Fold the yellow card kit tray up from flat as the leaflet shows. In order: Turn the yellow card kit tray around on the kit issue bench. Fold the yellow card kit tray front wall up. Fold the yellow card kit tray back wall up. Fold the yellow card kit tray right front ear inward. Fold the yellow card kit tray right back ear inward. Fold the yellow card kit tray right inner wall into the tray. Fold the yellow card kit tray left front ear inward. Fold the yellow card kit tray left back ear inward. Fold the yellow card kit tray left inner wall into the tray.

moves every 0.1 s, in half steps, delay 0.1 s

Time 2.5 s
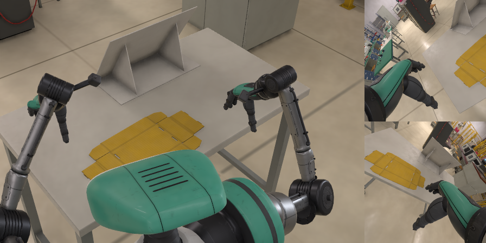C542 R550712500500600501445500583096t515488623i521606624m504606625r487607622l472604602e593733443 L425701475500600500555500416096t515512623i521394624m504394625r487393622l472396602e408710399

hold
B500498500
B500493501
B500485503
B499478504
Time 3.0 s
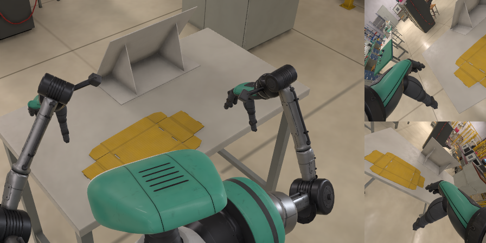C542 R551712502500600501445500583096t515488623i521606624m504606625r487607622l472604602e595733445 L426701476500600500555500416096t515512623i521394624m504394625r487393622l472396602e410710401

B499470505
B499464506
B500457507
B500453508
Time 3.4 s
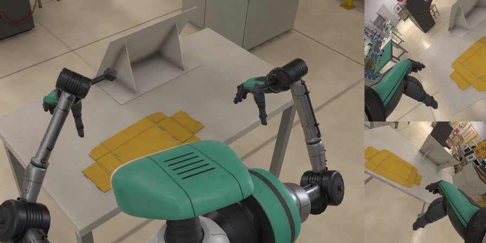C542 R561712510500600501443500582096t515488623i521606624m504606625r487607622l472604602e606733454 L437701483500600500556500417096t515512623i521394624m504394625r487393622l472396602e421710407

B499448509
B499444510
L503498499 B499441510
B499439510
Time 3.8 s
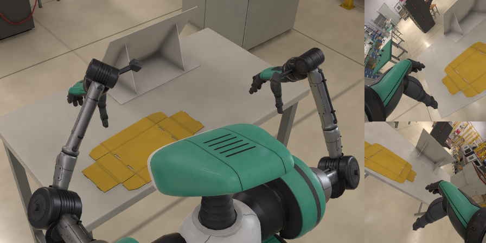C542 R576712524500600501441500581096t515488623i521606624m504606625r487607622l472604602e622733469 L452701493500600500559500419096t515512623i521394624m504394625r487393622l472396602e439710417

B499439510
B500439511
B500441510
R498498499 B499443510
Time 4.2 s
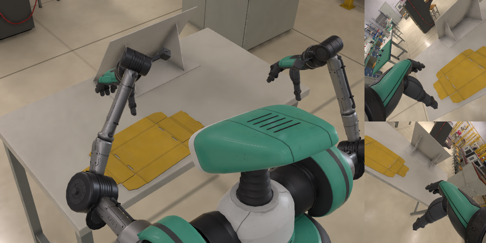C542 R594712542500600500438500579096t515488623i521606624m504606625r487607622l472604602e639733486 L471701507500600500561500421096t515512623i521394624m504394625r487393622l472396602e458710428

B499447509
B499451509
B499456507
B499461506
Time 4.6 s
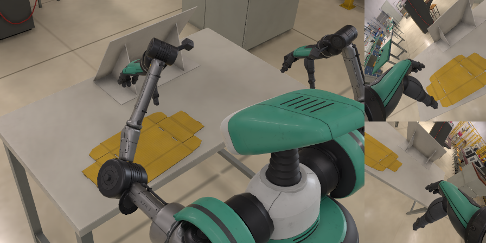C542 R606712554500600500437500577096t515488623i521606624m504606625r487607622l472604602e653733500 L485701517500600500563500422096t515512623i521394624m504394625r487393622l472396602e473710438

B500468505
B500475505
B500483503
B500491502
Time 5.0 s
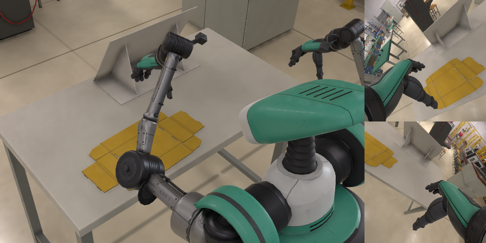C542 R612713561500600500436500577096t515488623i521606624m504606625r487607622l472604602e661733508 L490701521500600500564500423096t515512623i521394624m504394625r487393622l472396602e481710444

hold
hold
hold
hold
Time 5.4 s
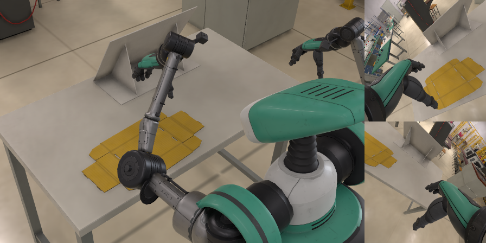C542 R611712561500600501436500576096t515488623i521606624m504606625r487607622l472604602e661733509 L490701521500600500564500423096t515512623i521394624m504394625r487393622l472396602e482710444

hold
E507504
E525515
E544526
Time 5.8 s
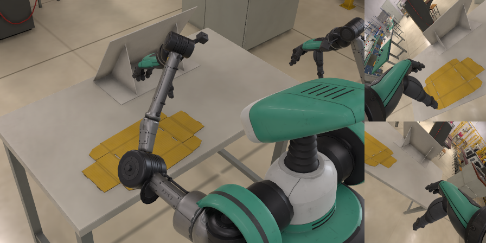C542 R612712561500600501436500576096t515488623i521606624m504606625r487607622l472604602e661733509 L490701521500600500564500423096t515512623i521394624m504394625r487393622l472396602e482710444

E550530
E538522
hold
hold
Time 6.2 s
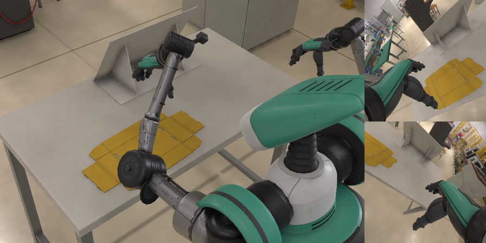C542 R612712561500600501436500576096t515488623i521606624m504606625r487607622l472604602e661733509 L490701521500600500564500423096t515512623i521394624m504394625r487393622l472396602e482710444

hold
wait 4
Lt500504499i500495498m500498499
Lt498512494i500491495m500491495r500495497l500498499
Lt501519489i500480487m500483489r500487492l499491494
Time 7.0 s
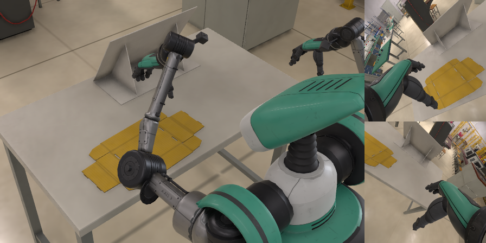C542 R612712561500600501436500576096t515488623i521606624m504606625r487607622l472604602e661733509 L490701521500600500564500423096t515514622i521392623m504393625r487393621l472396602e482710444

Lt501519486i500480485m500482487r500483489l499487490
Lt502513489i500485488r500483487l498482484
Lt499507493i500493492m500491492
Lt497502497i500498497m500495496r500493494
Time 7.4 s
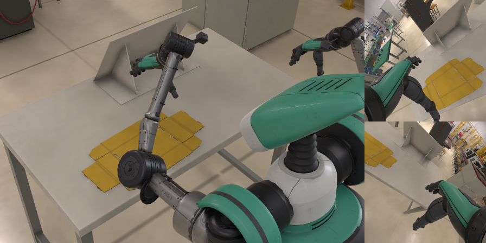C542 R612712561500600501436500576096t515488623i521606624m504606625r487607622l472604602e661733509 L490701521500600500564500423096t516535608i521371609m504374612r487374609l470380590e482710444

Lt499501499l499496495
hold
Rt500496499i500505498m500502499r500501500
Rt500488494i500513493m500509495r500506497l500502498
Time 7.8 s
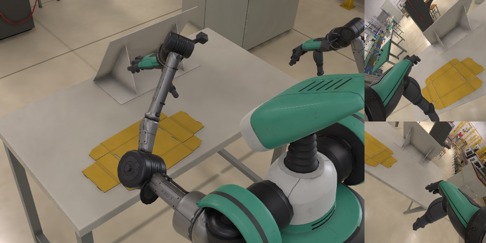C542 R612712561500600501436500576096t515487623i521607624m504607625r487607622l472604602e661733509 L490701521500600500564500423096t515536607i521371607m504370608r487370605l469375584e482710444

Rt499482489i500518489m500513491r500514492l499509494
Rt501481486i500519484m500520485r500516489l499513490
Rt504486488i500515487r500516487l497519483
Rt502493493i500503494m500511492r500510491
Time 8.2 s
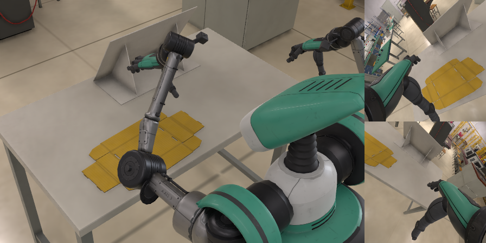C542 R612712561500600501436500576096t515468611i521625613m504623613r487621613l471614595e661733509 L490701521500600500564500423096t515536607i521371607m504370608r487370605l469375583e482710444

Rt499497497i500503496r500507494
Rl500503496
R496502499i500503498 L493506502501498498500
R476514500499504504500r500501499e513494490 L472538511505490497500e478510476
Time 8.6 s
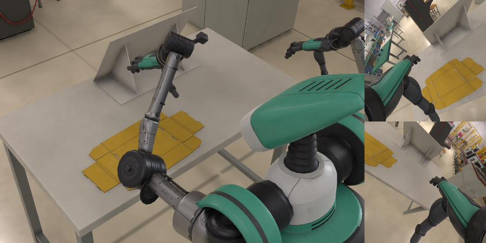C542 R612712561500600501436500576096t516464606i521629607m504630608r487630605l469624584e661733509 L490701521500600500564500423096t515536607i521371607m504370608r487370605l469375583e482710444

R453528499498508506500e526488482 L449572522512480495500e461520456
R435538499496512507500e524486484 L431596528518474491500e465540452
R423544500497514510500e511494493 L424606530519472490500
R418548501497516513500 L423612532521472491500
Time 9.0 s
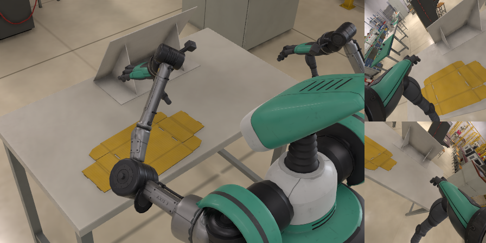C542 R601718561496600499440499580096t515463606i521630607m504630608r487631604l470624585e665731506 L480716526504599509574503433096t515536607i521371607m504370608r487370605l469375583e476718436

R413552500497516513500 L426614531521472494500
R408554500498516514500e487504510 L427612530522472495500
R401558499498518514500e484498515 L426612529521470497500
R392562497499518517500 L427612530523472498500e519554484
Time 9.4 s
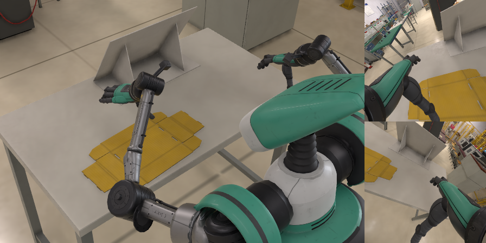C542 R583729561487599497450496587096t515463606i521630607m504630608r487631604l470624585e663730509 L465739534506597524586507450096t515536607i521371607m504370608r487370605l469375583e476729430

R386566498499520517500 L431608528523472498500e523550491
R385570499499520517500e456506536 L440602525521474500500e521540497
R384568501500520518500e429546531 L446586523518478500500
R380568495502520520500e408578519 L459570517514484502500
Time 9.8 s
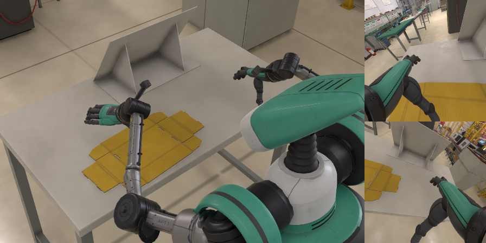C542 R557745562475597498465493593096t515463606i521630607m504630608r487631604l470624585e654731515 L450762540501592539594512469096t515536607i521371607m504370608r487369605l469375583e480737429

R380566492502520520500e400582507 L470548514512488502500
R385564494503520518500e402572495 L485526508506492502500
R390562493501518517500
R401556492503516515500 L500500500502498501500
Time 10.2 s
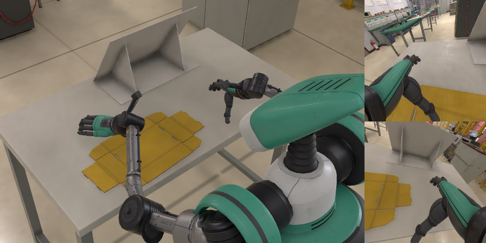C542 R536757561465594502478490597096t515463606i521630607m504630608r487631604l470624585e635746516 L446769543498590543596514476096t515536607i521371607m504370608r487370605l469375583e483738431

R413550494504514514500
R427542496504512511500
R442532498503510508500
R466516497
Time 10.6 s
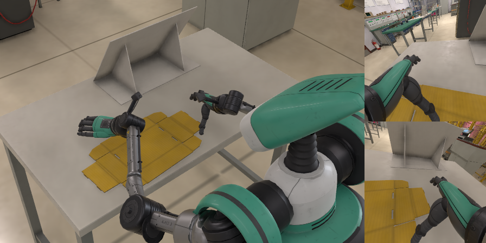C542 R518768561458590507488487598096t515463606i521630607m504630608r487631604l470624585e621753512 L445769543498590544596514476096t515536607i521371607m504370608r487369605l469375583e483739430

R488504498
R500500500
hold
R500506500499502502500 L500504500
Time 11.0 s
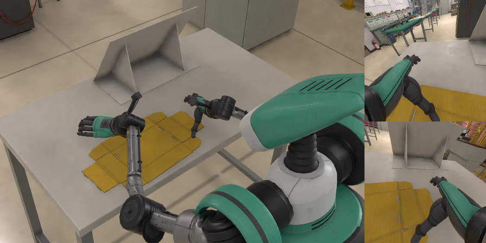C542 R517769560457590508489486598096t515463606i521630607m504630608r487631604l470624585e620754512 L446769543498590544596514476096t515536607i521371607m504370608r487369605l469375583e483739430

R503530503 L502530504500502500500
R505552504500502500500 L502552507
R503556503 L500554506
R502544501e507506495 L500540503
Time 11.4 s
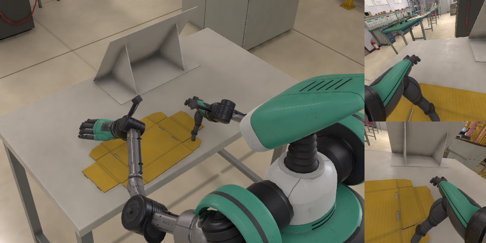C542 R517776561457590508490486599096t515463606i521630607m504630608r487631604l470624585e621756509 L446776544498590544596514475096t515536607i521371607m504370608r487369605l469375583e485740431

R500524500 L501522498
R500518506 L505514494500504500500
R496516533t497501501 L513512482500514500500
R491514560 L526512467499526502500t497500499
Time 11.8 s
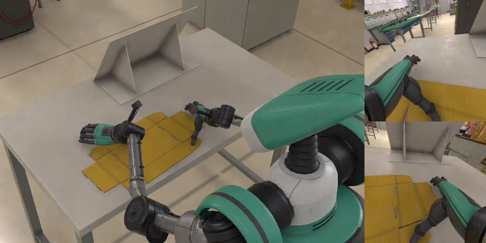C542 R517779562456590507490488599096t518462605i521630607m504630608r487631604l470624585e621755510 L446778543500590544595513473096t519536607i521371607m504370608r487369605l469375583e484742429

R479512574t495502502 L536510457500532503500t495501499
R466510568t495503503 L545510457500534503500t494501499
R455510559t495503503 L549510458500534503500t494500499e475514431
R449510551 L553510459499534502500t494500500
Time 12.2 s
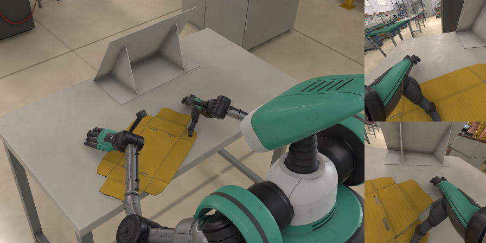C542 R513779575457590505490489599096t516463605i521630607m504630608r487631604l470624585e612752514 L454778535509590543588513454096t518537606i521371607m504370608r487369605l469375583e479746415

R441510539t496503503 L558510463499532502500t493499500
R433512527 L561510465500532503500t493499501
R427512514 L564508468500532503500
R424512503t497504504 L564510471500532500500t494499501
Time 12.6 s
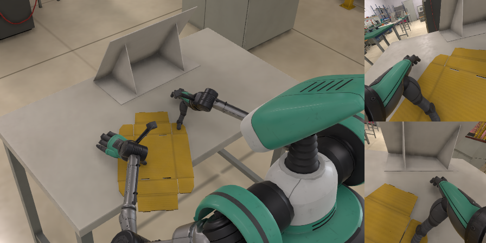C542 R501779582456590505490489599096t515463605i521630607m504630608r487631604l470624585e597748515 L466778527518590540576514436096t516537605i521371607m504370608r487369605l469375583e476747405

R420512489 L568512476500532500500
R419514481 L567512481502530501500
R437514481t500504505 L553512487502524501500e494498482
R461508488t501504505 L531506492500514503500e495496488
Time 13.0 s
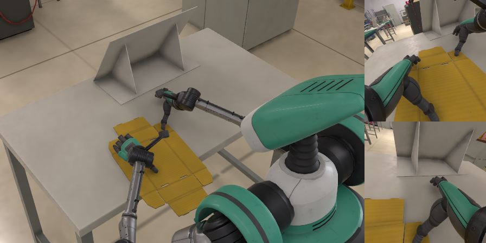C542 R486779580457590505489490599096t512463605i521630607m504630608r487631604l470624584e584743512 L479778522526590536561513422096t513536606i521371607m504370608r487370605l469375583e474746401

R483486496t502504505e492492501 L514482499e494492495
R493466502t502504504 L506462500503502503500t500497503i500503503m500503503r500503503l501503504
R497458500508500499500t502503502 L501454498503502503500t503491508i500509508m500509508r500509508l502508509
R501468490505492497500t502499498 L504464493503506503500t504489510i500511510m500512510r500512510l502511511
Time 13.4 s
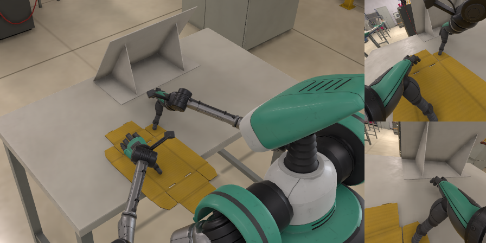C542 R482774579457590507490487599096t514467609i521630607m504630608r487631604l470624584e582742513 L482773522527590534557514419096t512533609i521374610m504373612r487373608l470378587e473744400

R505484475503474487500t501497497 L507474485503514505500t503490508i500512509m500513509r500513509l502511510
R508498460505458478500 L510482477502522510500t501493505i500514509m500513509r500513508l501510508
R510502442509442471500 L512486471504530514500t501495502i500514508m500513507r500513507l500510508
R511504428513434469500 L513488466508536515500t500496502i500513507m500512505r500512505l500511507
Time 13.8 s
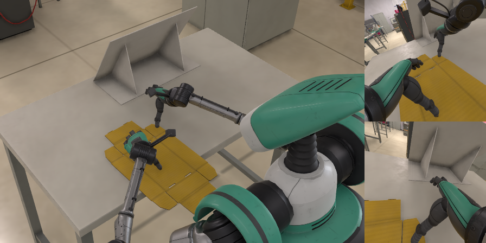C542 R484772571469595501462486592096t515464607i521630607m504630608r487631604l470624584e587742515 L484768517526591533544519412096t515522618i521390622m504389623r487389619l472392599e470741396

R514500419516432469500 L513490461510540516500t500496502i500514503m500513502r500511502l500509506
R519502413519432472500 L514492456510542516500t500494503i500511501m500511500r500511501l501508504
R524502407524430475500e545500518 L511494454511546515500t500492504i500509500m500512500r500512500l500504502
R529504404527430478500 L509496450514548515500t500490504i500510500m500512500r500512500l500503502
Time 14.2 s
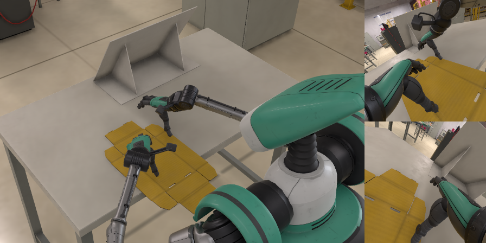C542 R488773554488599505422487561096t515464606i521630607m504630608r487631604l470624584e595743518 L486767509524592532514529405095t515515621i521405625m504405625r487404622l472402606e466736386

R535504404528432482500 L506498444518552516500t500489503i500512500m500512500r500512500
R538504406529436485500 L502500439520554514500t500490502i500505500m500505500r500505500
R535504422523448491500 L494500437522556511500t500492500i500505500m500505500r500505500l500504502e512508452
R528506440518460494500 L489502436525556508500t500490500i500502500l501508503e521526463
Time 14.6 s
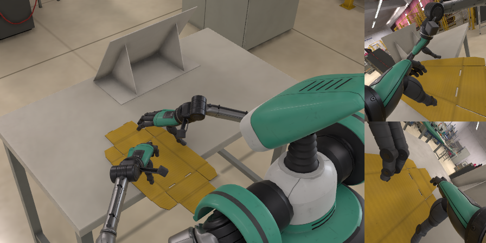C542 R494774537493598520403488523096t515464606i521630607m504630608r487631604l470624584e605743520 L487766499526590534481540410074t515504625i521415625m504415625r488414622l472404606e466732376

R517516465510476495500 L489506436526556504500t500489500l501509503
R507526485 L485506437526556501500t500497500i500502500l500508501
R503534497498498499500 L484506445524552500500t500489501i500507500m500503500l500504500
R500530500 L486502454521546497500t500497500i500500501m500499500
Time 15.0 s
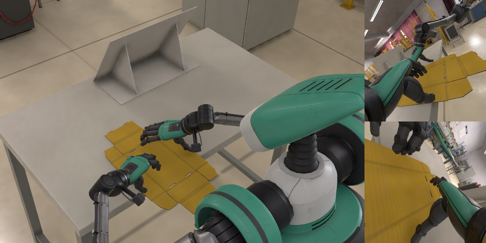C542 R497778531492596525401490508096t515464606i521630607m504630608r487631604l470624584e609744520 L484767486537584539448553433062t515495625i521418625m504417625r488417622l473414609e469737372

R499520502 L492500469513530498500t500496500i500498500m500499500
Lt500499499
R502512501500500503500
Rt502501501 L500502503
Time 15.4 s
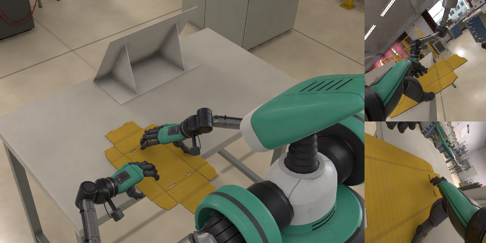C542 R497780531494597525401491508096t513463605i521630607m504630608r487631604l470624584e608745520 L483767480544581539438559448057t515489624i521417625m504417625r488417622l473415609e470738373

Rt503501502
hold
hold
R500518503480496499500t504501502 L503536497505498494500
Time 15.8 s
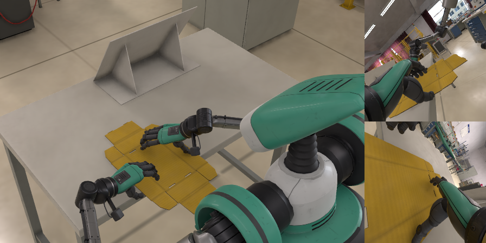C542 R497780531494597524401492508096t513463605i521630607m504630608r487631604l470624584e608745520 L483767481544581539439559448057t515489624i521417625m504417625r488417622l473415609e470738373

R500526503461494496500 L508566497510496488500
R500530503454494495500 L520566507509496489500
R500530500460496495500 L530534523505496494500
R502528501473498498500t504502503 L532510530e504510514
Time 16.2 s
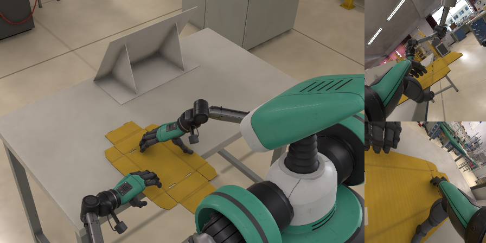C542 R497781530499600499400499505096t515463605i521630607m503633606r487631604l470624584e604743521 L487777482548576544444565450057t515489624i521417625m504417625r488417622l473415609e475745374

R501528498 L526494528
Rm501496503 L514470517496500505500
Rt501503503m501496504 L510452513492500509500
Rm501496504 L513444516488500514500
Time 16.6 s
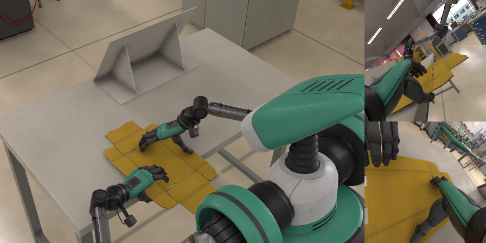C542 R497781530498600494400498505096t516463605i521630607m503632606r487631604l470624584e604743520 L491773486546578542442562448061t515493624i521417625m504417625r488417622l473415609e473743375

Rm501496505 L520446525484500515500t500495501
Rm501495505 L528456532480500520500t500493501
L536466538479500522500t500492501
Rm502494505 L540480542482500521500t499490500
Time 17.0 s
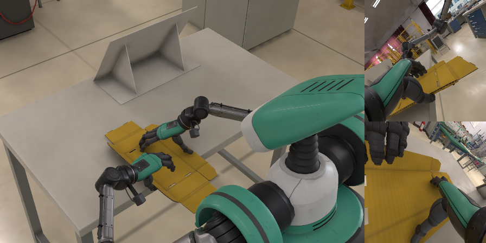C542 R497781530497600494400497505096t516463605i521630607m503632606r487631604l470624584e604743520 L497765491535588532435547441065t515497624i521417625m504417625r488417622l473415609e468738381

Rt501504504m502494506 L543492545483500520500t499486500e484484555
Rm502493506 L542506544484500518500t499484500e490488558
L536514538487500515500t500483500
L516508519t500482499
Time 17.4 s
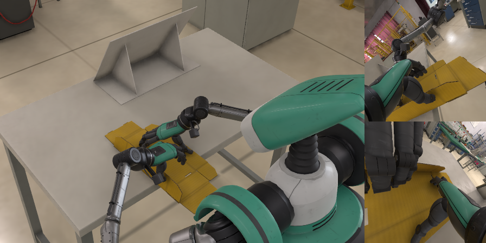C542 R497781530497600494400497505096t516463605i521630607m504632607r487631604l470624584e604743520 L505765498522595521429530436061t515493625i521417625m504417625r488417622l473415609e466735392

Rt501505504m502492505 L493496496t500483499
Rt500505504m502492506 L468486476
R503528497t500506505i500497503m501492506r500497503l501497504 L452482461500498497500t500494499i500498500m500498500r500498500l500498500
R503516497t500510509i500491508m500489509r500492507l502492509 L446476462497492500500t500504500i500492500m500492500r500492500l500493499
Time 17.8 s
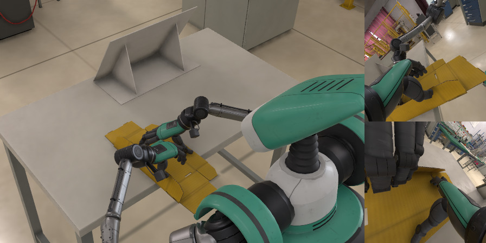C542 R497781530497600494400497505096t515463605i521629607m504632608r487630605l470624585e604743520 L500762494522595521430530436050t515482624i521417625m504417625r488416622l473414609e465733388

R503500497t500513511i500487510m500486511r500488510l502489511 L448474471495486503500t500515501i500487500m500487500r500487500l500489497
R507480498i500486510m500484511r500488509l501489510 L454476489490474505500t500525501i500484500m500484500r500487500l500487495
R514466496498496499500t500511508i500485509m501482510r500487509l501489509 L456482505485460503500t500526498i500484498m500483499r500483499l500490495
R530462489501484508500t500508505i500487508m500483509r500488508l500490507 L453490518480446496500t501523494i500484495m500483496r500482496l500487492
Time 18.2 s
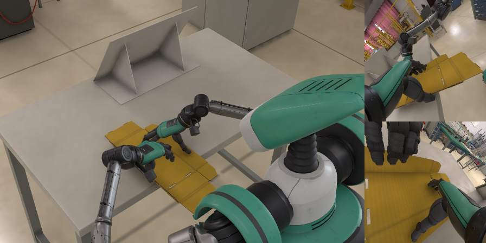C542 R498777530498600494400498504096t515474615i521614619m504618619r487616616l472610598e605742521 L490758491516597518442524422092t515505625i521398625m504399625r487400622l472400604e463728382

R545462481502470520500t500505503i500488506m500487507r500488505l500491506 L450494528478438492500t500519492i500485492m500485494r500481492l500485490
R565470474498456530500t500505503i500488504m500488504r500487503l500490506 L449500535480436486500t498518490i500482488m500486491r500483490l498482486e493486518
R576472473494446537500t500505503i500488502m500488502r500488501 L452506543485438484500t499518488i500485489m500483488r500485489l497482484
R583478476491444542500t500507504i500491500m500488500r500488500l501493503 L458512559487440484500t500513488i500486489m500487490
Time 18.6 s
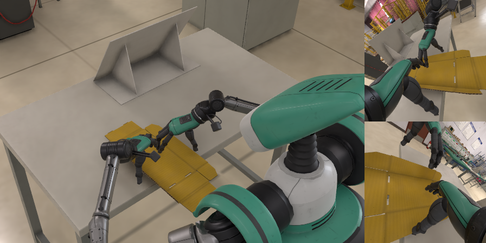C542 R509770524481598491405479476096t515482620i521598626m504602625r487600622l472598606e621742522 L480757498519598512482515403096t514529614i521378613m504380616r487377611l472383592e462726385

R584480482488444542500t500508504i500489500m500488500r500488500l501492503 L466516574490440484500t501508492m500490492r500492493
R583486489482446540500t500512504i500489500m500488500r500488500l500492503 L474522596494438482500l499496496
R579490497478450539500t500512502i500495500m500489500r500495500l500491502 L479526611496436480500
R560500504477464533500t500510501i500496500m500495500r500495500 L492526611499446483500
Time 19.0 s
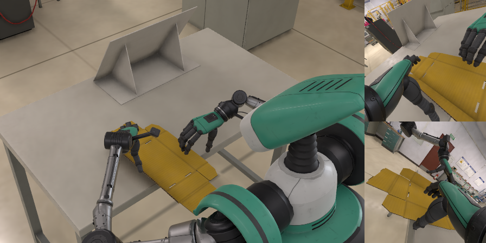C542 R527766521459585467433448447075t515496625i521586626m504585625r487587622l472587609e634745517 L474762519527595516532507405096t515536606i521370607m504370608r487369604l469375584e464729401

R537514506481480526500t500510500i500497500m500496500r500497500 L501528603502458486500
R517540501486490517500t500512500 L509550594505470491500
R503562497488496511500t500511500 L511572583502480494500e540522573
R495556496492498506500t500513500i500492499m500495499 L510580553501490498500e532520549
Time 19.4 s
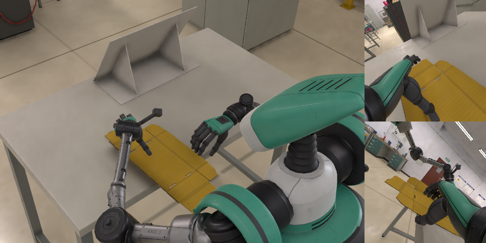C542 R530773521452577457443436448061t515507625i521583626m504583625r487584622l473585609e634751512 L476770536530593522548506413096t515537606i521370607m504370608r487369604l469375583e471734418

R494536495t500501500i500499500m500499500 L505568525
R498514496t500503500i500499500 L503556505502498501500
Rt500498500i500504501m500502501 L501544498
Ri500502500 L501528498
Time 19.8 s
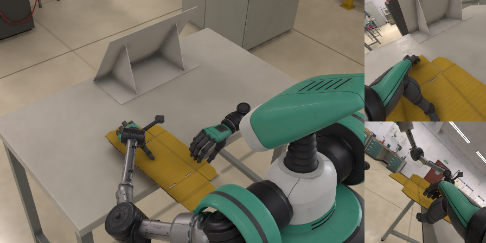C542 R529777520452576456444435449055t515512625i521581626m504582625r487584622l473585609e632752511 L476780540530592524550506414096t516537605i521370607m504370608r488369604l469375583e475736421

Rm500501500
Lt498499502
R497502503 Lt498498502
R494500498 Lt497498502m500501501r498501502
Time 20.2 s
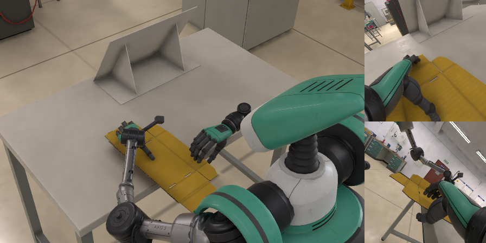C542 R529777520452576456444435449057t515511625i521583625m504583625r487584622l473585609e632752511 L476780539529593523550506414096t517538605i521370607m504369607r489368603l469375583e475736422

R477502483
R461502469 Lt496498503
R465490473e486502504 Lt496497503r497502502
R480474486501500498500 Lm499501501r497503502
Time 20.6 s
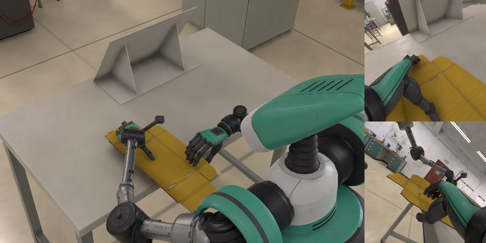C542 R524777515452576456444435449057t515511625i521583625m504583625r487584622l473585609e629754510 L476780539529593523550506414096t516537605i521370607m504369608r489368604l469375583e475736422

R488458492505500494500 Lt496497503m499501502
R485448490509500489500 Lt496497503r497503502
R473446482515500486500t500505500 L503526497
R463452476520500480500t500507500 Lm500502501
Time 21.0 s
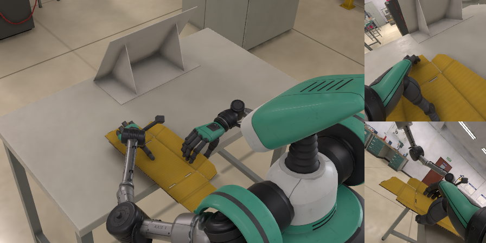C542 R521768513457581461440442445062t515506624i521583625m504583625r487584622l473585609e629750514 L476780540529593523550506414096t516537605i521370607m504369608r488368604l469375583e475737422

R450466473522500477500t499508500 Lt496496504r498504502
R444480470524500475500t498510500
R441496471522500477500t496513500
R442506472521500478500t495508500i500506500m500506500r500505500l500506500 Lm500503501
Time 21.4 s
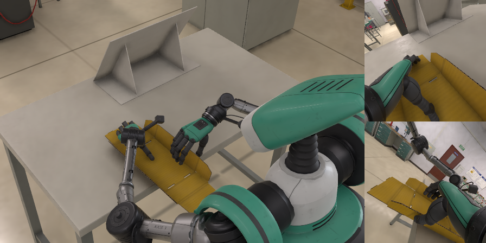C542 R512765507472593475431462438064t519504624i521583625m504583625r487584622l473585609e619745520 L476780539530593523549506413096t514537605i521370607m504369608r488368603l469375583e475736422

R453510475514500486500t494502500i500511500m500511500r500511500l500510498 Lr498504503
R463506479509500492500t493494501i500514500m500516500r500514500l500513496
R473506485504500495500t494491500i500516499m500517500r500514500l500513494
R478508489503500497500t493485496i500517496m500517497r500518497l500510495 Lr498505504
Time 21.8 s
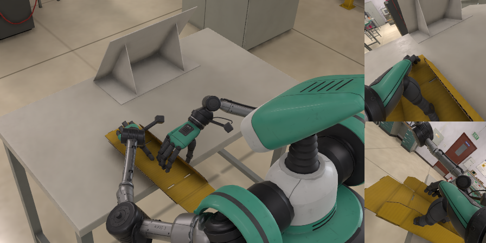C542 R505765503480596482429473435091t516493624i521598625m504599626r487598622l472599605e610743521 L476780539530593523549505413096t514537605i521370607m504369608r488368603l469375583e475736422

R482512490501498498500t494482491i500517492m500516494r500516495l500511493 Lt498496504
R482514490501498498500t495480487i500516491m500514492r500515493l500513491e486496498
R484514491503498497500t497482484i500518487m500517488r500519487l499515488e484496500
R482512490503500497500t495485482i500515489m500516488r500514490l497516485 Lt498495504r497505504
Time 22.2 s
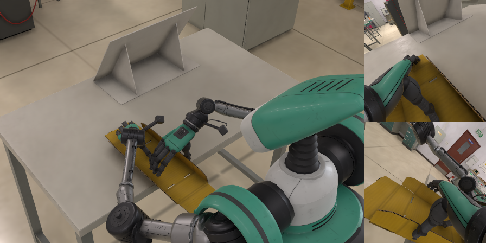C542 R501767501482597484428476435096t512469612i521620615m504619617r487619614l472613596e606742521 L476780539529593523549506413096t514537605i521370607m504370608r488369604l469375583e475736422

R480514486505500494500t497490484i500510491 Lm499502501
R478516486508500491500t500494489i500505496r500505495l498506493
R478518486508500491500t504495491l499503497 Lt499495504m499501501
R482520490509500489500 Lr498506504
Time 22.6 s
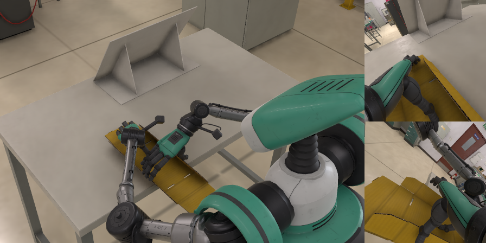C542 R498769498487599489427483434096t507464604i521630607m504630608r487630605l470624585e601742521 L476780539529593523550506413096t514537605i521370607m504371608r487369604l469375583e475736422

R488524495517498480500t506495492 Lt499495505
R494526500525498474500t508495492
R498518506520500480500t509495493
R505506512509500489500t510495493 Lm499500501
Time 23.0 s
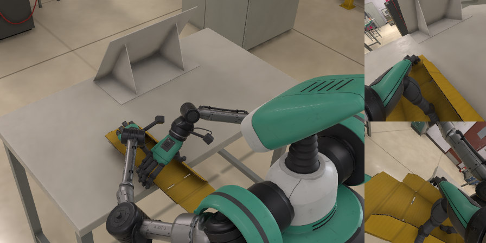C542 R497773498502600502426503433096t509463604i521630607m504630608r487630604l469625583e594738521 L476780539529593523549506413096t515537605i521370607m504371609r488369604l469375583e475736422

R517496523t511495493
R525490532
R527492536t509496494
R525498535t508496494 Lm499500500
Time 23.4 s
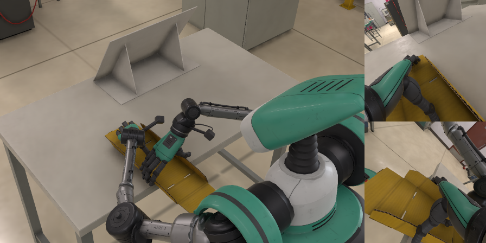C542 R501771502504600504426505432096t515463604i522631606m504630608r487630604l469625583e597736523 L476780539529593523549506413096t515537605i521370607m504370609r488369605l469375583e475736422

R516504524 Lr497506503
Rt505496495i499498502
Rt504497495i499497502
Rt503497496
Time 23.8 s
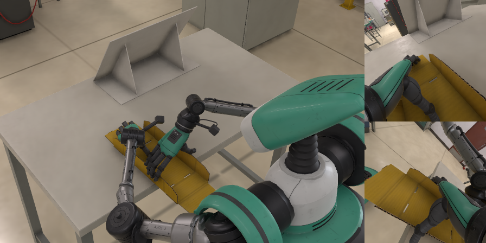C542 R504770505503600504427505432096t519462604i522631606m504630608r487630604l469625583e599736523 L476780539529593523549506413096t515537605i521370607m504370609r487369604l469375583e475736422

Rt502497496i498496503 L503522500
R500506503t501497496i498496502 L503496500
Rt500498497 L503464500500500500500m499500499r498506504
L500434500500510503500
Rt499498497i499497502 L497418500498524506500t501501499m501499499r502497499
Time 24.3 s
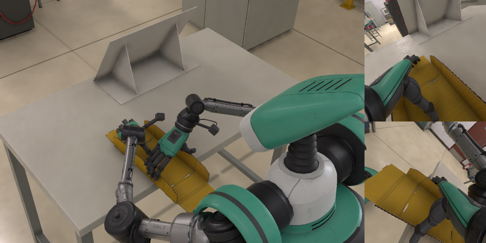C542 R503770505504600503426505432096t518462605i521630606m504630608r487630604l469625583e599736524 L476773539529593522547506412096t514533610i521370607m503370608r485375608l469375583e473734422

L502432501492538509500t501503497r502495497
Rt499499498i499497503 L510454503491548511500r502495497
Rt499499498 L523478504492552512500t501502498
L530494502494552513500
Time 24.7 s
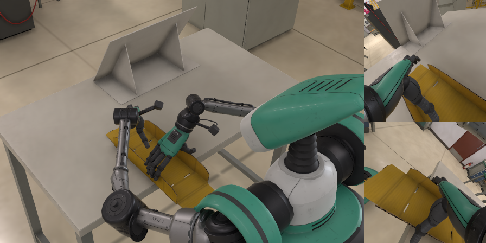C542 R504770505504600503426505433096t517462605i521630607m504630608r487630604l469625583e599736524 L478763539527596508518504402096t515535607i521370607m504369608r487370605l469375583e473727427

Rt498499499 L534502495494552513500
Ri500497502 L532500488495552515500
Rt498500499 L527500481497554516500
L522500477500554516500e501488508
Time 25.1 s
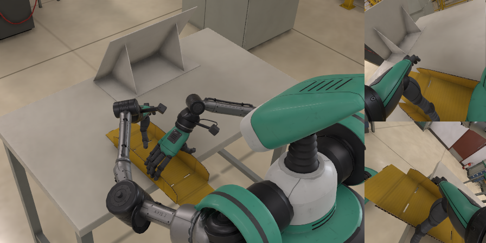C542 R504770505503600503426505433096t516463605i521629607m504630608r487630604l469625583e599736524 L484763536517599497480500402096t515536606i521370607m504369608r487369605l469375583e475725431

L512500474501552514500
Rt498500499 L503500471501552514500
L498502472502554513500
Ri500498502 L492500475504552514500
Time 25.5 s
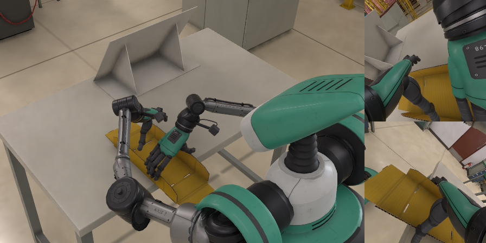C542 R504770505503600503426505433096t515463605i521629607m504630608r487630604l469625583e599736523 L485763530505600495445498416096t515536606i521370607m504369608r488369605l469375583e475724432

L486504480504546511500
L483508486503536508500
L489518491502522504500
L495528496500510503500
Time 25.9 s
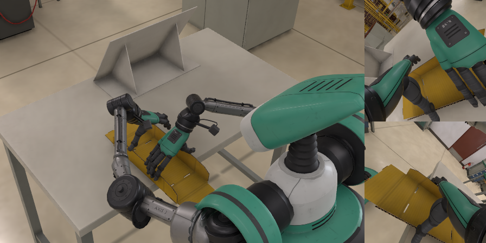C542 R504770505503600503426505433096t514463605i521630607m504630608r487630604l469625583e599736523 L482765527497600498426496433096t515536606i521370607m504369608r488369605l469375583e475723433

R500504503 L500532500
R500496503 L499528502
R500472503t500500499 L500518500
R502448501t501503503m500497503r500498503l501498503 L500508500500498500500
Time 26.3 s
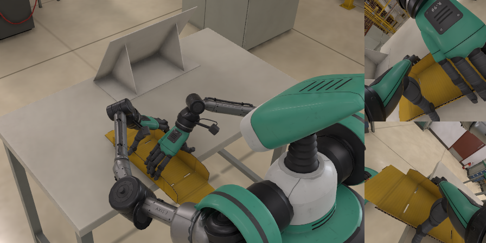C542 R504767506503600503426505433096t513464605i521628609m504630608r487630604l469625583e599736524 L482770527496600497425495434096t515537606i521369606m504369608r488369605l469375583e476725433

R507448504499506502500t502508508i500499500m500492507r500492507l502494507 L500502497500494500500
R515470510497516500500t502512510i500501499m500488509r500489510l503491510 L501502496500486500500i500501501
R529484525496532499500t501510508m500488509r500488509l502490510 L501502493501472498500
R543488536494546498500t500507505m500488508r500488508l501490509e565492516 L502502488501458498500e474512454
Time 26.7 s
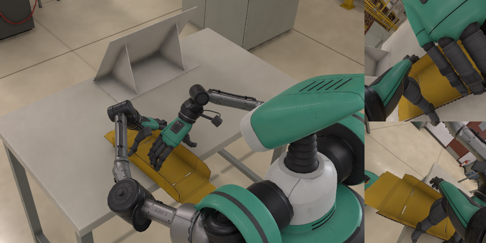C542 R507761508504600501419504442096t515474614i521628608m504619617r487620614l472616593e603734526 L482770527497600497432495427096t515537606i521369606m504369608r488369605l469375583e475726430

R552490541494558498500t500505503m500489507r500487508l500489509 L502502486500450500500e472510447
R555490544493564499500t500504502m500488505r500488506l500489507 L504502483500446500500i499502502e475508450
R557492544490566499500t500504502m500488503r500488503l500490506 L504502483501444498500
R557494544490568499500t500505503m500489501r500488501l500491505 L501502483501442498500i499503502
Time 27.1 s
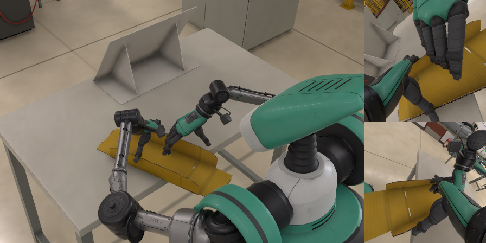C542 R518759516503600494402502481096t515480618i521629608m504604625r487605622l472603603e620732528 L483770523498600496462495408096t514537606i521369607m504369608r488369605l469375583e470728421

R556496542492572501500t500506504m500489500r500488500l500495503 L501502483500442500500t501499501
R553496543493574502500t500507504m500487500r500488500 L501502483500444500500
R551498539492578503500t500508503m500487500r500488500l500497501 L503502484502446501500
R547498535492580503500t500511503m500488501r500489500l501493503 L502502486502448501500
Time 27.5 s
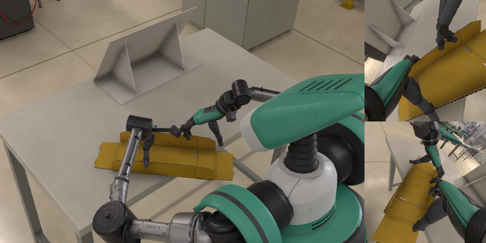C542 R529758525496599489406500533096t515488623i521629608m504589625r487589622l472597606e636729526 L483770520500600496500496400096t514537606i521370607m504369608r488369605l469375583e468729415

R536498526492580503500t500510501m500495500r500495500l501493503 L503502487500456500500t502499501
R525500514493578505500t500506501m500496500r500496500l500490502 L502502488500464500500
R515506486493576505500t500508500l500492501 L501502493500478500500
R510512461495576506500t500511500 L500504497500490500500
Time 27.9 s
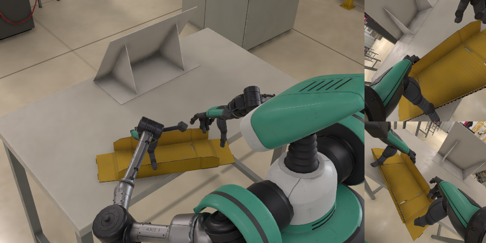C542 R534758527485598489438500578092t515498625i521629608m504582625r487582622l473585609e640730524 L484770518501600496525496403096t515537606i521370607m504369608r488369605l469375583e468730414

R513516445496568505500t500511500l500498500
R516516445497556503500r500505500l500502500e457540492 Li500502500
R511510462499534502500t500512500i500492505m500496500r500516500l500514496
Rt500501500i500498502m500499500r500499500l500504499
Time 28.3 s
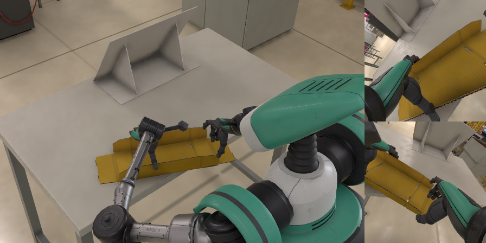C542 R537761517477597495474499596074t515513625i521625610m504580625r487591622l472592608e633738522 L484770518501600495526495404096t515537606i521371607m504369608r488369605l469375583e468730414

R500502497t500502500i500494506r500496500l500495501
Ri500491508m500502500r500491499 Li499501501
Ri500488509r500496500 Li499500501
Ri500485509 Lt500499501
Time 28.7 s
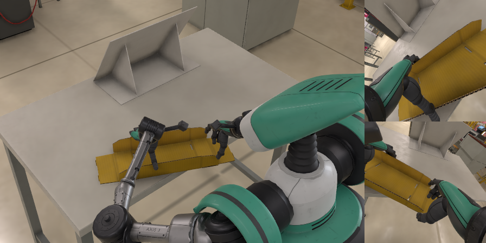C542 R537761517478597494473500596071t515512625i521615619m504581625r487582622l472584610e632738522 L484770518501600495526495404096t515537606i521370607m504369608r488369605l469375583e468730414

Ri500486507r500499500
Ri500486505
Ri500488503 L500502500
Rt500498500i500491501 Li500501501
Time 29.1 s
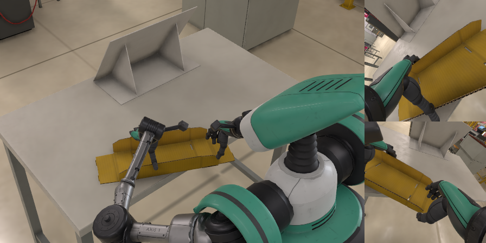C542 R537761517478597494473500596063t515512625i521600625m504581625r487582622l472584610e632738522 L484770518501600495526495404096t515536606i521370607m504369608r488369605l469375583e468730414

Ri500490500
Ri500489500 Lt501499501
Ri500489500
Rt500506500i500499500m500498500
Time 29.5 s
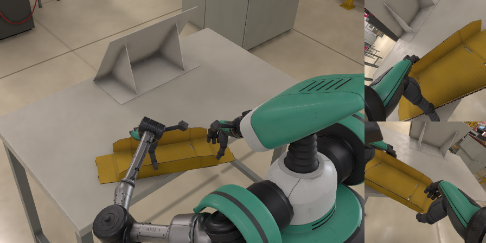C542 R537761517478597494473500596058t515511625i521587626m504581625r487582622l472584610e632738522 L484770518501600495526495404096t515536606i521370607m504369608r488369605l469375583e468730414

Rt501521497i500494500m500495499
R500512500500502500500t500501500i500497500m501500500 L500506500
R497542500500504500500m500502500 L500512500
R492560509500504500500t499491501i500496500m500501501r500498500l500498500 L501516498
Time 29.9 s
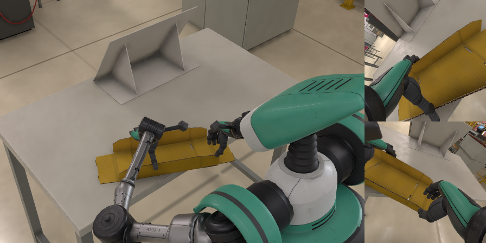C542 R537764517478597494474500597049t515517624i521582626m504580625r487582622l472584610e632739521 L484770518501600496526495404096t515537606i521370607m504369608r488369605l469375583e468731414

R487550531499504502500t500496500i500498500m500501500r500499500l500500499 L501516498
R480528548498502506500r501500500 L501514496
R469512558497500513500m500501500r500501500l500501500
R457504550495500522500 Li500503502
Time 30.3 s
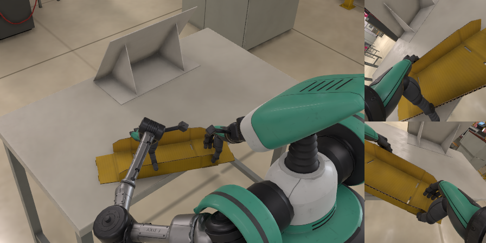C542 R532772525474596493476500597054t515512624i521580626m504580625r488581622l472583609e634740520 L484770518501600495526495404096t515537606i521369606m504369608r488369605l469375583e468731414

R446502530493502533500e504504495
R438502505490502539500 L500514497
R436502485491500535500
R443500478495500525500 Li500503502
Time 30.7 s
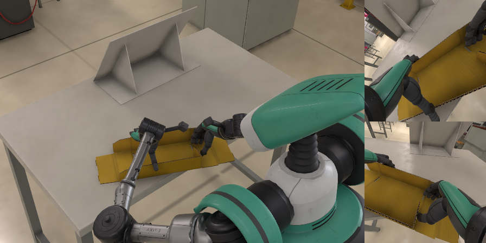C542 R520772528453587488476500597053t513512624i521580626m504581625r487581622l472583609e633743519 L484770518501600495526495404096t515537606i521369606m504369608r488369605l469375583e468731414

R462496480497500513500t502501500 Li500503503
R497486495500500500500t502500500
R546466521506500481500t502500500 Li500504503
R573450541510500467500t502499500
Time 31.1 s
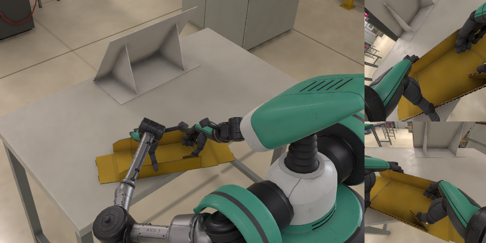C542 R521767528455589489476500597052t516514624i521580626m504581625r487581622l472583609e632743519 L484770518501600495526495404096t515537606i521370607m504369608r488369605l469375583e468731414

R569442551511500459500t501499500
R546454557510500461500t499499500e486456532
R517478572506500471500
R500512574504500483500
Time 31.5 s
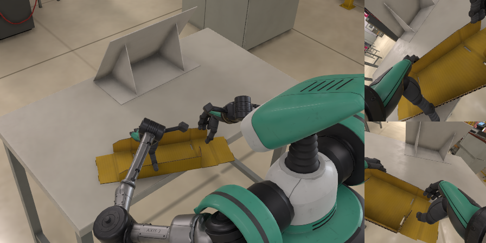C542 R530760539475597494476500597053t515513624i521580626m504581625r487581622l472583609e631735525 L484770517501600495526495404096t515537606i521370607m504369608r488369605l469375583e468731414

R494546547 Lt500498501
R498562509
R503550471
R504528446499500504500 Lt501498502
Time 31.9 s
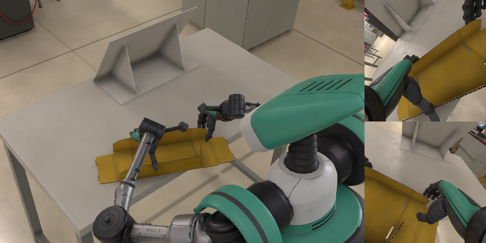C542 R530770542478597495476500597053t515513624i521580626m504581625r487581622l472583609e631737523 L484770518501600495526495404096t515537605i521371607m504369608r488369605l469375583e468731414

R499512433497500513500
R486506436493500523500
R468504449491500532500i501498500e512516486 Lt501498502
R449504464489500535500t500495500i501503500m500505500r500505500l500505500e502520486
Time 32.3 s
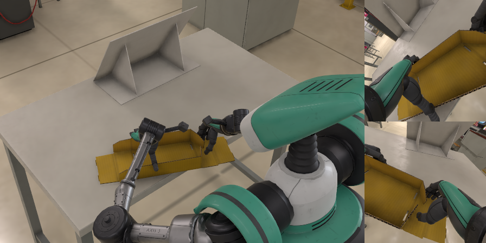C542 R526771529461592491476499597054t515513624i521582626m504581625r487581622l472583609e634741520 L484771517501600495526495404096t515537606i521372608m504369608r488369605l469375583e468731414

R439504476490500531500t500489500i501510499m500511500r500510500l500509499e483526486 Li501500500
R438504484493500523500t501485500i501515499m500513500r500512500l500510498e471528488 Lt501498502
R442502488496500517500t502486500i501514499r500509500l500507498
R454502492498500512500t502488499i501510499m500504500 Li500500501
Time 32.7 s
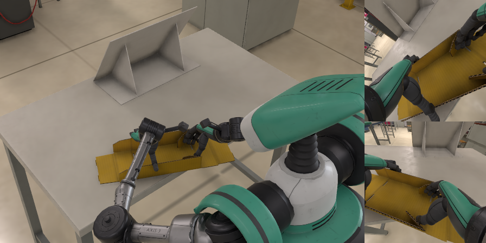C542 R513772526447584487476500597081t514500625i522598625m504593625r487594622l472594607e629746518 L484771517501600494526494404096t515537606i522370607m504369608r488369605l469375583e468731414

R471500497i500502500
R494496500500500500500i499496501 Li499501501
R528484508501500490500t503494499m501502500
R554470514504496480500 Li500503502
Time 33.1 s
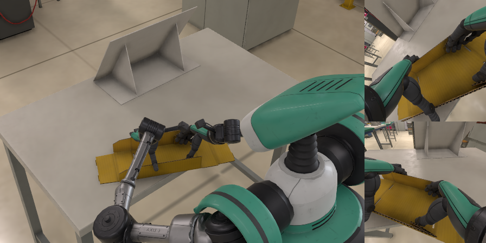C542 R513770526448584487476500597082t515498624i521596625m504593626r487595622l472595607e628746518 L484771517501600494526494404096t515537606i521369606m504369608r488369605l469375583e468731414

R567456517508488472500i500498500 Li500503502
R567452517510478469500t499502500i500499500m500500499
R561458512512464471500t499509501i500498500m500497499 Li499503502
R553472506512450474500t499508501i500499500m500499499r500502500l500502499
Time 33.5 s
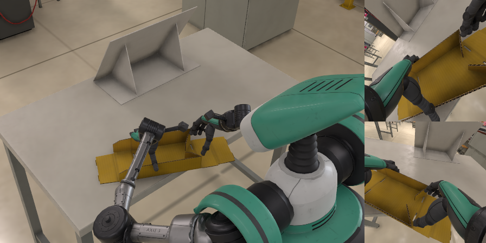C542 R527762529467594487462499593081t516498624i521594625m504594625r487595622l472595607e635736523 L484771517501600495526494404096t515537606i521370607m504369608r488369605l469375583e468731414

R547486501512440476500t499493499i500510497m500511498r500512497l500510495 Lt500497502i499503501
R545494494514434480500t499475493i500523492m500521495r500524491l499519488e557442504
R547500488515426486500t499471489i500526489m500524492r500526489l499520486
R556502487516422490500t500477489i500521489r500518491l500513489
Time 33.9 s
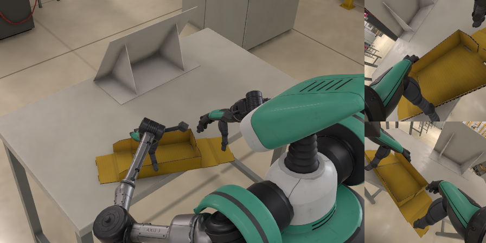C542 R537760527487598487425499566096t515480620i521613619m504612620r487617614l471613596e647725523 L484771517501600494526494404096t515537606i521372607m504369608r488369605l469375583e468731414

R563506491518420494500t499488492m500513493 Li500501501
R568510500515420497500t500495496r500503498l500504496
R571516513513424500500 Li500500501
R570518526512428505500l499504496
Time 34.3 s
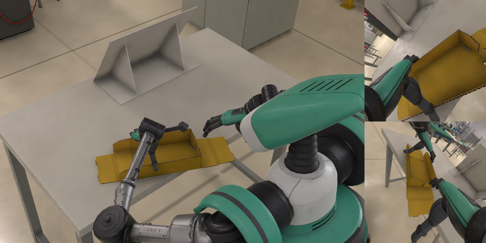C542 R551762526496600494401497515096t515469612i521624612m504624613r487625610l471619591e661711518 L484771517501600494526494404096t515537606i521371607m504369608r488369605l469375583e468731414

R564518536509430508500
R557516544506432508500
R549518544502440510500
R546526542495448515500
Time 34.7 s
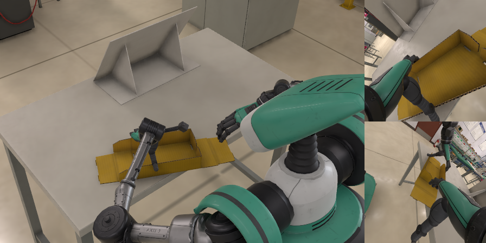C542 R564766535491599497407490464096t515469612i521624612m504625613r487625609l471620589e665705515 L484771517501600495526494404096t515537606i521370607m504369608r488369605l469375583e468731414

R554558538486458525500 Lt501497503
R560588535479466537500
R546608526475480542500
R525614514476488540500
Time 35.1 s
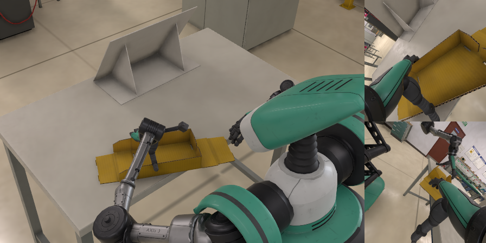C542 R573780540471594481421465450096t515469612i521624612m504625613r487625609l471620589e663713516 L484771517501600495526494404096t515536606i521370607m504369608r488369605l469375583e468731414

R497608500481494531500e459590505
R482592493487498521500e456578502
R482554493492500509500 Lt501497502
Li500502501
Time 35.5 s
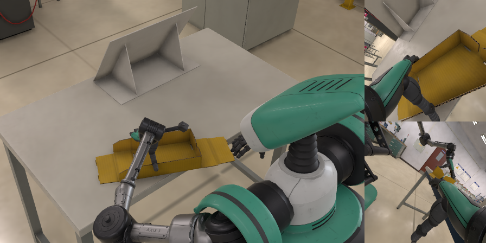C542 R571797540456585470430447453096t515469612i521624612m504625613r487625609l471620589e655728516 L484771518501600495526494404096t515536606i521370607m504369608r488369605l469375583e468731414

hold
hold
R499500502
Rt500501500m500499500r500499500l500499501
R481496497t500507504i500494505m500494505r500494505l501494506
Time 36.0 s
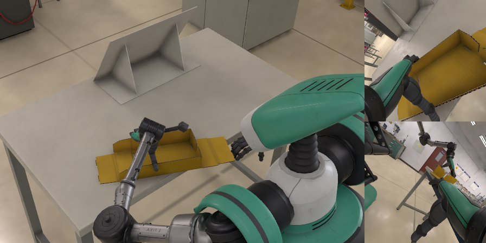C542 R571798540456585470430447453096t515469612i521624612m504625613r487625609l471620589e655728516 L484771517501600494526494404096t515537606i521371607m504369608r488369605l469375583e468731414

R458492491t500512508i500488509m500488509r500488508l501489509 Li500501501
R449476486t500511507i500488509m500488509r500489508l501488509
R460454485501504498500i500486508m500487507r500488507l500489508
R474428488504508495500t500503502i500486506m500487504r500489505l500490507
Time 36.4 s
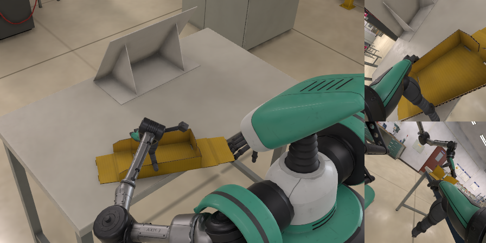C542 R564794537456585470429447453096t515480619i521613620m504613622r487614617l472608599e654728517 L484771517501600494526494404096t515537606i521370607m504369608r488369605l469375583e468731414

R478406486505512494500t500503501i500485504m499487502r500489503l500491505
R470398485505516494500t500505503m499490501r500490501l500493504
R459402483504518493500t500509504i500491500m500489500r500489500l500496502
R446416483502520494500t500511504i500490500m500488500r500487500
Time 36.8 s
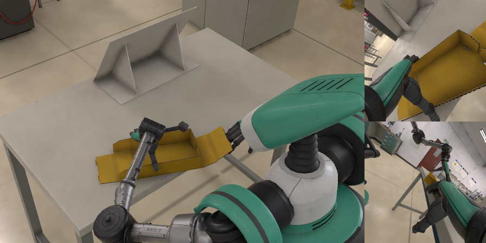C542 R558776535458588478423452458096t515484622i521597626m504597626r487600621l472598606e661716517 L484771517501600495526494404096t515537606i521370607m504369608r488369605l469375583e468731414

R435424481501522496500t500512502i500489500m500488500r500487500l501496502
R428438480500522500500t500511501i500488500m500488500r500487500l501491503
R418448480500522503500t500511500i500489500m500488500r500487500l500490503
R413464478498520506500t500510500i500489500m500495500r500488500l500490501e468522520
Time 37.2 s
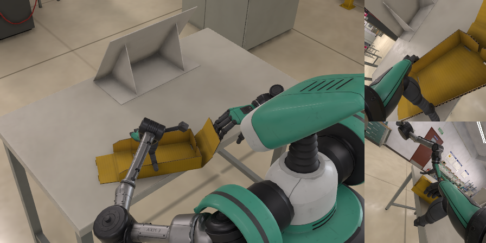C542 R543761530457589486416455471064t515501625i521581626m504578625r487581621l473589609e659715518 L484771517501600495526494404096t515537606i521370607m504369608r488369605l469375583e468731414

R409476477495516512500t500510500i500495500m500495500r500495500l500489500
R419494481496510517500t500510500i500496500r500496500l500490500
R436512485494506519500t500510500l500495500
R455524491497502510500t500511500l500497500
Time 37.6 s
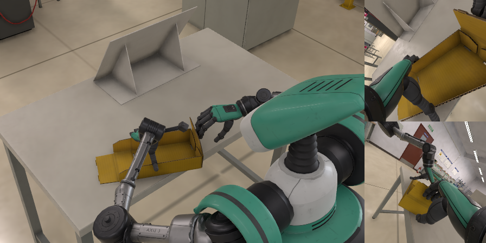C542 R528758527449585487418447479047t515511625i521573625m504573625r487575621l473577609e651723521 L484771517501600495526494404096t515537606i521370607m504369608r488369605l469375583e468731414

R467530493503500497500t501508499i500496499m500498499 Lt501496503
R472530492507500480500t501518496i500492498m500495498
R480526493510500464500t500501500i500503501m500501501
R485520495511498454500m500503501
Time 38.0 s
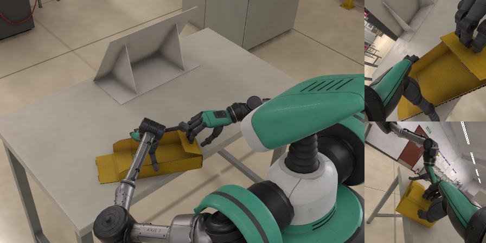C542 R521763525453588488415452479027t516526623i521568624m504570624r487574621l473576609e644724525 L484771517501600495526494404096t515537606i521370607m504369608r488369605l469375583e468731414

R488516498513500451500i501507502m499505502
R492516501513500451500i500502500m499504501
R492516501513500454500e434484522
R493514502510502467500
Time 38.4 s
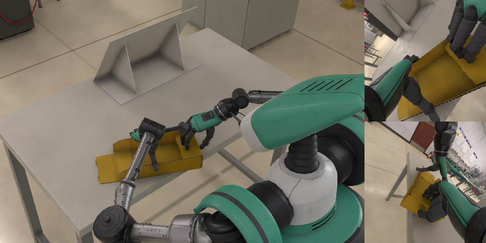C542 R521766525485599496404485476039t515520625i521574626m504575625r487574621l473576609e632720530 L484771517501600495526494404096t515537606i521370607m504369608r488369605l469375583e468731414

R497508503506502484500i500499500
hold
Rm501499501
Rm501497500
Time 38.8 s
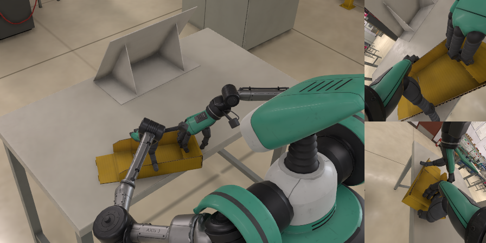C542 R521768525496600500403496476040t515520625i521574626m503576626r487574621l473576609e629719531 L484771517501600495526494404096t515537606i521370607m504369608r488369605l469375583e468731414

hold
Ri500498499m500497499 Lt500496503
R498506499500500494500t500506500m500498500r500495500l500495500
R494512498502498488500i500499500m500498499
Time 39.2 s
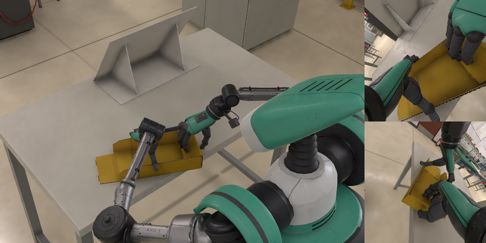C542 R520768525496600500403496476039t515520625i521574625m504576626r487573621l473576609e628719531 L484771517501600495526494404096t515537606i521370607m504369608r488369605l469375583e468731414

R491516498504498483500i500501501l500495500
R493518499507500477500t500505500r500495500l500495500
R494516500506500474500t500501500i500499500r500501500l500499500
R497514500505500475500t501507498i500495499m500498500r500499500
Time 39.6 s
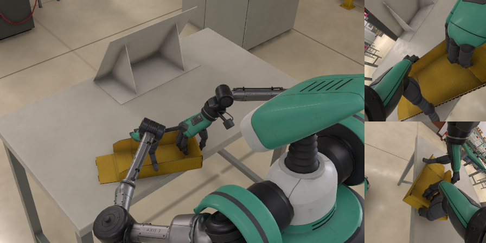C542 R520770525510599503403510476033t515526625i521574626m504574625r487568621l472569609e620719532 L484771517501600495526494404096t515536606i521370607m504369608r488369605l469375583e468731414

R502512501503500481500
R502508501t500507498i500495499m500497500r500499500l500499500 Lt501496503
R502506501t500507499r500499500l500499500
R502506501t500507499i500496500r500498500
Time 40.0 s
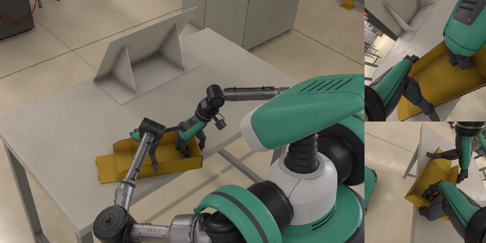C542 R520772525520598505405521476027t515529624i521571625m504572625r487568621l472569609e616719532 L484771517501600495526494404096t515536606i521370607m504369608r488369605l469375583e468731414

R502506501t501508498i500495499m500498499
R502504501500500500500t501509498i500494499m500497499r500498500l500499500
R500504500t501510498i500494499r500498500
R500504500r500497499
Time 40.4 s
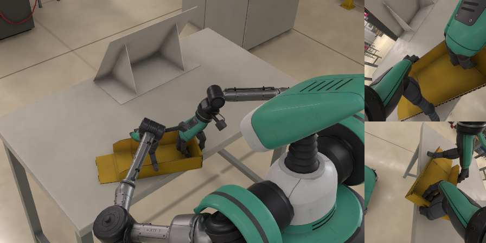C542 R521772525520598505405521476023t515531624i521569625m504570624r487567621l472568609e617719532 L484771517501600495526494404096t515536606i521370607m504369608r488369605l469375583e468731414

R502504501t501511497i499493499m500497500l500499500
Rt501513496i499492498r500497499
R502506501t501514496i499491498m500496499l500499500
Rt501515496m500495499l500499500
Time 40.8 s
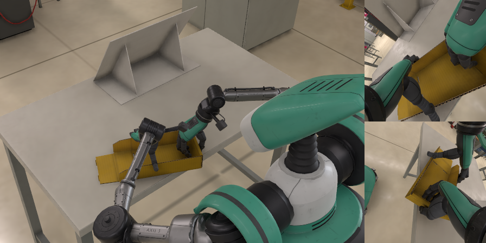C542 R521772525520598505405521476022t515532624i521568625m504569625r487566621l472567609e617719532 L484771517501600495526494404096t515536606i521370607m504369608r488369605l469375583e468731414

Rt502516495i500490498
R502506501t502518495r501497499l500499500
R502506501t502519493i500490497m500495498
Rt502520493i500489497m500494498l500499500
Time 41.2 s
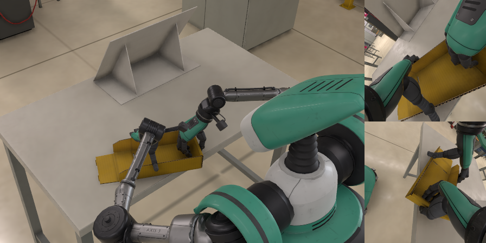C542 R521772525520598505405520476021t515532624i521568625m504569625r488566621l472566609e617719532 L484771517501600495526494404096t515536606i521370607m504369608r488369605l469375583e468731414

R503506503t502521493i500488497
R503506503499500502500t502522492m500493498
R504506501498500506500t502522492i499487497r500497499
R506506502497500513500t502523491i499486496m500492498
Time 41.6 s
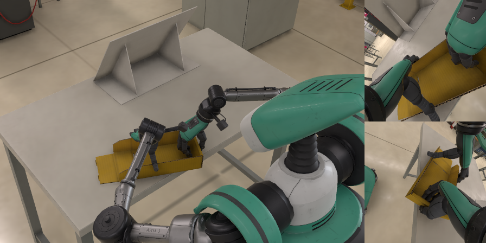C542 R522773525517598504404517476017t515534623i521566625m504567624r488565620l472566609e619719532 L484771517501600495526494404096t515537606i521370607m504369608r488369605l469375583e468731414

R507506504496500517500
R506504502494500519500t503523490i500486495m501494498r500497500l500498500
R503504503495500515500t503522491m501494498r500496499
Rt503521491i499485495m501493497r500496499
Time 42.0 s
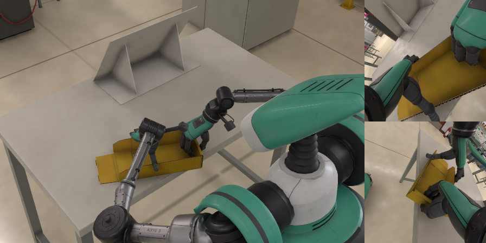C542 R523773526507600502403507476008t515540621i521563624m504564624r488563620l472564609e625720531 L484771517501600495526494404096t515536606i521370607m504369608r488369605l469375583e468731414

R496502499499500504500t503520492m500494498r500495499
Rt503520491i499487496r500499500
Rt503522490i500486495r500499500l500499500
R497502500t502512495i500492497m500498499 Lt502496504
R502502501t500501500i500499500m500500499r500499500l500501500
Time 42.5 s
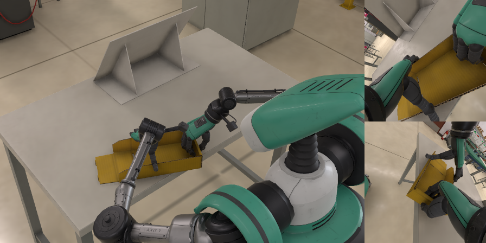C542 R523773526505600502403506476004t515542621i521561624m504562623r488562620l472563609e626720531 L484771517501600495526494404096t514536606i521370607m504369608r488369605l469375583e468731414

R504500501499500502500t500499500i499501500m500501500r500501500
R504500501t500498500i499501500m500501500r500502500l500503500 Lt502496503
R506494502497500510500t500498500i500501499m500502500r500502500l500503500
R507482504493500523500t500497500i500502500m500502500r500502500l500503500
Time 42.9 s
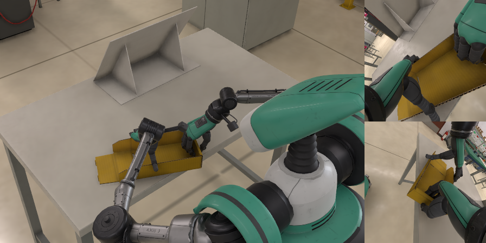C542 R524773526503600501403503476009t515540622i520564624m504564624r487564621l472566609e628721531 L484771517501600495526494404096t516536607i521370607m504369608r488369605l469375583e468731414

R509464505492504528500t500487501i500509500m500509500r500506500l500510500
R510444506495508525500t500481502i500516500m500514501r501508500l500513500 Lt501496503
R516438506497512516500t500482502i500515500m500514501r501511500
R526450506499518507500t500488502i500506501m500506502r500510501
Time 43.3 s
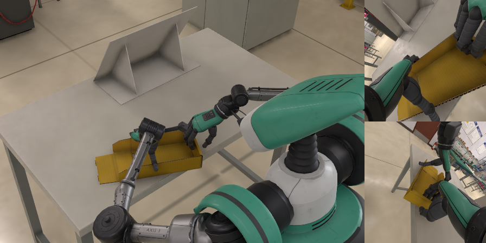C542 R526762526486599498403486482044t515521624i521580625m504579625r488575621l472579609e638718529 L484771517501600495526494404096t515536606i521370607m504369608r488369605l469375583e468731414

R528470508499516502500i500498501m500500501r499505501
R516486506m500497500
R505498504498502499500t500499500r500499500
Lt502496502
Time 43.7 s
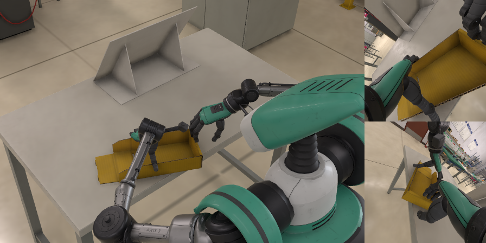C542 R530759527486599498402486488045t515517625i521577625m504577625r487578622l472580609e643716528 L484771517501600495526494404096t515536606i521370607m504369608r488369605l469375583e468731414

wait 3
R499500502 Lt501495504
hold
hold
R499512502e502494501
R499522502
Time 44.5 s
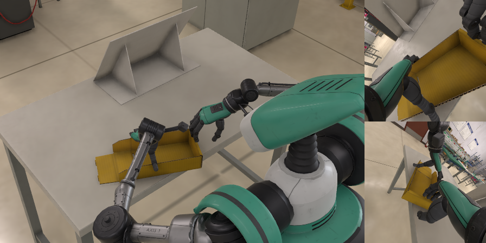C542 R529759528486599498402486488045t515517624i521577625m504577625r488578622l472580609e643715528 L484771517501600495526494404096t515537606i521370607m504369608r488369605l469375583e468731414

R500528503 Lt502495504
R502526501
R504526501m500501501
R506530502i500501500
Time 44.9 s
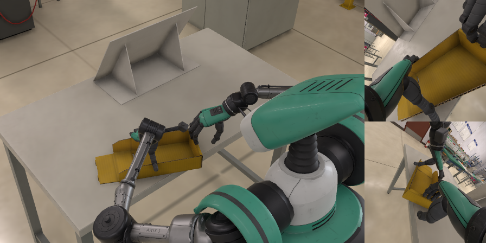C542 R529762528485599499402485488045t515517624i521576625m504577624r488578622l472580609e643716528 L484771517501600495526495404096t515536606i521370607m504369608r488369605l469375583e468731414

R506530502
Ri501501500m499501502
Rm499500503 Li500502501
hold
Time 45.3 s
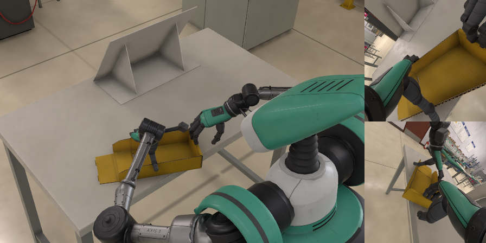C542 R529763528483599499402483488046t515517624i521578625m504578623r488578622l472580609e644716527 L484771517501600495526494404096t515536606i521370607m504369608r488369605l469375583e468731414

R503524503i500500501m499500504 Li500503501
R503500503 L499506502
R503476503t500496500i500503501m499504504r500504500l501504500 L500502500
R499466504t500490500i500509500m499510502r500509500l501509500 L500502500504496501500t501496503
R495468503500502497500t500485500i500514499m500515499r500514500l501510499 L501502496504492501500i500501501
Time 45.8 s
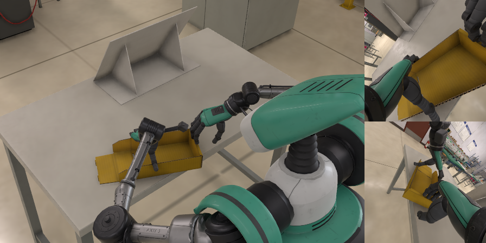C542 R530760528485599498402485488049t515515624i521579626m503580627r488580622l472582609e644715528 L484771517501600494526494404096t515536606i521372607m504369608r488369605l469375583e468731414

R490482505497506497500t500483500i500517499m501516498r500516500l500511497 L502502488502480501500i499500501
R482494511493510496500t500482499i500514500m501516498r500516500l500512495 L503504481502468501500t502497502i499500501e498502493
R474500518491514495500t501483497i500517497m500516497r500517499l499516493 L507504477502458501500
R470500519490516494500t501483494i500517494m500517495r500517496l499516491 L505504473502452501500
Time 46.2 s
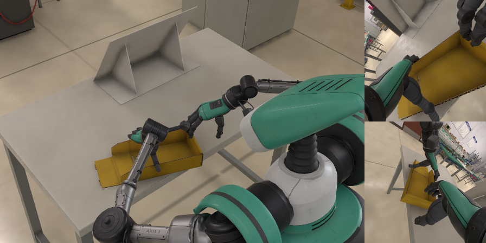C542 R527757530487599495401487493091t515494624i521599626m504600626r488599622l473597606e640715529 L484770515502600496542495409096t515535607i521370607m504369608r488369605l469375583e468731413

R468498520488518495500t500484493i500518491m500517492r500514494l499516489 L506504471502448501500t502498501
R465500523488520495500t500483490i500516489m500514491r500518488l499515487 L505506470502446501500t502499501
R464502524487520494500t498484488i500513490m500517487r500518486l498514486 L508506470500448500500
R461502527485522495500t498489491i500512490 L506506471499448502500
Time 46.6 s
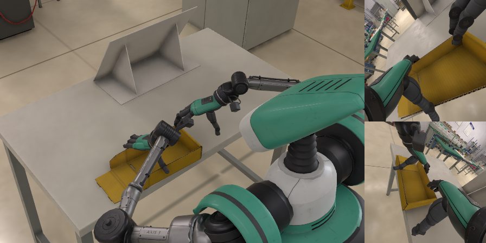C542 R521757534490599489401491507096t515473615i521620615m504620617r487620613l471617592e632717531 L485770509503600497571496430096t515535607i521370607m504369608r488369604l469375583e470734414

R456500530483526496500t500494494r500507494l498505494 L505506473499450502500t502499501
R454500532481528497500t501497497 L504504474499456502500e511508512
R454500532481528497500l500501499 L506504481499470502500e506504508
R456502530483526499500 L503504490500482503500t501499501e505502507
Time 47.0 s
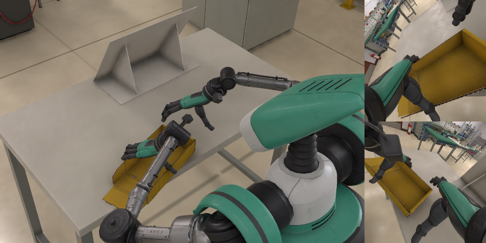C542 R512757540490597477403496526096t515464607i521630607m504630608r487631604l469625584e622718532 L486770504504600498590495456096t516536607i521370607m504369608r488369604l469375583e472736416

R461502527486524498500
R466500524489520501500 L501504498i500501501
R480500514493512502500 Lt500499501i500500501
hold
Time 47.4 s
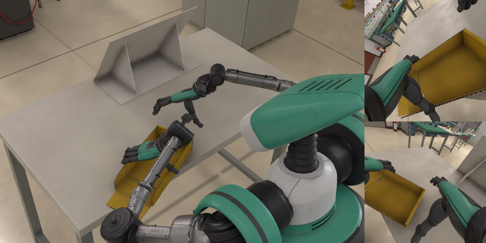C542 R504757545486594469409500541096t515464607i521630607m504630608r487631604l469625583e615719533 L486770503504600498592496460096t516536606i521370607m504369608r488369604l469375583e472736417

R500500500500502500500
hold
L501504498500500500500
Li500502500
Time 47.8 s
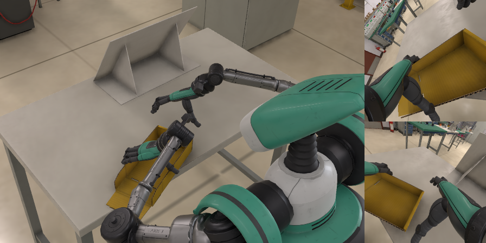C542 R504757545486594469409500542096t515464607i521630607m504630608r487631604l469625583e615719533 L486770503504600498592496461096t516536606i521369607m504369608r488369604l469375583e472736417

hold
hold
R501500498
Lt500499500
hold
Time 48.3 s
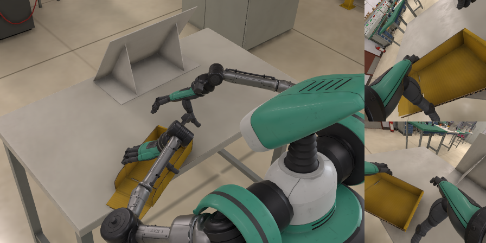C542 R504757545486594469409500542096t515464607i521630607m504630608r487631604l469625583e615719533 L486770503504600498592496461096t515536606i521371607m504369608r488369604l469375583e472736416

Li499501501
hold
R498500496501500498500 L500488500
R496502489505500497500e497490503 L500460500
R489506467516502490500 L494446492504504501500i500500501
R479516432531504479500 L481456476512512502500t500501500i501499499
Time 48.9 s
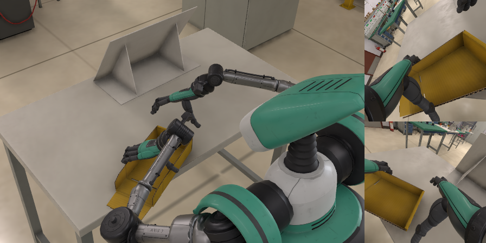C542 R504757544487595471409501542096t515464607i521630607m504630608r487631604l469625583e614717533 L486765503504600499592496460096t515536606i520371608m504369608r488369605l469375583e471734417

R473524414539506476500 L474474462514514502500t500496505i501505504m500506505r500506505l501504505
R474530420537504479500 L478488461514508499500t500490509i501511509m500512510r500511509l502509510
R482538448526502485500 L487494466511504496500t500489509i500511509m500512510r500512510l502509510
R492548475 L493498471510500495500t500491507i500511509m500512509r500512509l502509508
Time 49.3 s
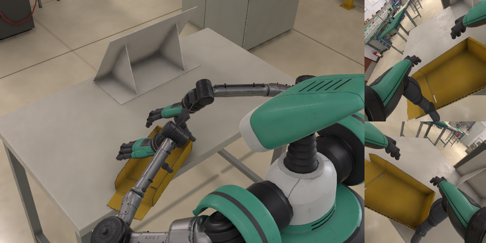C542 R499763529502600495411504546096t515464607i521630607m504630608r487631604l469625583e604716532 L482761496504600508589500454096t515530613i521378613m504377615r488377611l471381590e467734404

R500546494503500497500 L498498472510500495500t500494504i500512508m500512508r500512508l501510508
R503532500 L501498472508500497500t500495502i500513507m500512506r500513506l500511508
R501514498 L503498471505500497500t500496502i500515506m500513504r500513504l500510507
L509500471505500497500t500495503i500513503m500512502r500512502l500510506e496492468
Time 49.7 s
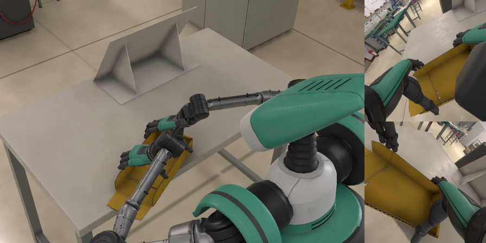C542 R499770528504600498411504546096t515463606i521630607m504630608r487631604l469625584e603719531 L481760491507599514589501453096t515521618i521393623m504392624r488392620l472393600e465734395

L509500474505500497500t500493504m500510501r500511501
R500506500i500499501 L508502475t500492503i500509500m500511500r500512500l500505503
Rt500501500 L505502475503500497500t500489503i500511500m500512500r500511500
L504502474503500497500t500489502i500512500m500512500r500511500
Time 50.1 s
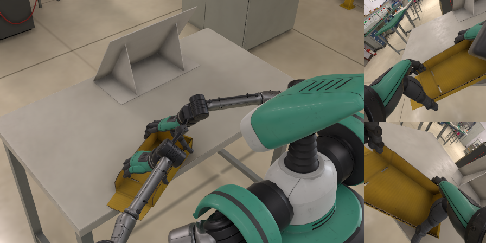C542 R499770528504600498411505546096t514463606i521631606m504630608r487631604l469625584e602719531 L483760485508598517589500454091t515512623i521406625m504406625r488407622l472401605e465733389

Rt501501500 L505502473504500498500t500490501i500511500m500511500r500505500l501505502
L508502472t500488501i500505500m500505500r500505500l501509503
Ri501498501 L509500474501500498500t500487500i500503500m499504500r500504500l500510503
L512502476t500487500l500509502
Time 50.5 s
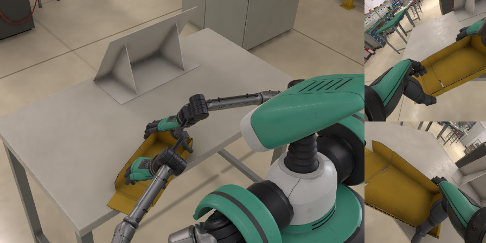C542 R498770528504600498411505546096t515463605i521630607m504630608r487631604l469625584e602719531 L485761479510598519589500454063t515496625i521418625m504418625r488417622l473411609e465732382

L511502483501500498500t500497500i500503500m500502500l500506500
L508502491t500487499i500509499m500505499l500503500
Ri500499501 Lt500497500i500499500m501500500
Rt501502502 Lt500490500i500502500m500501500
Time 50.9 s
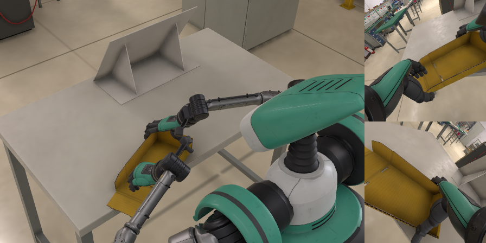C542 R498770528504600498411505546096t515463605i521630607m504630608r487631604l469625584e602719531 L486761477510597520589500454049t515486624i521424625m504422625r488418622l472416609e465731380

Lt500503500i500495500m500497500
R501508498 L499516502m500498500
R501510498 L500548500i500497500
R501512498i500498502 L489562504500498500500
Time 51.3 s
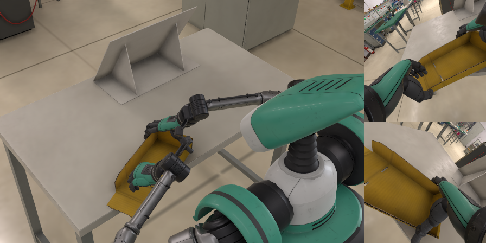C542 R499770528504600498411505546096t515463606i521630607m504630608r487631604l469625584e602719531 L486763477510597520589500454052t515486624i521420625m504419625r488418622l472416609e465732379

L470546514
L456522530507500498500
R500514500 L453508546514500493500e497494500
L466504555523500488500
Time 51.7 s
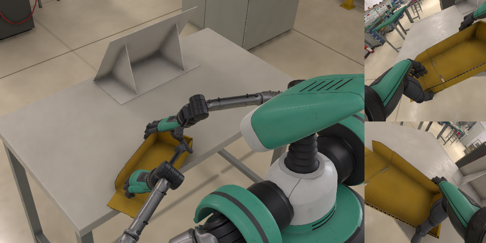C542 R498770528504600498411505546096t515463606i521630607m504630608r487631604l469625584e602719531 L480771481512597523589500454055t515489624i521419625m504419625r488418622l472416609e466733378

L488502561533500483500
L512504560536500483500t501497500
Rt502502502i501497502 L530502560530498486500
R503512500 L534500547521498491500t502497501
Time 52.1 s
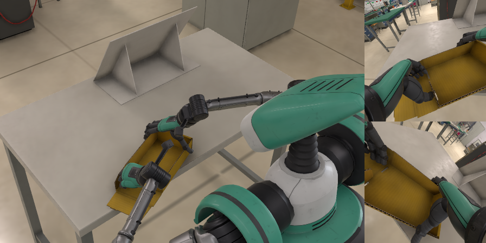C542 R498770528505600498411505546096t515463606i521630607m504630608r487631604l469625584e602719531 L480772493522588542589500454054t514488624i521419625m504419625r488418622l472416609e468737380

L523496528510500495500
L495482493496500502500
Rt501502501 L464460453481500510500
L442446435467500517500t501502500e470442480
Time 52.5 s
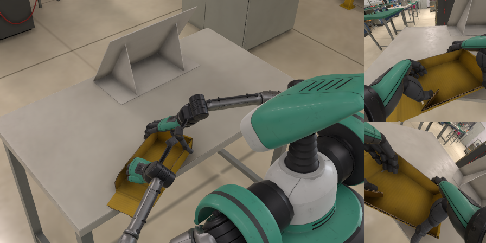C542 R498770528505600498411505546096t516463606i522630607m504630608r487631604l469625584e602719531 L481768494522588543589500454051t515485625i521419625m504419625r488418622l472416609e467736380

L436442445460500519500t500502500e472444502
Rt501502502 L433458474464500517500
Ri500497502 L424484503477500512500
L435522515488500505500
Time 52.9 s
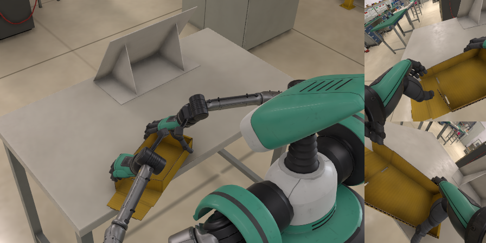C542 R498770528505600498411505546096t515463606i522630607m504630608r487631604l469625584e602719531 L469760487512597523589500454053t516487625i521419625m504419625r488418622l472416609e463728382

L461554514
Rt500502502 L502562501
R501512498 L534544487
L557522483507500498500
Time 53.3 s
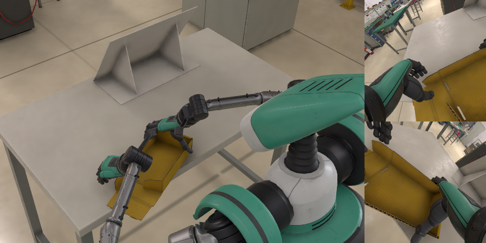C542 R498770528505600498411505546096t515464606i521630607m504630608r487631604l469625584e602719531 L463769488511597520589500454053t516487625i521419625m504419625r488418622l472416609e465731382

L566510488514500493500
Rt501502501 L563506504523500488500
L555506525530500483500i500503500e508514488
Rt501502501 L543506545531500482500t499507499i500496500m500494500r500494500l500494500e509520502
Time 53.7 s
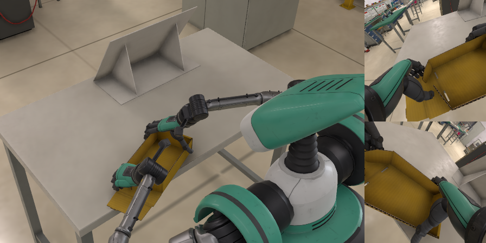C542 R498770528505600498411505546096t515463606i521630607m504630608r487631604l469625584e602719531 L476771487516594532589501455054t515487625i521417625m504419625r488418622l472416609e466734378

L536506557526502485500t500513499i500489500m500488500r500488500l500489498e512528520
L527504557521502491500t500516499i501485500m500488500r500488500l500490497e514530530
L521502552514500493500t501514499i501487499e511526533
L516502540510500495500t502511499i501494499e508518528
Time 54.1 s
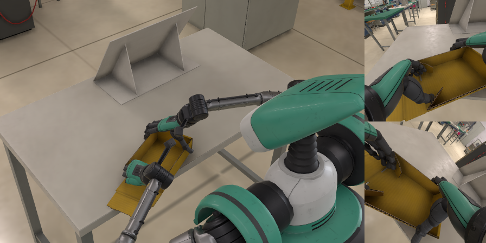C542 R498770528505600498411505546096t515463606i521630607m504630608r487631604l469625584e602719531 L483772499524585547589500454077t514499624i521405625m504409625r488407622l472407608e469740383

L508500525i500501500m500497500
Rt501503502 L500494500497500500500i500504501
L485482471489500504500t504505500m501497500
Rt501503503 L472466450481504510500
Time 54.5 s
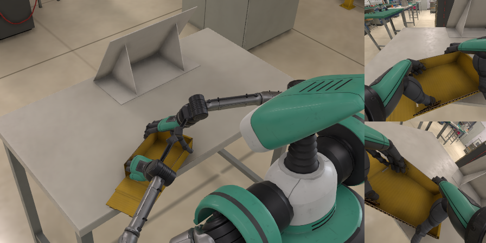C542 R498770528505600497412506546096t515463605i521631606m504630608r487631604l469625584e602719531 L484771501525584548589500455082t515503624i521404625m504407625r488406622l473408608e468739384

Ri501496504 L467452437474512515500t502503500m501497500
L471452438473526516500t499495501i500501500m500500499
Ri501495504 L477460444473542516500t499486501i500504500m500504500
Rt500503502 L485474450474554518500t499491501i500501500m500501500r500497499l499494497
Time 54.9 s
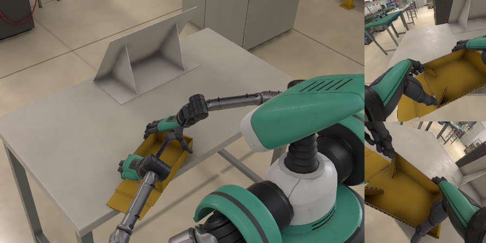C542 R498770528505600498412505546096t515464606i521631607m504630608r487631604l469625584e602719531 L478763489520593531583501444083t516504625i521406626m504405625r488406622l473408608e464728377

L495486454480560517500t499510498i500487496m500487497r500487496l499484492
L503496453486566517500t498529491i500474490m500473491r500474490l498476485
Ri501495503 L506500447490574518500t500531487i500472487l498476482
L504504440494580519500t500522489i500481490m500485493r500486494
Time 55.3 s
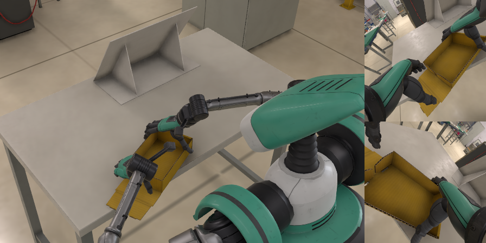C542 R498770528504600498412505546096t515463606i521630607m504630608r487631604l469625584e602719531 L478760476515598509544501410096t515521619i521385617m504384618r488383614l471386595e464719366

L496508434499580517500t498510494m500491495r500492496
L484512429501580514500t500503497r500495497
L472514428502578513500
Ri501497502 L461516435507576511500
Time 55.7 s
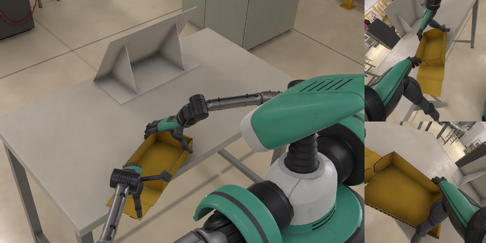C542 R498770528504600498412505546096t515463606i521629607m504630608r487631604l469625584e602719531 L476762464507600503496503400096t514531612i521376612m504376614r488375610l471382591e468707353

L453518444508572506500
L450518454509566502500
L452518461510558498500
L453534460516550490500
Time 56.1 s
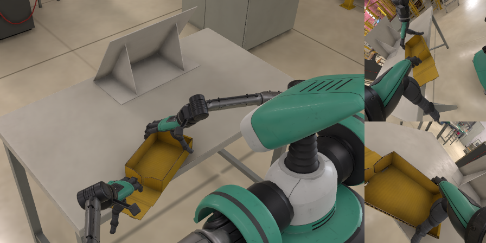C542 R498770528504600498412505546096t515463606i521629607m504630608r487631604l469625584e602719531 L467765453504600507449508414096t515531611i521376612m504376613r488375609l471382591e469705351

Ri501498502 L449566452527540478500
L455596451533530470500
L469612466534518466500
Rt501504503 L488614487529510469500e494582547
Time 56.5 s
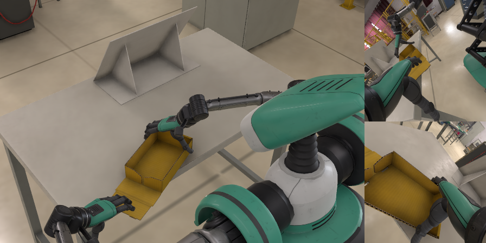C542 R498770528505600498412505546096t515463606i521630607m504630608r487631604l469625584e602719531 L458779445523594523433533434096t515531611i521376612m504375613r488375609l471382591e468715355

L502608507524504475500e497582553
L510580516516502485500
L509544511
hold
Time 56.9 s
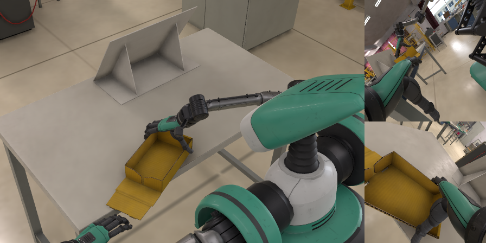C542 R498770528505600498412505546096t515463606i521630607m504630608r487631604l469625584e602719531 L459797446539584536438554443096t515531611i521376612m504375613r488375609l471382591e468728363

hold
hold
L510496525t500496503i500505504m500505504r500505504l500506505
L522488548500502500500t500492506i500511508m500511508r500510508l501511509
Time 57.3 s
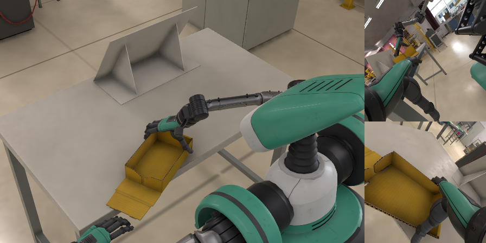C542 R498770528505600498412505546096t515463606i521630607m504630608r487631604l469625584e602719531 L459798446539585536438553442096t515531611i521376612m504376613r488375609l471382591e468728363

L527468549499500502500t500489507i500512508m500512508r500512508l500512510
L520444532497496503500t500491505i500513508m500512507r500513508l500510506
L517418520496490505500t500494503i500512506m500512505r500513505l500509505
L520402520495486506500t500496502i500512504m500511503r500512503l500507504
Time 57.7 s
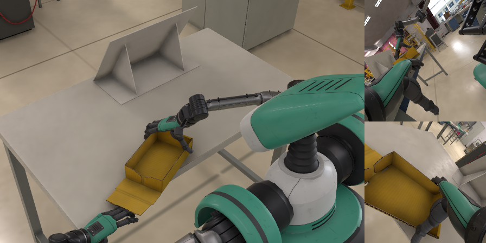C542 R498770528505600498412505546096t515463606i521630607m504630608r487631604l469625584e602719531 L464789455537586536438551441096t515520619i521390622m504390623r488389619l472398603e467723361

Ri500498501 L521402531493484505500t500495503i500512502m500510501r500510501l500503502
L520408544493482505500t500493503i500509500m500511500r500511501l500502501
L523420556496480505500t500490504i500510500m500512500r500513500l500506503
L526430565499478502500t500489502i500513500m499512500r500513500l500509503
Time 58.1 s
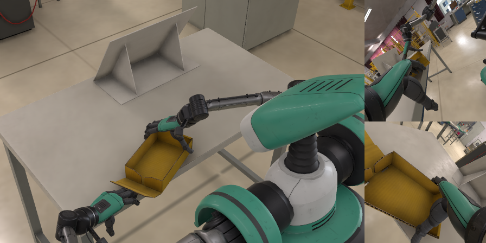C542 R498770528505600498411505546096t515463606i521630607m504630608r487631604l469625584e602719531 L468770461529589535443546431092t515513622i521405625m505406625r488404622l472403606e467714356

Ri501498502 L529442574501478498500t500491501i500514500m499512500r500512500l500508503
L529454580504478498500t500489500i500513500m500512500r500512500l501509501e489506525
L531468584508482497500t500487500i500511500m500510500r500512500l500512500
L532482583511486493500t500487500i500505500m500505500r500505500l500511500
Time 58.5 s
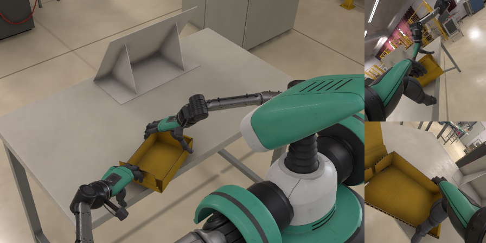C542 R498770528505600498411505546096t515463606i521630607m504630608r487631604l469625584e602719531 L474759476523589540455546424063t515500624i521421625m504423625r488420621l473415610e465716361

L531504571515490492500t500487500i500504500m500502500r500504500l500504500
L526518556515496492500t500488500l500503500
L520528538507498498500t500497500i500502500m500501500
Ri501497502 L515532529493500505500t501487498i500506499m500504499
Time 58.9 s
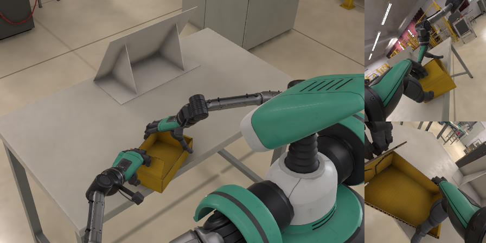C542 R498770528505600498412505546096t515463606i521630607m504630608r487631604l469625584e602719531 L481760491526583549461555426040t515484624i521429625m504427625r488426621l472424609e464723368

L512528523476500513500t501477495i500510498m500506499
L508522518463502519500
L505518512456500523500t499506501i500494501m500496501e477464554
L505518510455500522500t499510503i500490502
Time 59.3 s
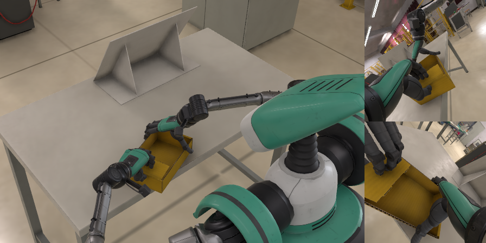C542 R498770528505600498412505546096t515464606i521630607m504630608r487631604l469625584e602719531 L482764493518593533456538418022t516471622i521435624m504433624r488426621l472424609e461719377

L504520511455500522500t499512503i500489502
L501518508461500522500t500505501i500495501
L499512504474498515500t500499500i500501500
hold
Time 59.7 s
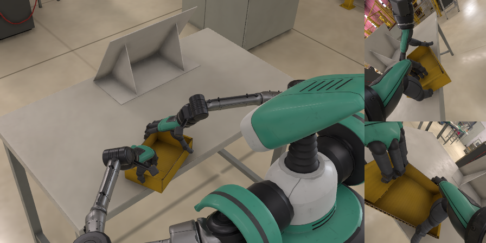C542 R499770528505600498412505546096t515463606i522630607m504630608r487631604l469625584e602719531 L482768494503600506453506412042t515482625i521424626m504426625r488426621l472424609e459716388

Ri500498502
hold
Lt500496500i500504500m500499501r500503500l500503500
Ri500497502 L500508503493502502500t500494500i500506500r500505500l500505500
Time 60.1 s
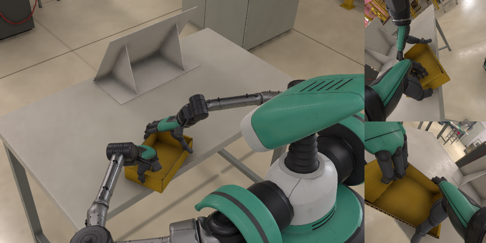C542 R498770528505600498412505546096t515463606i521630607m504630608r487631604l469625584e602719531 L482768494501600503454504411038t515479625i521426626m504426625r488426621l472425609e459716389

L502516507486500507500t500494500i500502500l500505500
Rt500505504 L502518507480500512500t500495500r500505500l500505500
L502518504476500513500t500493498i500504499m500503499
L500516503477500512500t501492498i500506499
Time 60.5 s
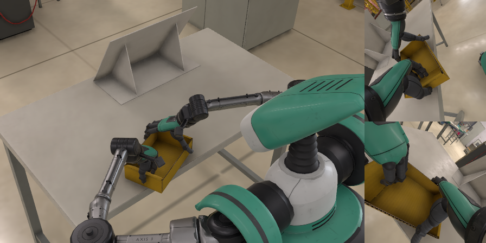C542 R498770528505600498411505546096t515464606i521630607m504630608r487631604l469625584e602719531 L483770494495599491454489412032t515475625i521429625m504425626r488432621l472431609e459716396

L500514503481500510500i500506499m500503499l500501500
Rt501504503 L500510500488500505500t501492498
L498508499t501491498m500502500r500501500
L498508499t501490498i500502500
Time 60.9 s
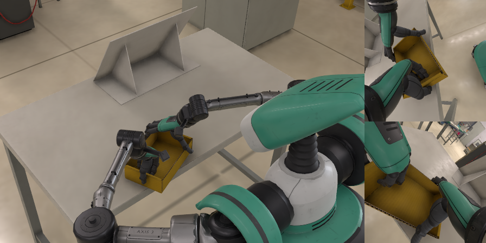C542 R498770528505600498412505546096t515464606i521630607m504630608r487631604l469625584e602719531 L482772494490598482455479413026t515472624i521434625m504428625r488434621l472432609e460715400

Lt501489498i500503500m500502500
L498506499t501489497i500504499r500501500l500501500
Lt501487497i499505499m500502500l500502500
Lt501486496i499507498m500503499r500501500
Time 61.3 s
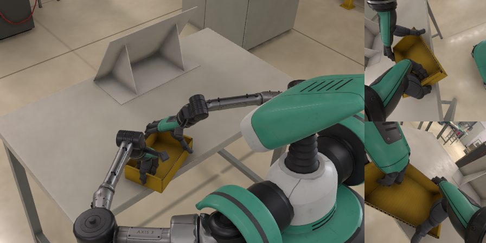C542 R498770528505600498411505546096t515464606i521630607m504630608r487631604l469625584e602719531 L482772493490598482455479413022t515470624i521435625m504432624r488435622l472434609e459715400

L500508500t501486496r500502500
L498508499t501485495i500508498
Lt501484495i500509498m500502500r500502499
L498508499t502483495r500503499
Lt502482495i499510498
Lt502480494i499511498m500503499l501501500
Lt502479493i499512497
Ri501497502 L497510497
Lt502477492i500513496m500504499
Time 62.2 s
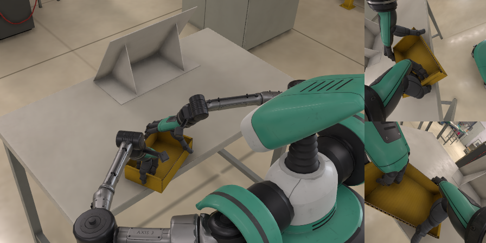C542 R499770528505600498411505546096t515464606i521630607m504630608r487631604l469625584e602719531 L482772493490598482455480413020t515469624i521435625m504433624r488436621l473435609e459715400

L498510496501502498500t502476491r500503499
L497510495503502497500
L497508495508500494500t503475490i499514496m500504498r500503499
L495508493514500493500
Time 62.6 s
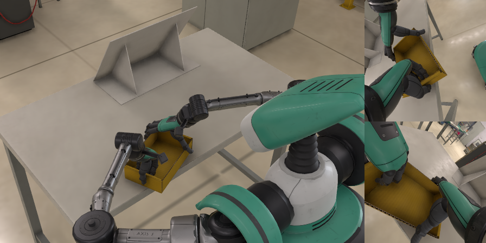C542 R499770528505600498412505546096t515464606i521630607m504630608r487631604l469625584e602719531 L482772493492599485454483413019t515468623i521435625m504433624r487436621l473435609e459716397

L495510490516500490500t503474490i499516495m500505498
Ri500497502 L497510492515500492500t503473489i500518494m500506498r501504499l500501500
Rt501504503 L497508495510500495500
Rt500504502 Lt503474489i500520493m500508497r501506498
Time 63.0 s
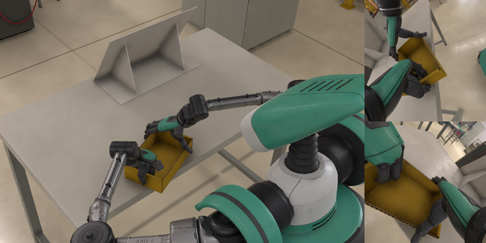C542 R498770528505600498412505546096t515464606i521629607m504630608r487631604l469625584e602719531 L481772492496600495453494412015t515464622i521435625m504434624r488435621l473436609e459717391

Lt503474489i499520493r500506498l500501500
Lt503474489i498519493m500507498l500502500
Rt501504503 Lt503475489i498516494m500504500r500502500
Lt503475488i499516494l500502500
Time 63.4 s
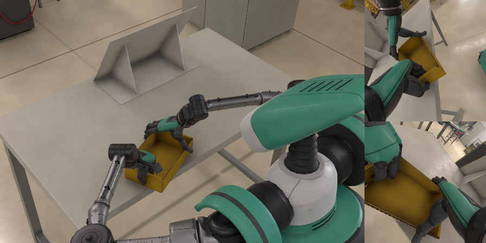C542 R498770528505600498412505546096t514463605i521629607m504630608r487631604l469625584e602719531 L481773491497600495454494412004t515460621i520441624m504440622r488440620l473437609e459717391

Rt502505504i501498501 L500506503501500498500i500517494m500503499r500502500l500502500e500496500
L500504503504500495500m501504498r500503499e498496496
L500504503507500495500
Rt502505504 L502502501510502495500r500503499
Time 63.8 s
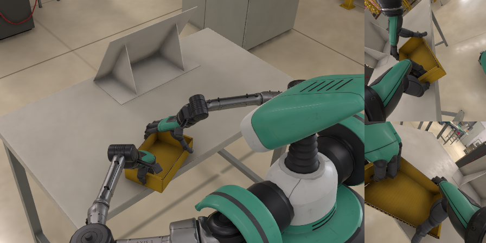C542 R499770528505600498412505546096t514463606i521629607m504630608r487631604l469625584e602719531 L481773492498600498454497411004t515460622i522442625m505440622r488440620l473439609e459716390

Ri501498502 L502500501510502495500
L502498501511500493500
Rt502504504 L502498501508500494500
Ri501498502
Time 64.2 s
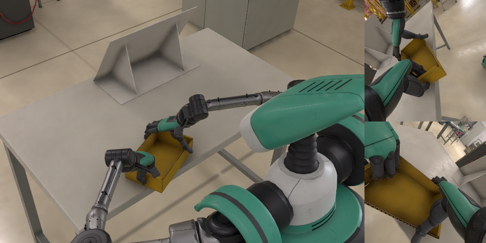C542 R498770528505600498411505546096t515464606i521630607m504630608r487631604l469625584e602719531 L481772491501600504454504411004t515460622i522441625m505440623r488440621l473439609e459717386

Rt502504503
hold
Lt503476489m500504498r501504499
Rt502504503 Lt502483493i498512495m500503499r500503499
L500498500t501495499i499504499m500501500r500501500
L500498497504500498500t500501500i500499500m500499500r500499500l500499500
L497494495505500497500t500501500i501499500m500499500r500498500l500498500
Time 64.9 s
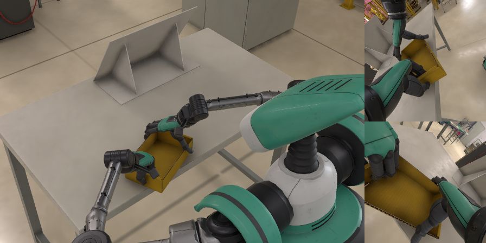C542 R499770528505600498411505546096t516464606i521630607m504630608r487631604l469625584e602719531 L481772491502600504453504412005t515461622i522441625m505440623r488440621l473439609e459717386

L497484492507498495500t500502500i501498500m500498500r500498500l500497500
L493456489510494495500t500502500m500498500r500498500l500497500
L490436484512490495500t500509501i500494500m500493500r500494500l499492500
Ri499498502 L485438474510484498500t500516501i500487499m500487500r500487500l500487500
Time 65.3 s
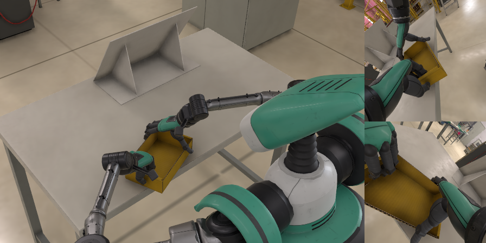C542 R498770528505600497411505546096t516463606i522630607m504630608r487631604l469625584e602719531 L480767490505599510456511411012t515463622i523436626m505436624r488435622l473435609e459715380

Rt500504503 L483458470504480498500t500518502i499484499m500484501r500488499l500486500
Ri498497502 L488480480t500513501i498489499r500490500
Rt500504503 Lt500508501i498497500m500497501r500497500
Lm499503500
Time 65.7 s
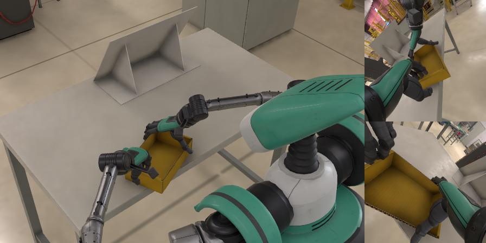C542 R498770528505600498411505546096t516464606i522630607m504630608r487631604l469625584e602719531 L478759485505599513465514407046t515481624i521421625m505419625r488422621l472421609e460712373

hold
Rt500504503 Lm500502500
Ri498497502 Li500501500
L500508500500498500500
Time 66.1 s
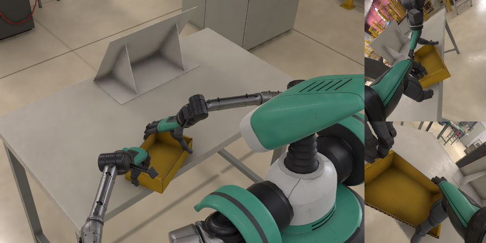C542 R498770528505600498411505546096t515464606i521630607m504630608r487631604l469625584e602719531 L478759485505599513465514407046t515484624i521423625m504423625r488422621l472420609e460712374

L501518496
L500526494500498500500
L498526496
L497524497
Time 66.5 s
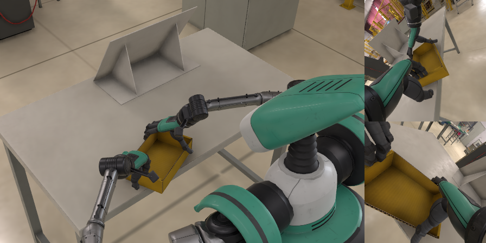C542 R498770528505600498411505546096t515464606i521630607m504630608r487631604l469625584e602719531 L478763484505599514466515407046t515484624i521423625m504423625r488422621l472420609e460713372

Rt500504502i499497501 L498528496
L498528496i500500501m499500501
L497528497
Lm499501502
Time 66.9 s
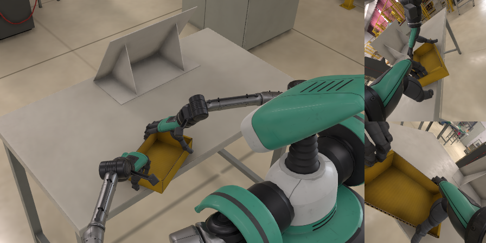C542 R498770528505600498411506546096t515464605i521629606m504630608r487631604l469625584e602719531 L478763484505599516466517408046t515484624i521423625m504422623r488422621l472420609e461713372

hold
Ri499498502 Li501500500m500501503
Rt500505504
L497508497m500501504
R500510503 L498480496t500501500i500499500m499500504r500499500l500499500
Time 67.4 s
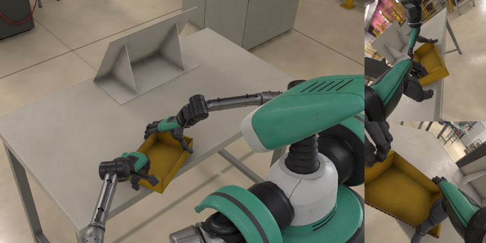C542 R499770528505600498411505546096t515464606i520630607m504630608r487631604l469625584e602719531 L478763484505599516466517407047t515484624i521422626m504422625r488422621l472420609e461713372

R498508506 L497462497t500507500i500493500m499494503r500493500l501496500
R495508509i500498502 L497452500t500512500i500488500m500488500r500488500l500488499
R482508524e490496497 L495460496t500516500i500484500m500484498r500484500l500485497
R466508542e474494494 L494470492t500518500i500484500m501483498r500486500l499485495
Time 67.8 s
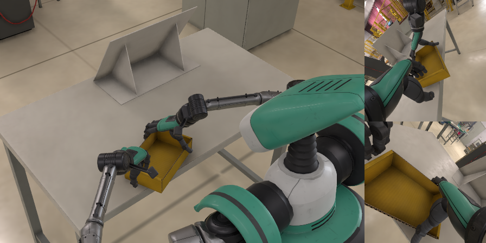C542 R497770529505600497411505546096t515463606i520629607m504630608r487631604l469625584e601719531 L477755483504599514466514407069t515494625i522411626m504411627r487411622l472408608e460711371

R455510556e465496491 L487476484t500518498i500484498m500483498r500482500l500490495
R453510555i500499501 L484482479t500517495i500484495m500482496r500482497l500487492
R466508542 L481482476t500517493i500483492m500485494r500485495l500485490
R482504524i501499501 L481482473t501517491i500483490m500486492r500482489l499482487
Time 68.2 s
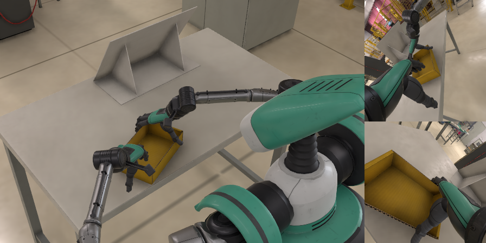C542 R489770539505600497411506546096t515463606i521630607m504630608r487631604l469625583e593718529 L475751479504599514466514407096t515516621i522390621m504389623r487389619l473396602e461709367

R495484512 L479484472t501518488i499483488m500483488r500483488l497482485
R499456504 L481488470t497513489i500486489m500488491
R507436501 L481490470t499508492m500489491r500492493
R521432497t500497499i500501499 L482490472r500495496l499496495
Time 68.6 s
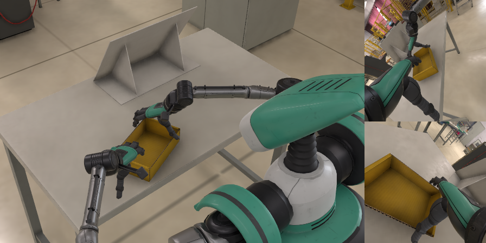C542 R488763540504600498411505546096t515468609i521628608m504630608r487631604l469625583e593715530 L470748473504599513466514407096t514534608i521372608m504373611r487372607l470378587e463706361

R548440493t500496498 L485492477t501502498l499497496
R574448490t500496497e570476520 L489494482t501501499
R591458489e587478519 L493498486
R595466487 L497498492
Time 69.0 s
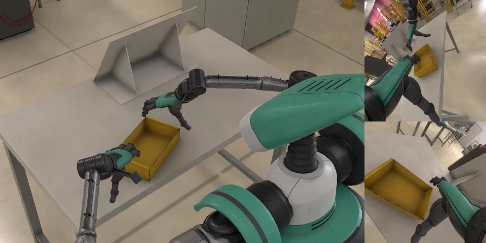C542 R502752538503600498411504546096t515464607i521630607m504630608r487631604l469625583e606711534 L468746469504599513466514407096t515536606i521371607m504369608r487369605l470377586e465705358

R571478487 L498500496
R535492493
R507500498
hold
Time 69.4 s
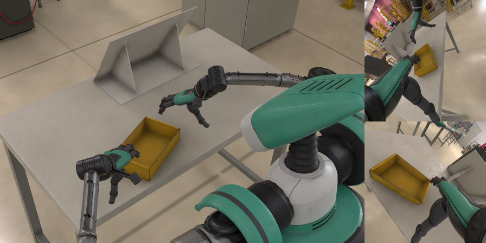C542 R511749537504600498411504546096t515464606i521630607m504630608r487631604l469625583e615710534 L467746469505599513466514407096t515536606i521371607m504369608r487369605l470377586e465705357

hold
hold
hold
hold
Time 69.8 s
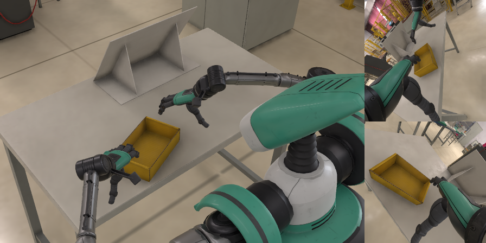C542 R511749537504600498411504546096t515464606i521630607m504630608r487631604l469625583e615710534 L467746469504599513466514407096t515536606i521371607m504369608r487369605l470377586e465705358

hold
hold
hold
hold
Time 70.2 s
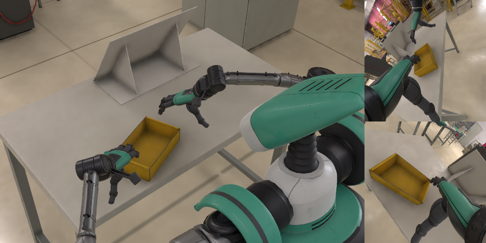C542 R511749537504600498411505546096t515464606i521630607m504630608r487631604l469625583e615710534 L467746469505599513466514407096t515536606i521371607m504369608r487369605l470377586e465705358

hold
hold
hold
hold
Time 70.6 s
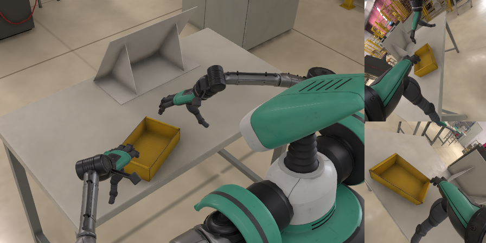C542 R511749537504600498411504546096t515464606i521630607m504630608r487631604l469625583e615710534 L467746469505599513466514407096t515536606i521371607m504369608r487369605l470377586e465705358

done
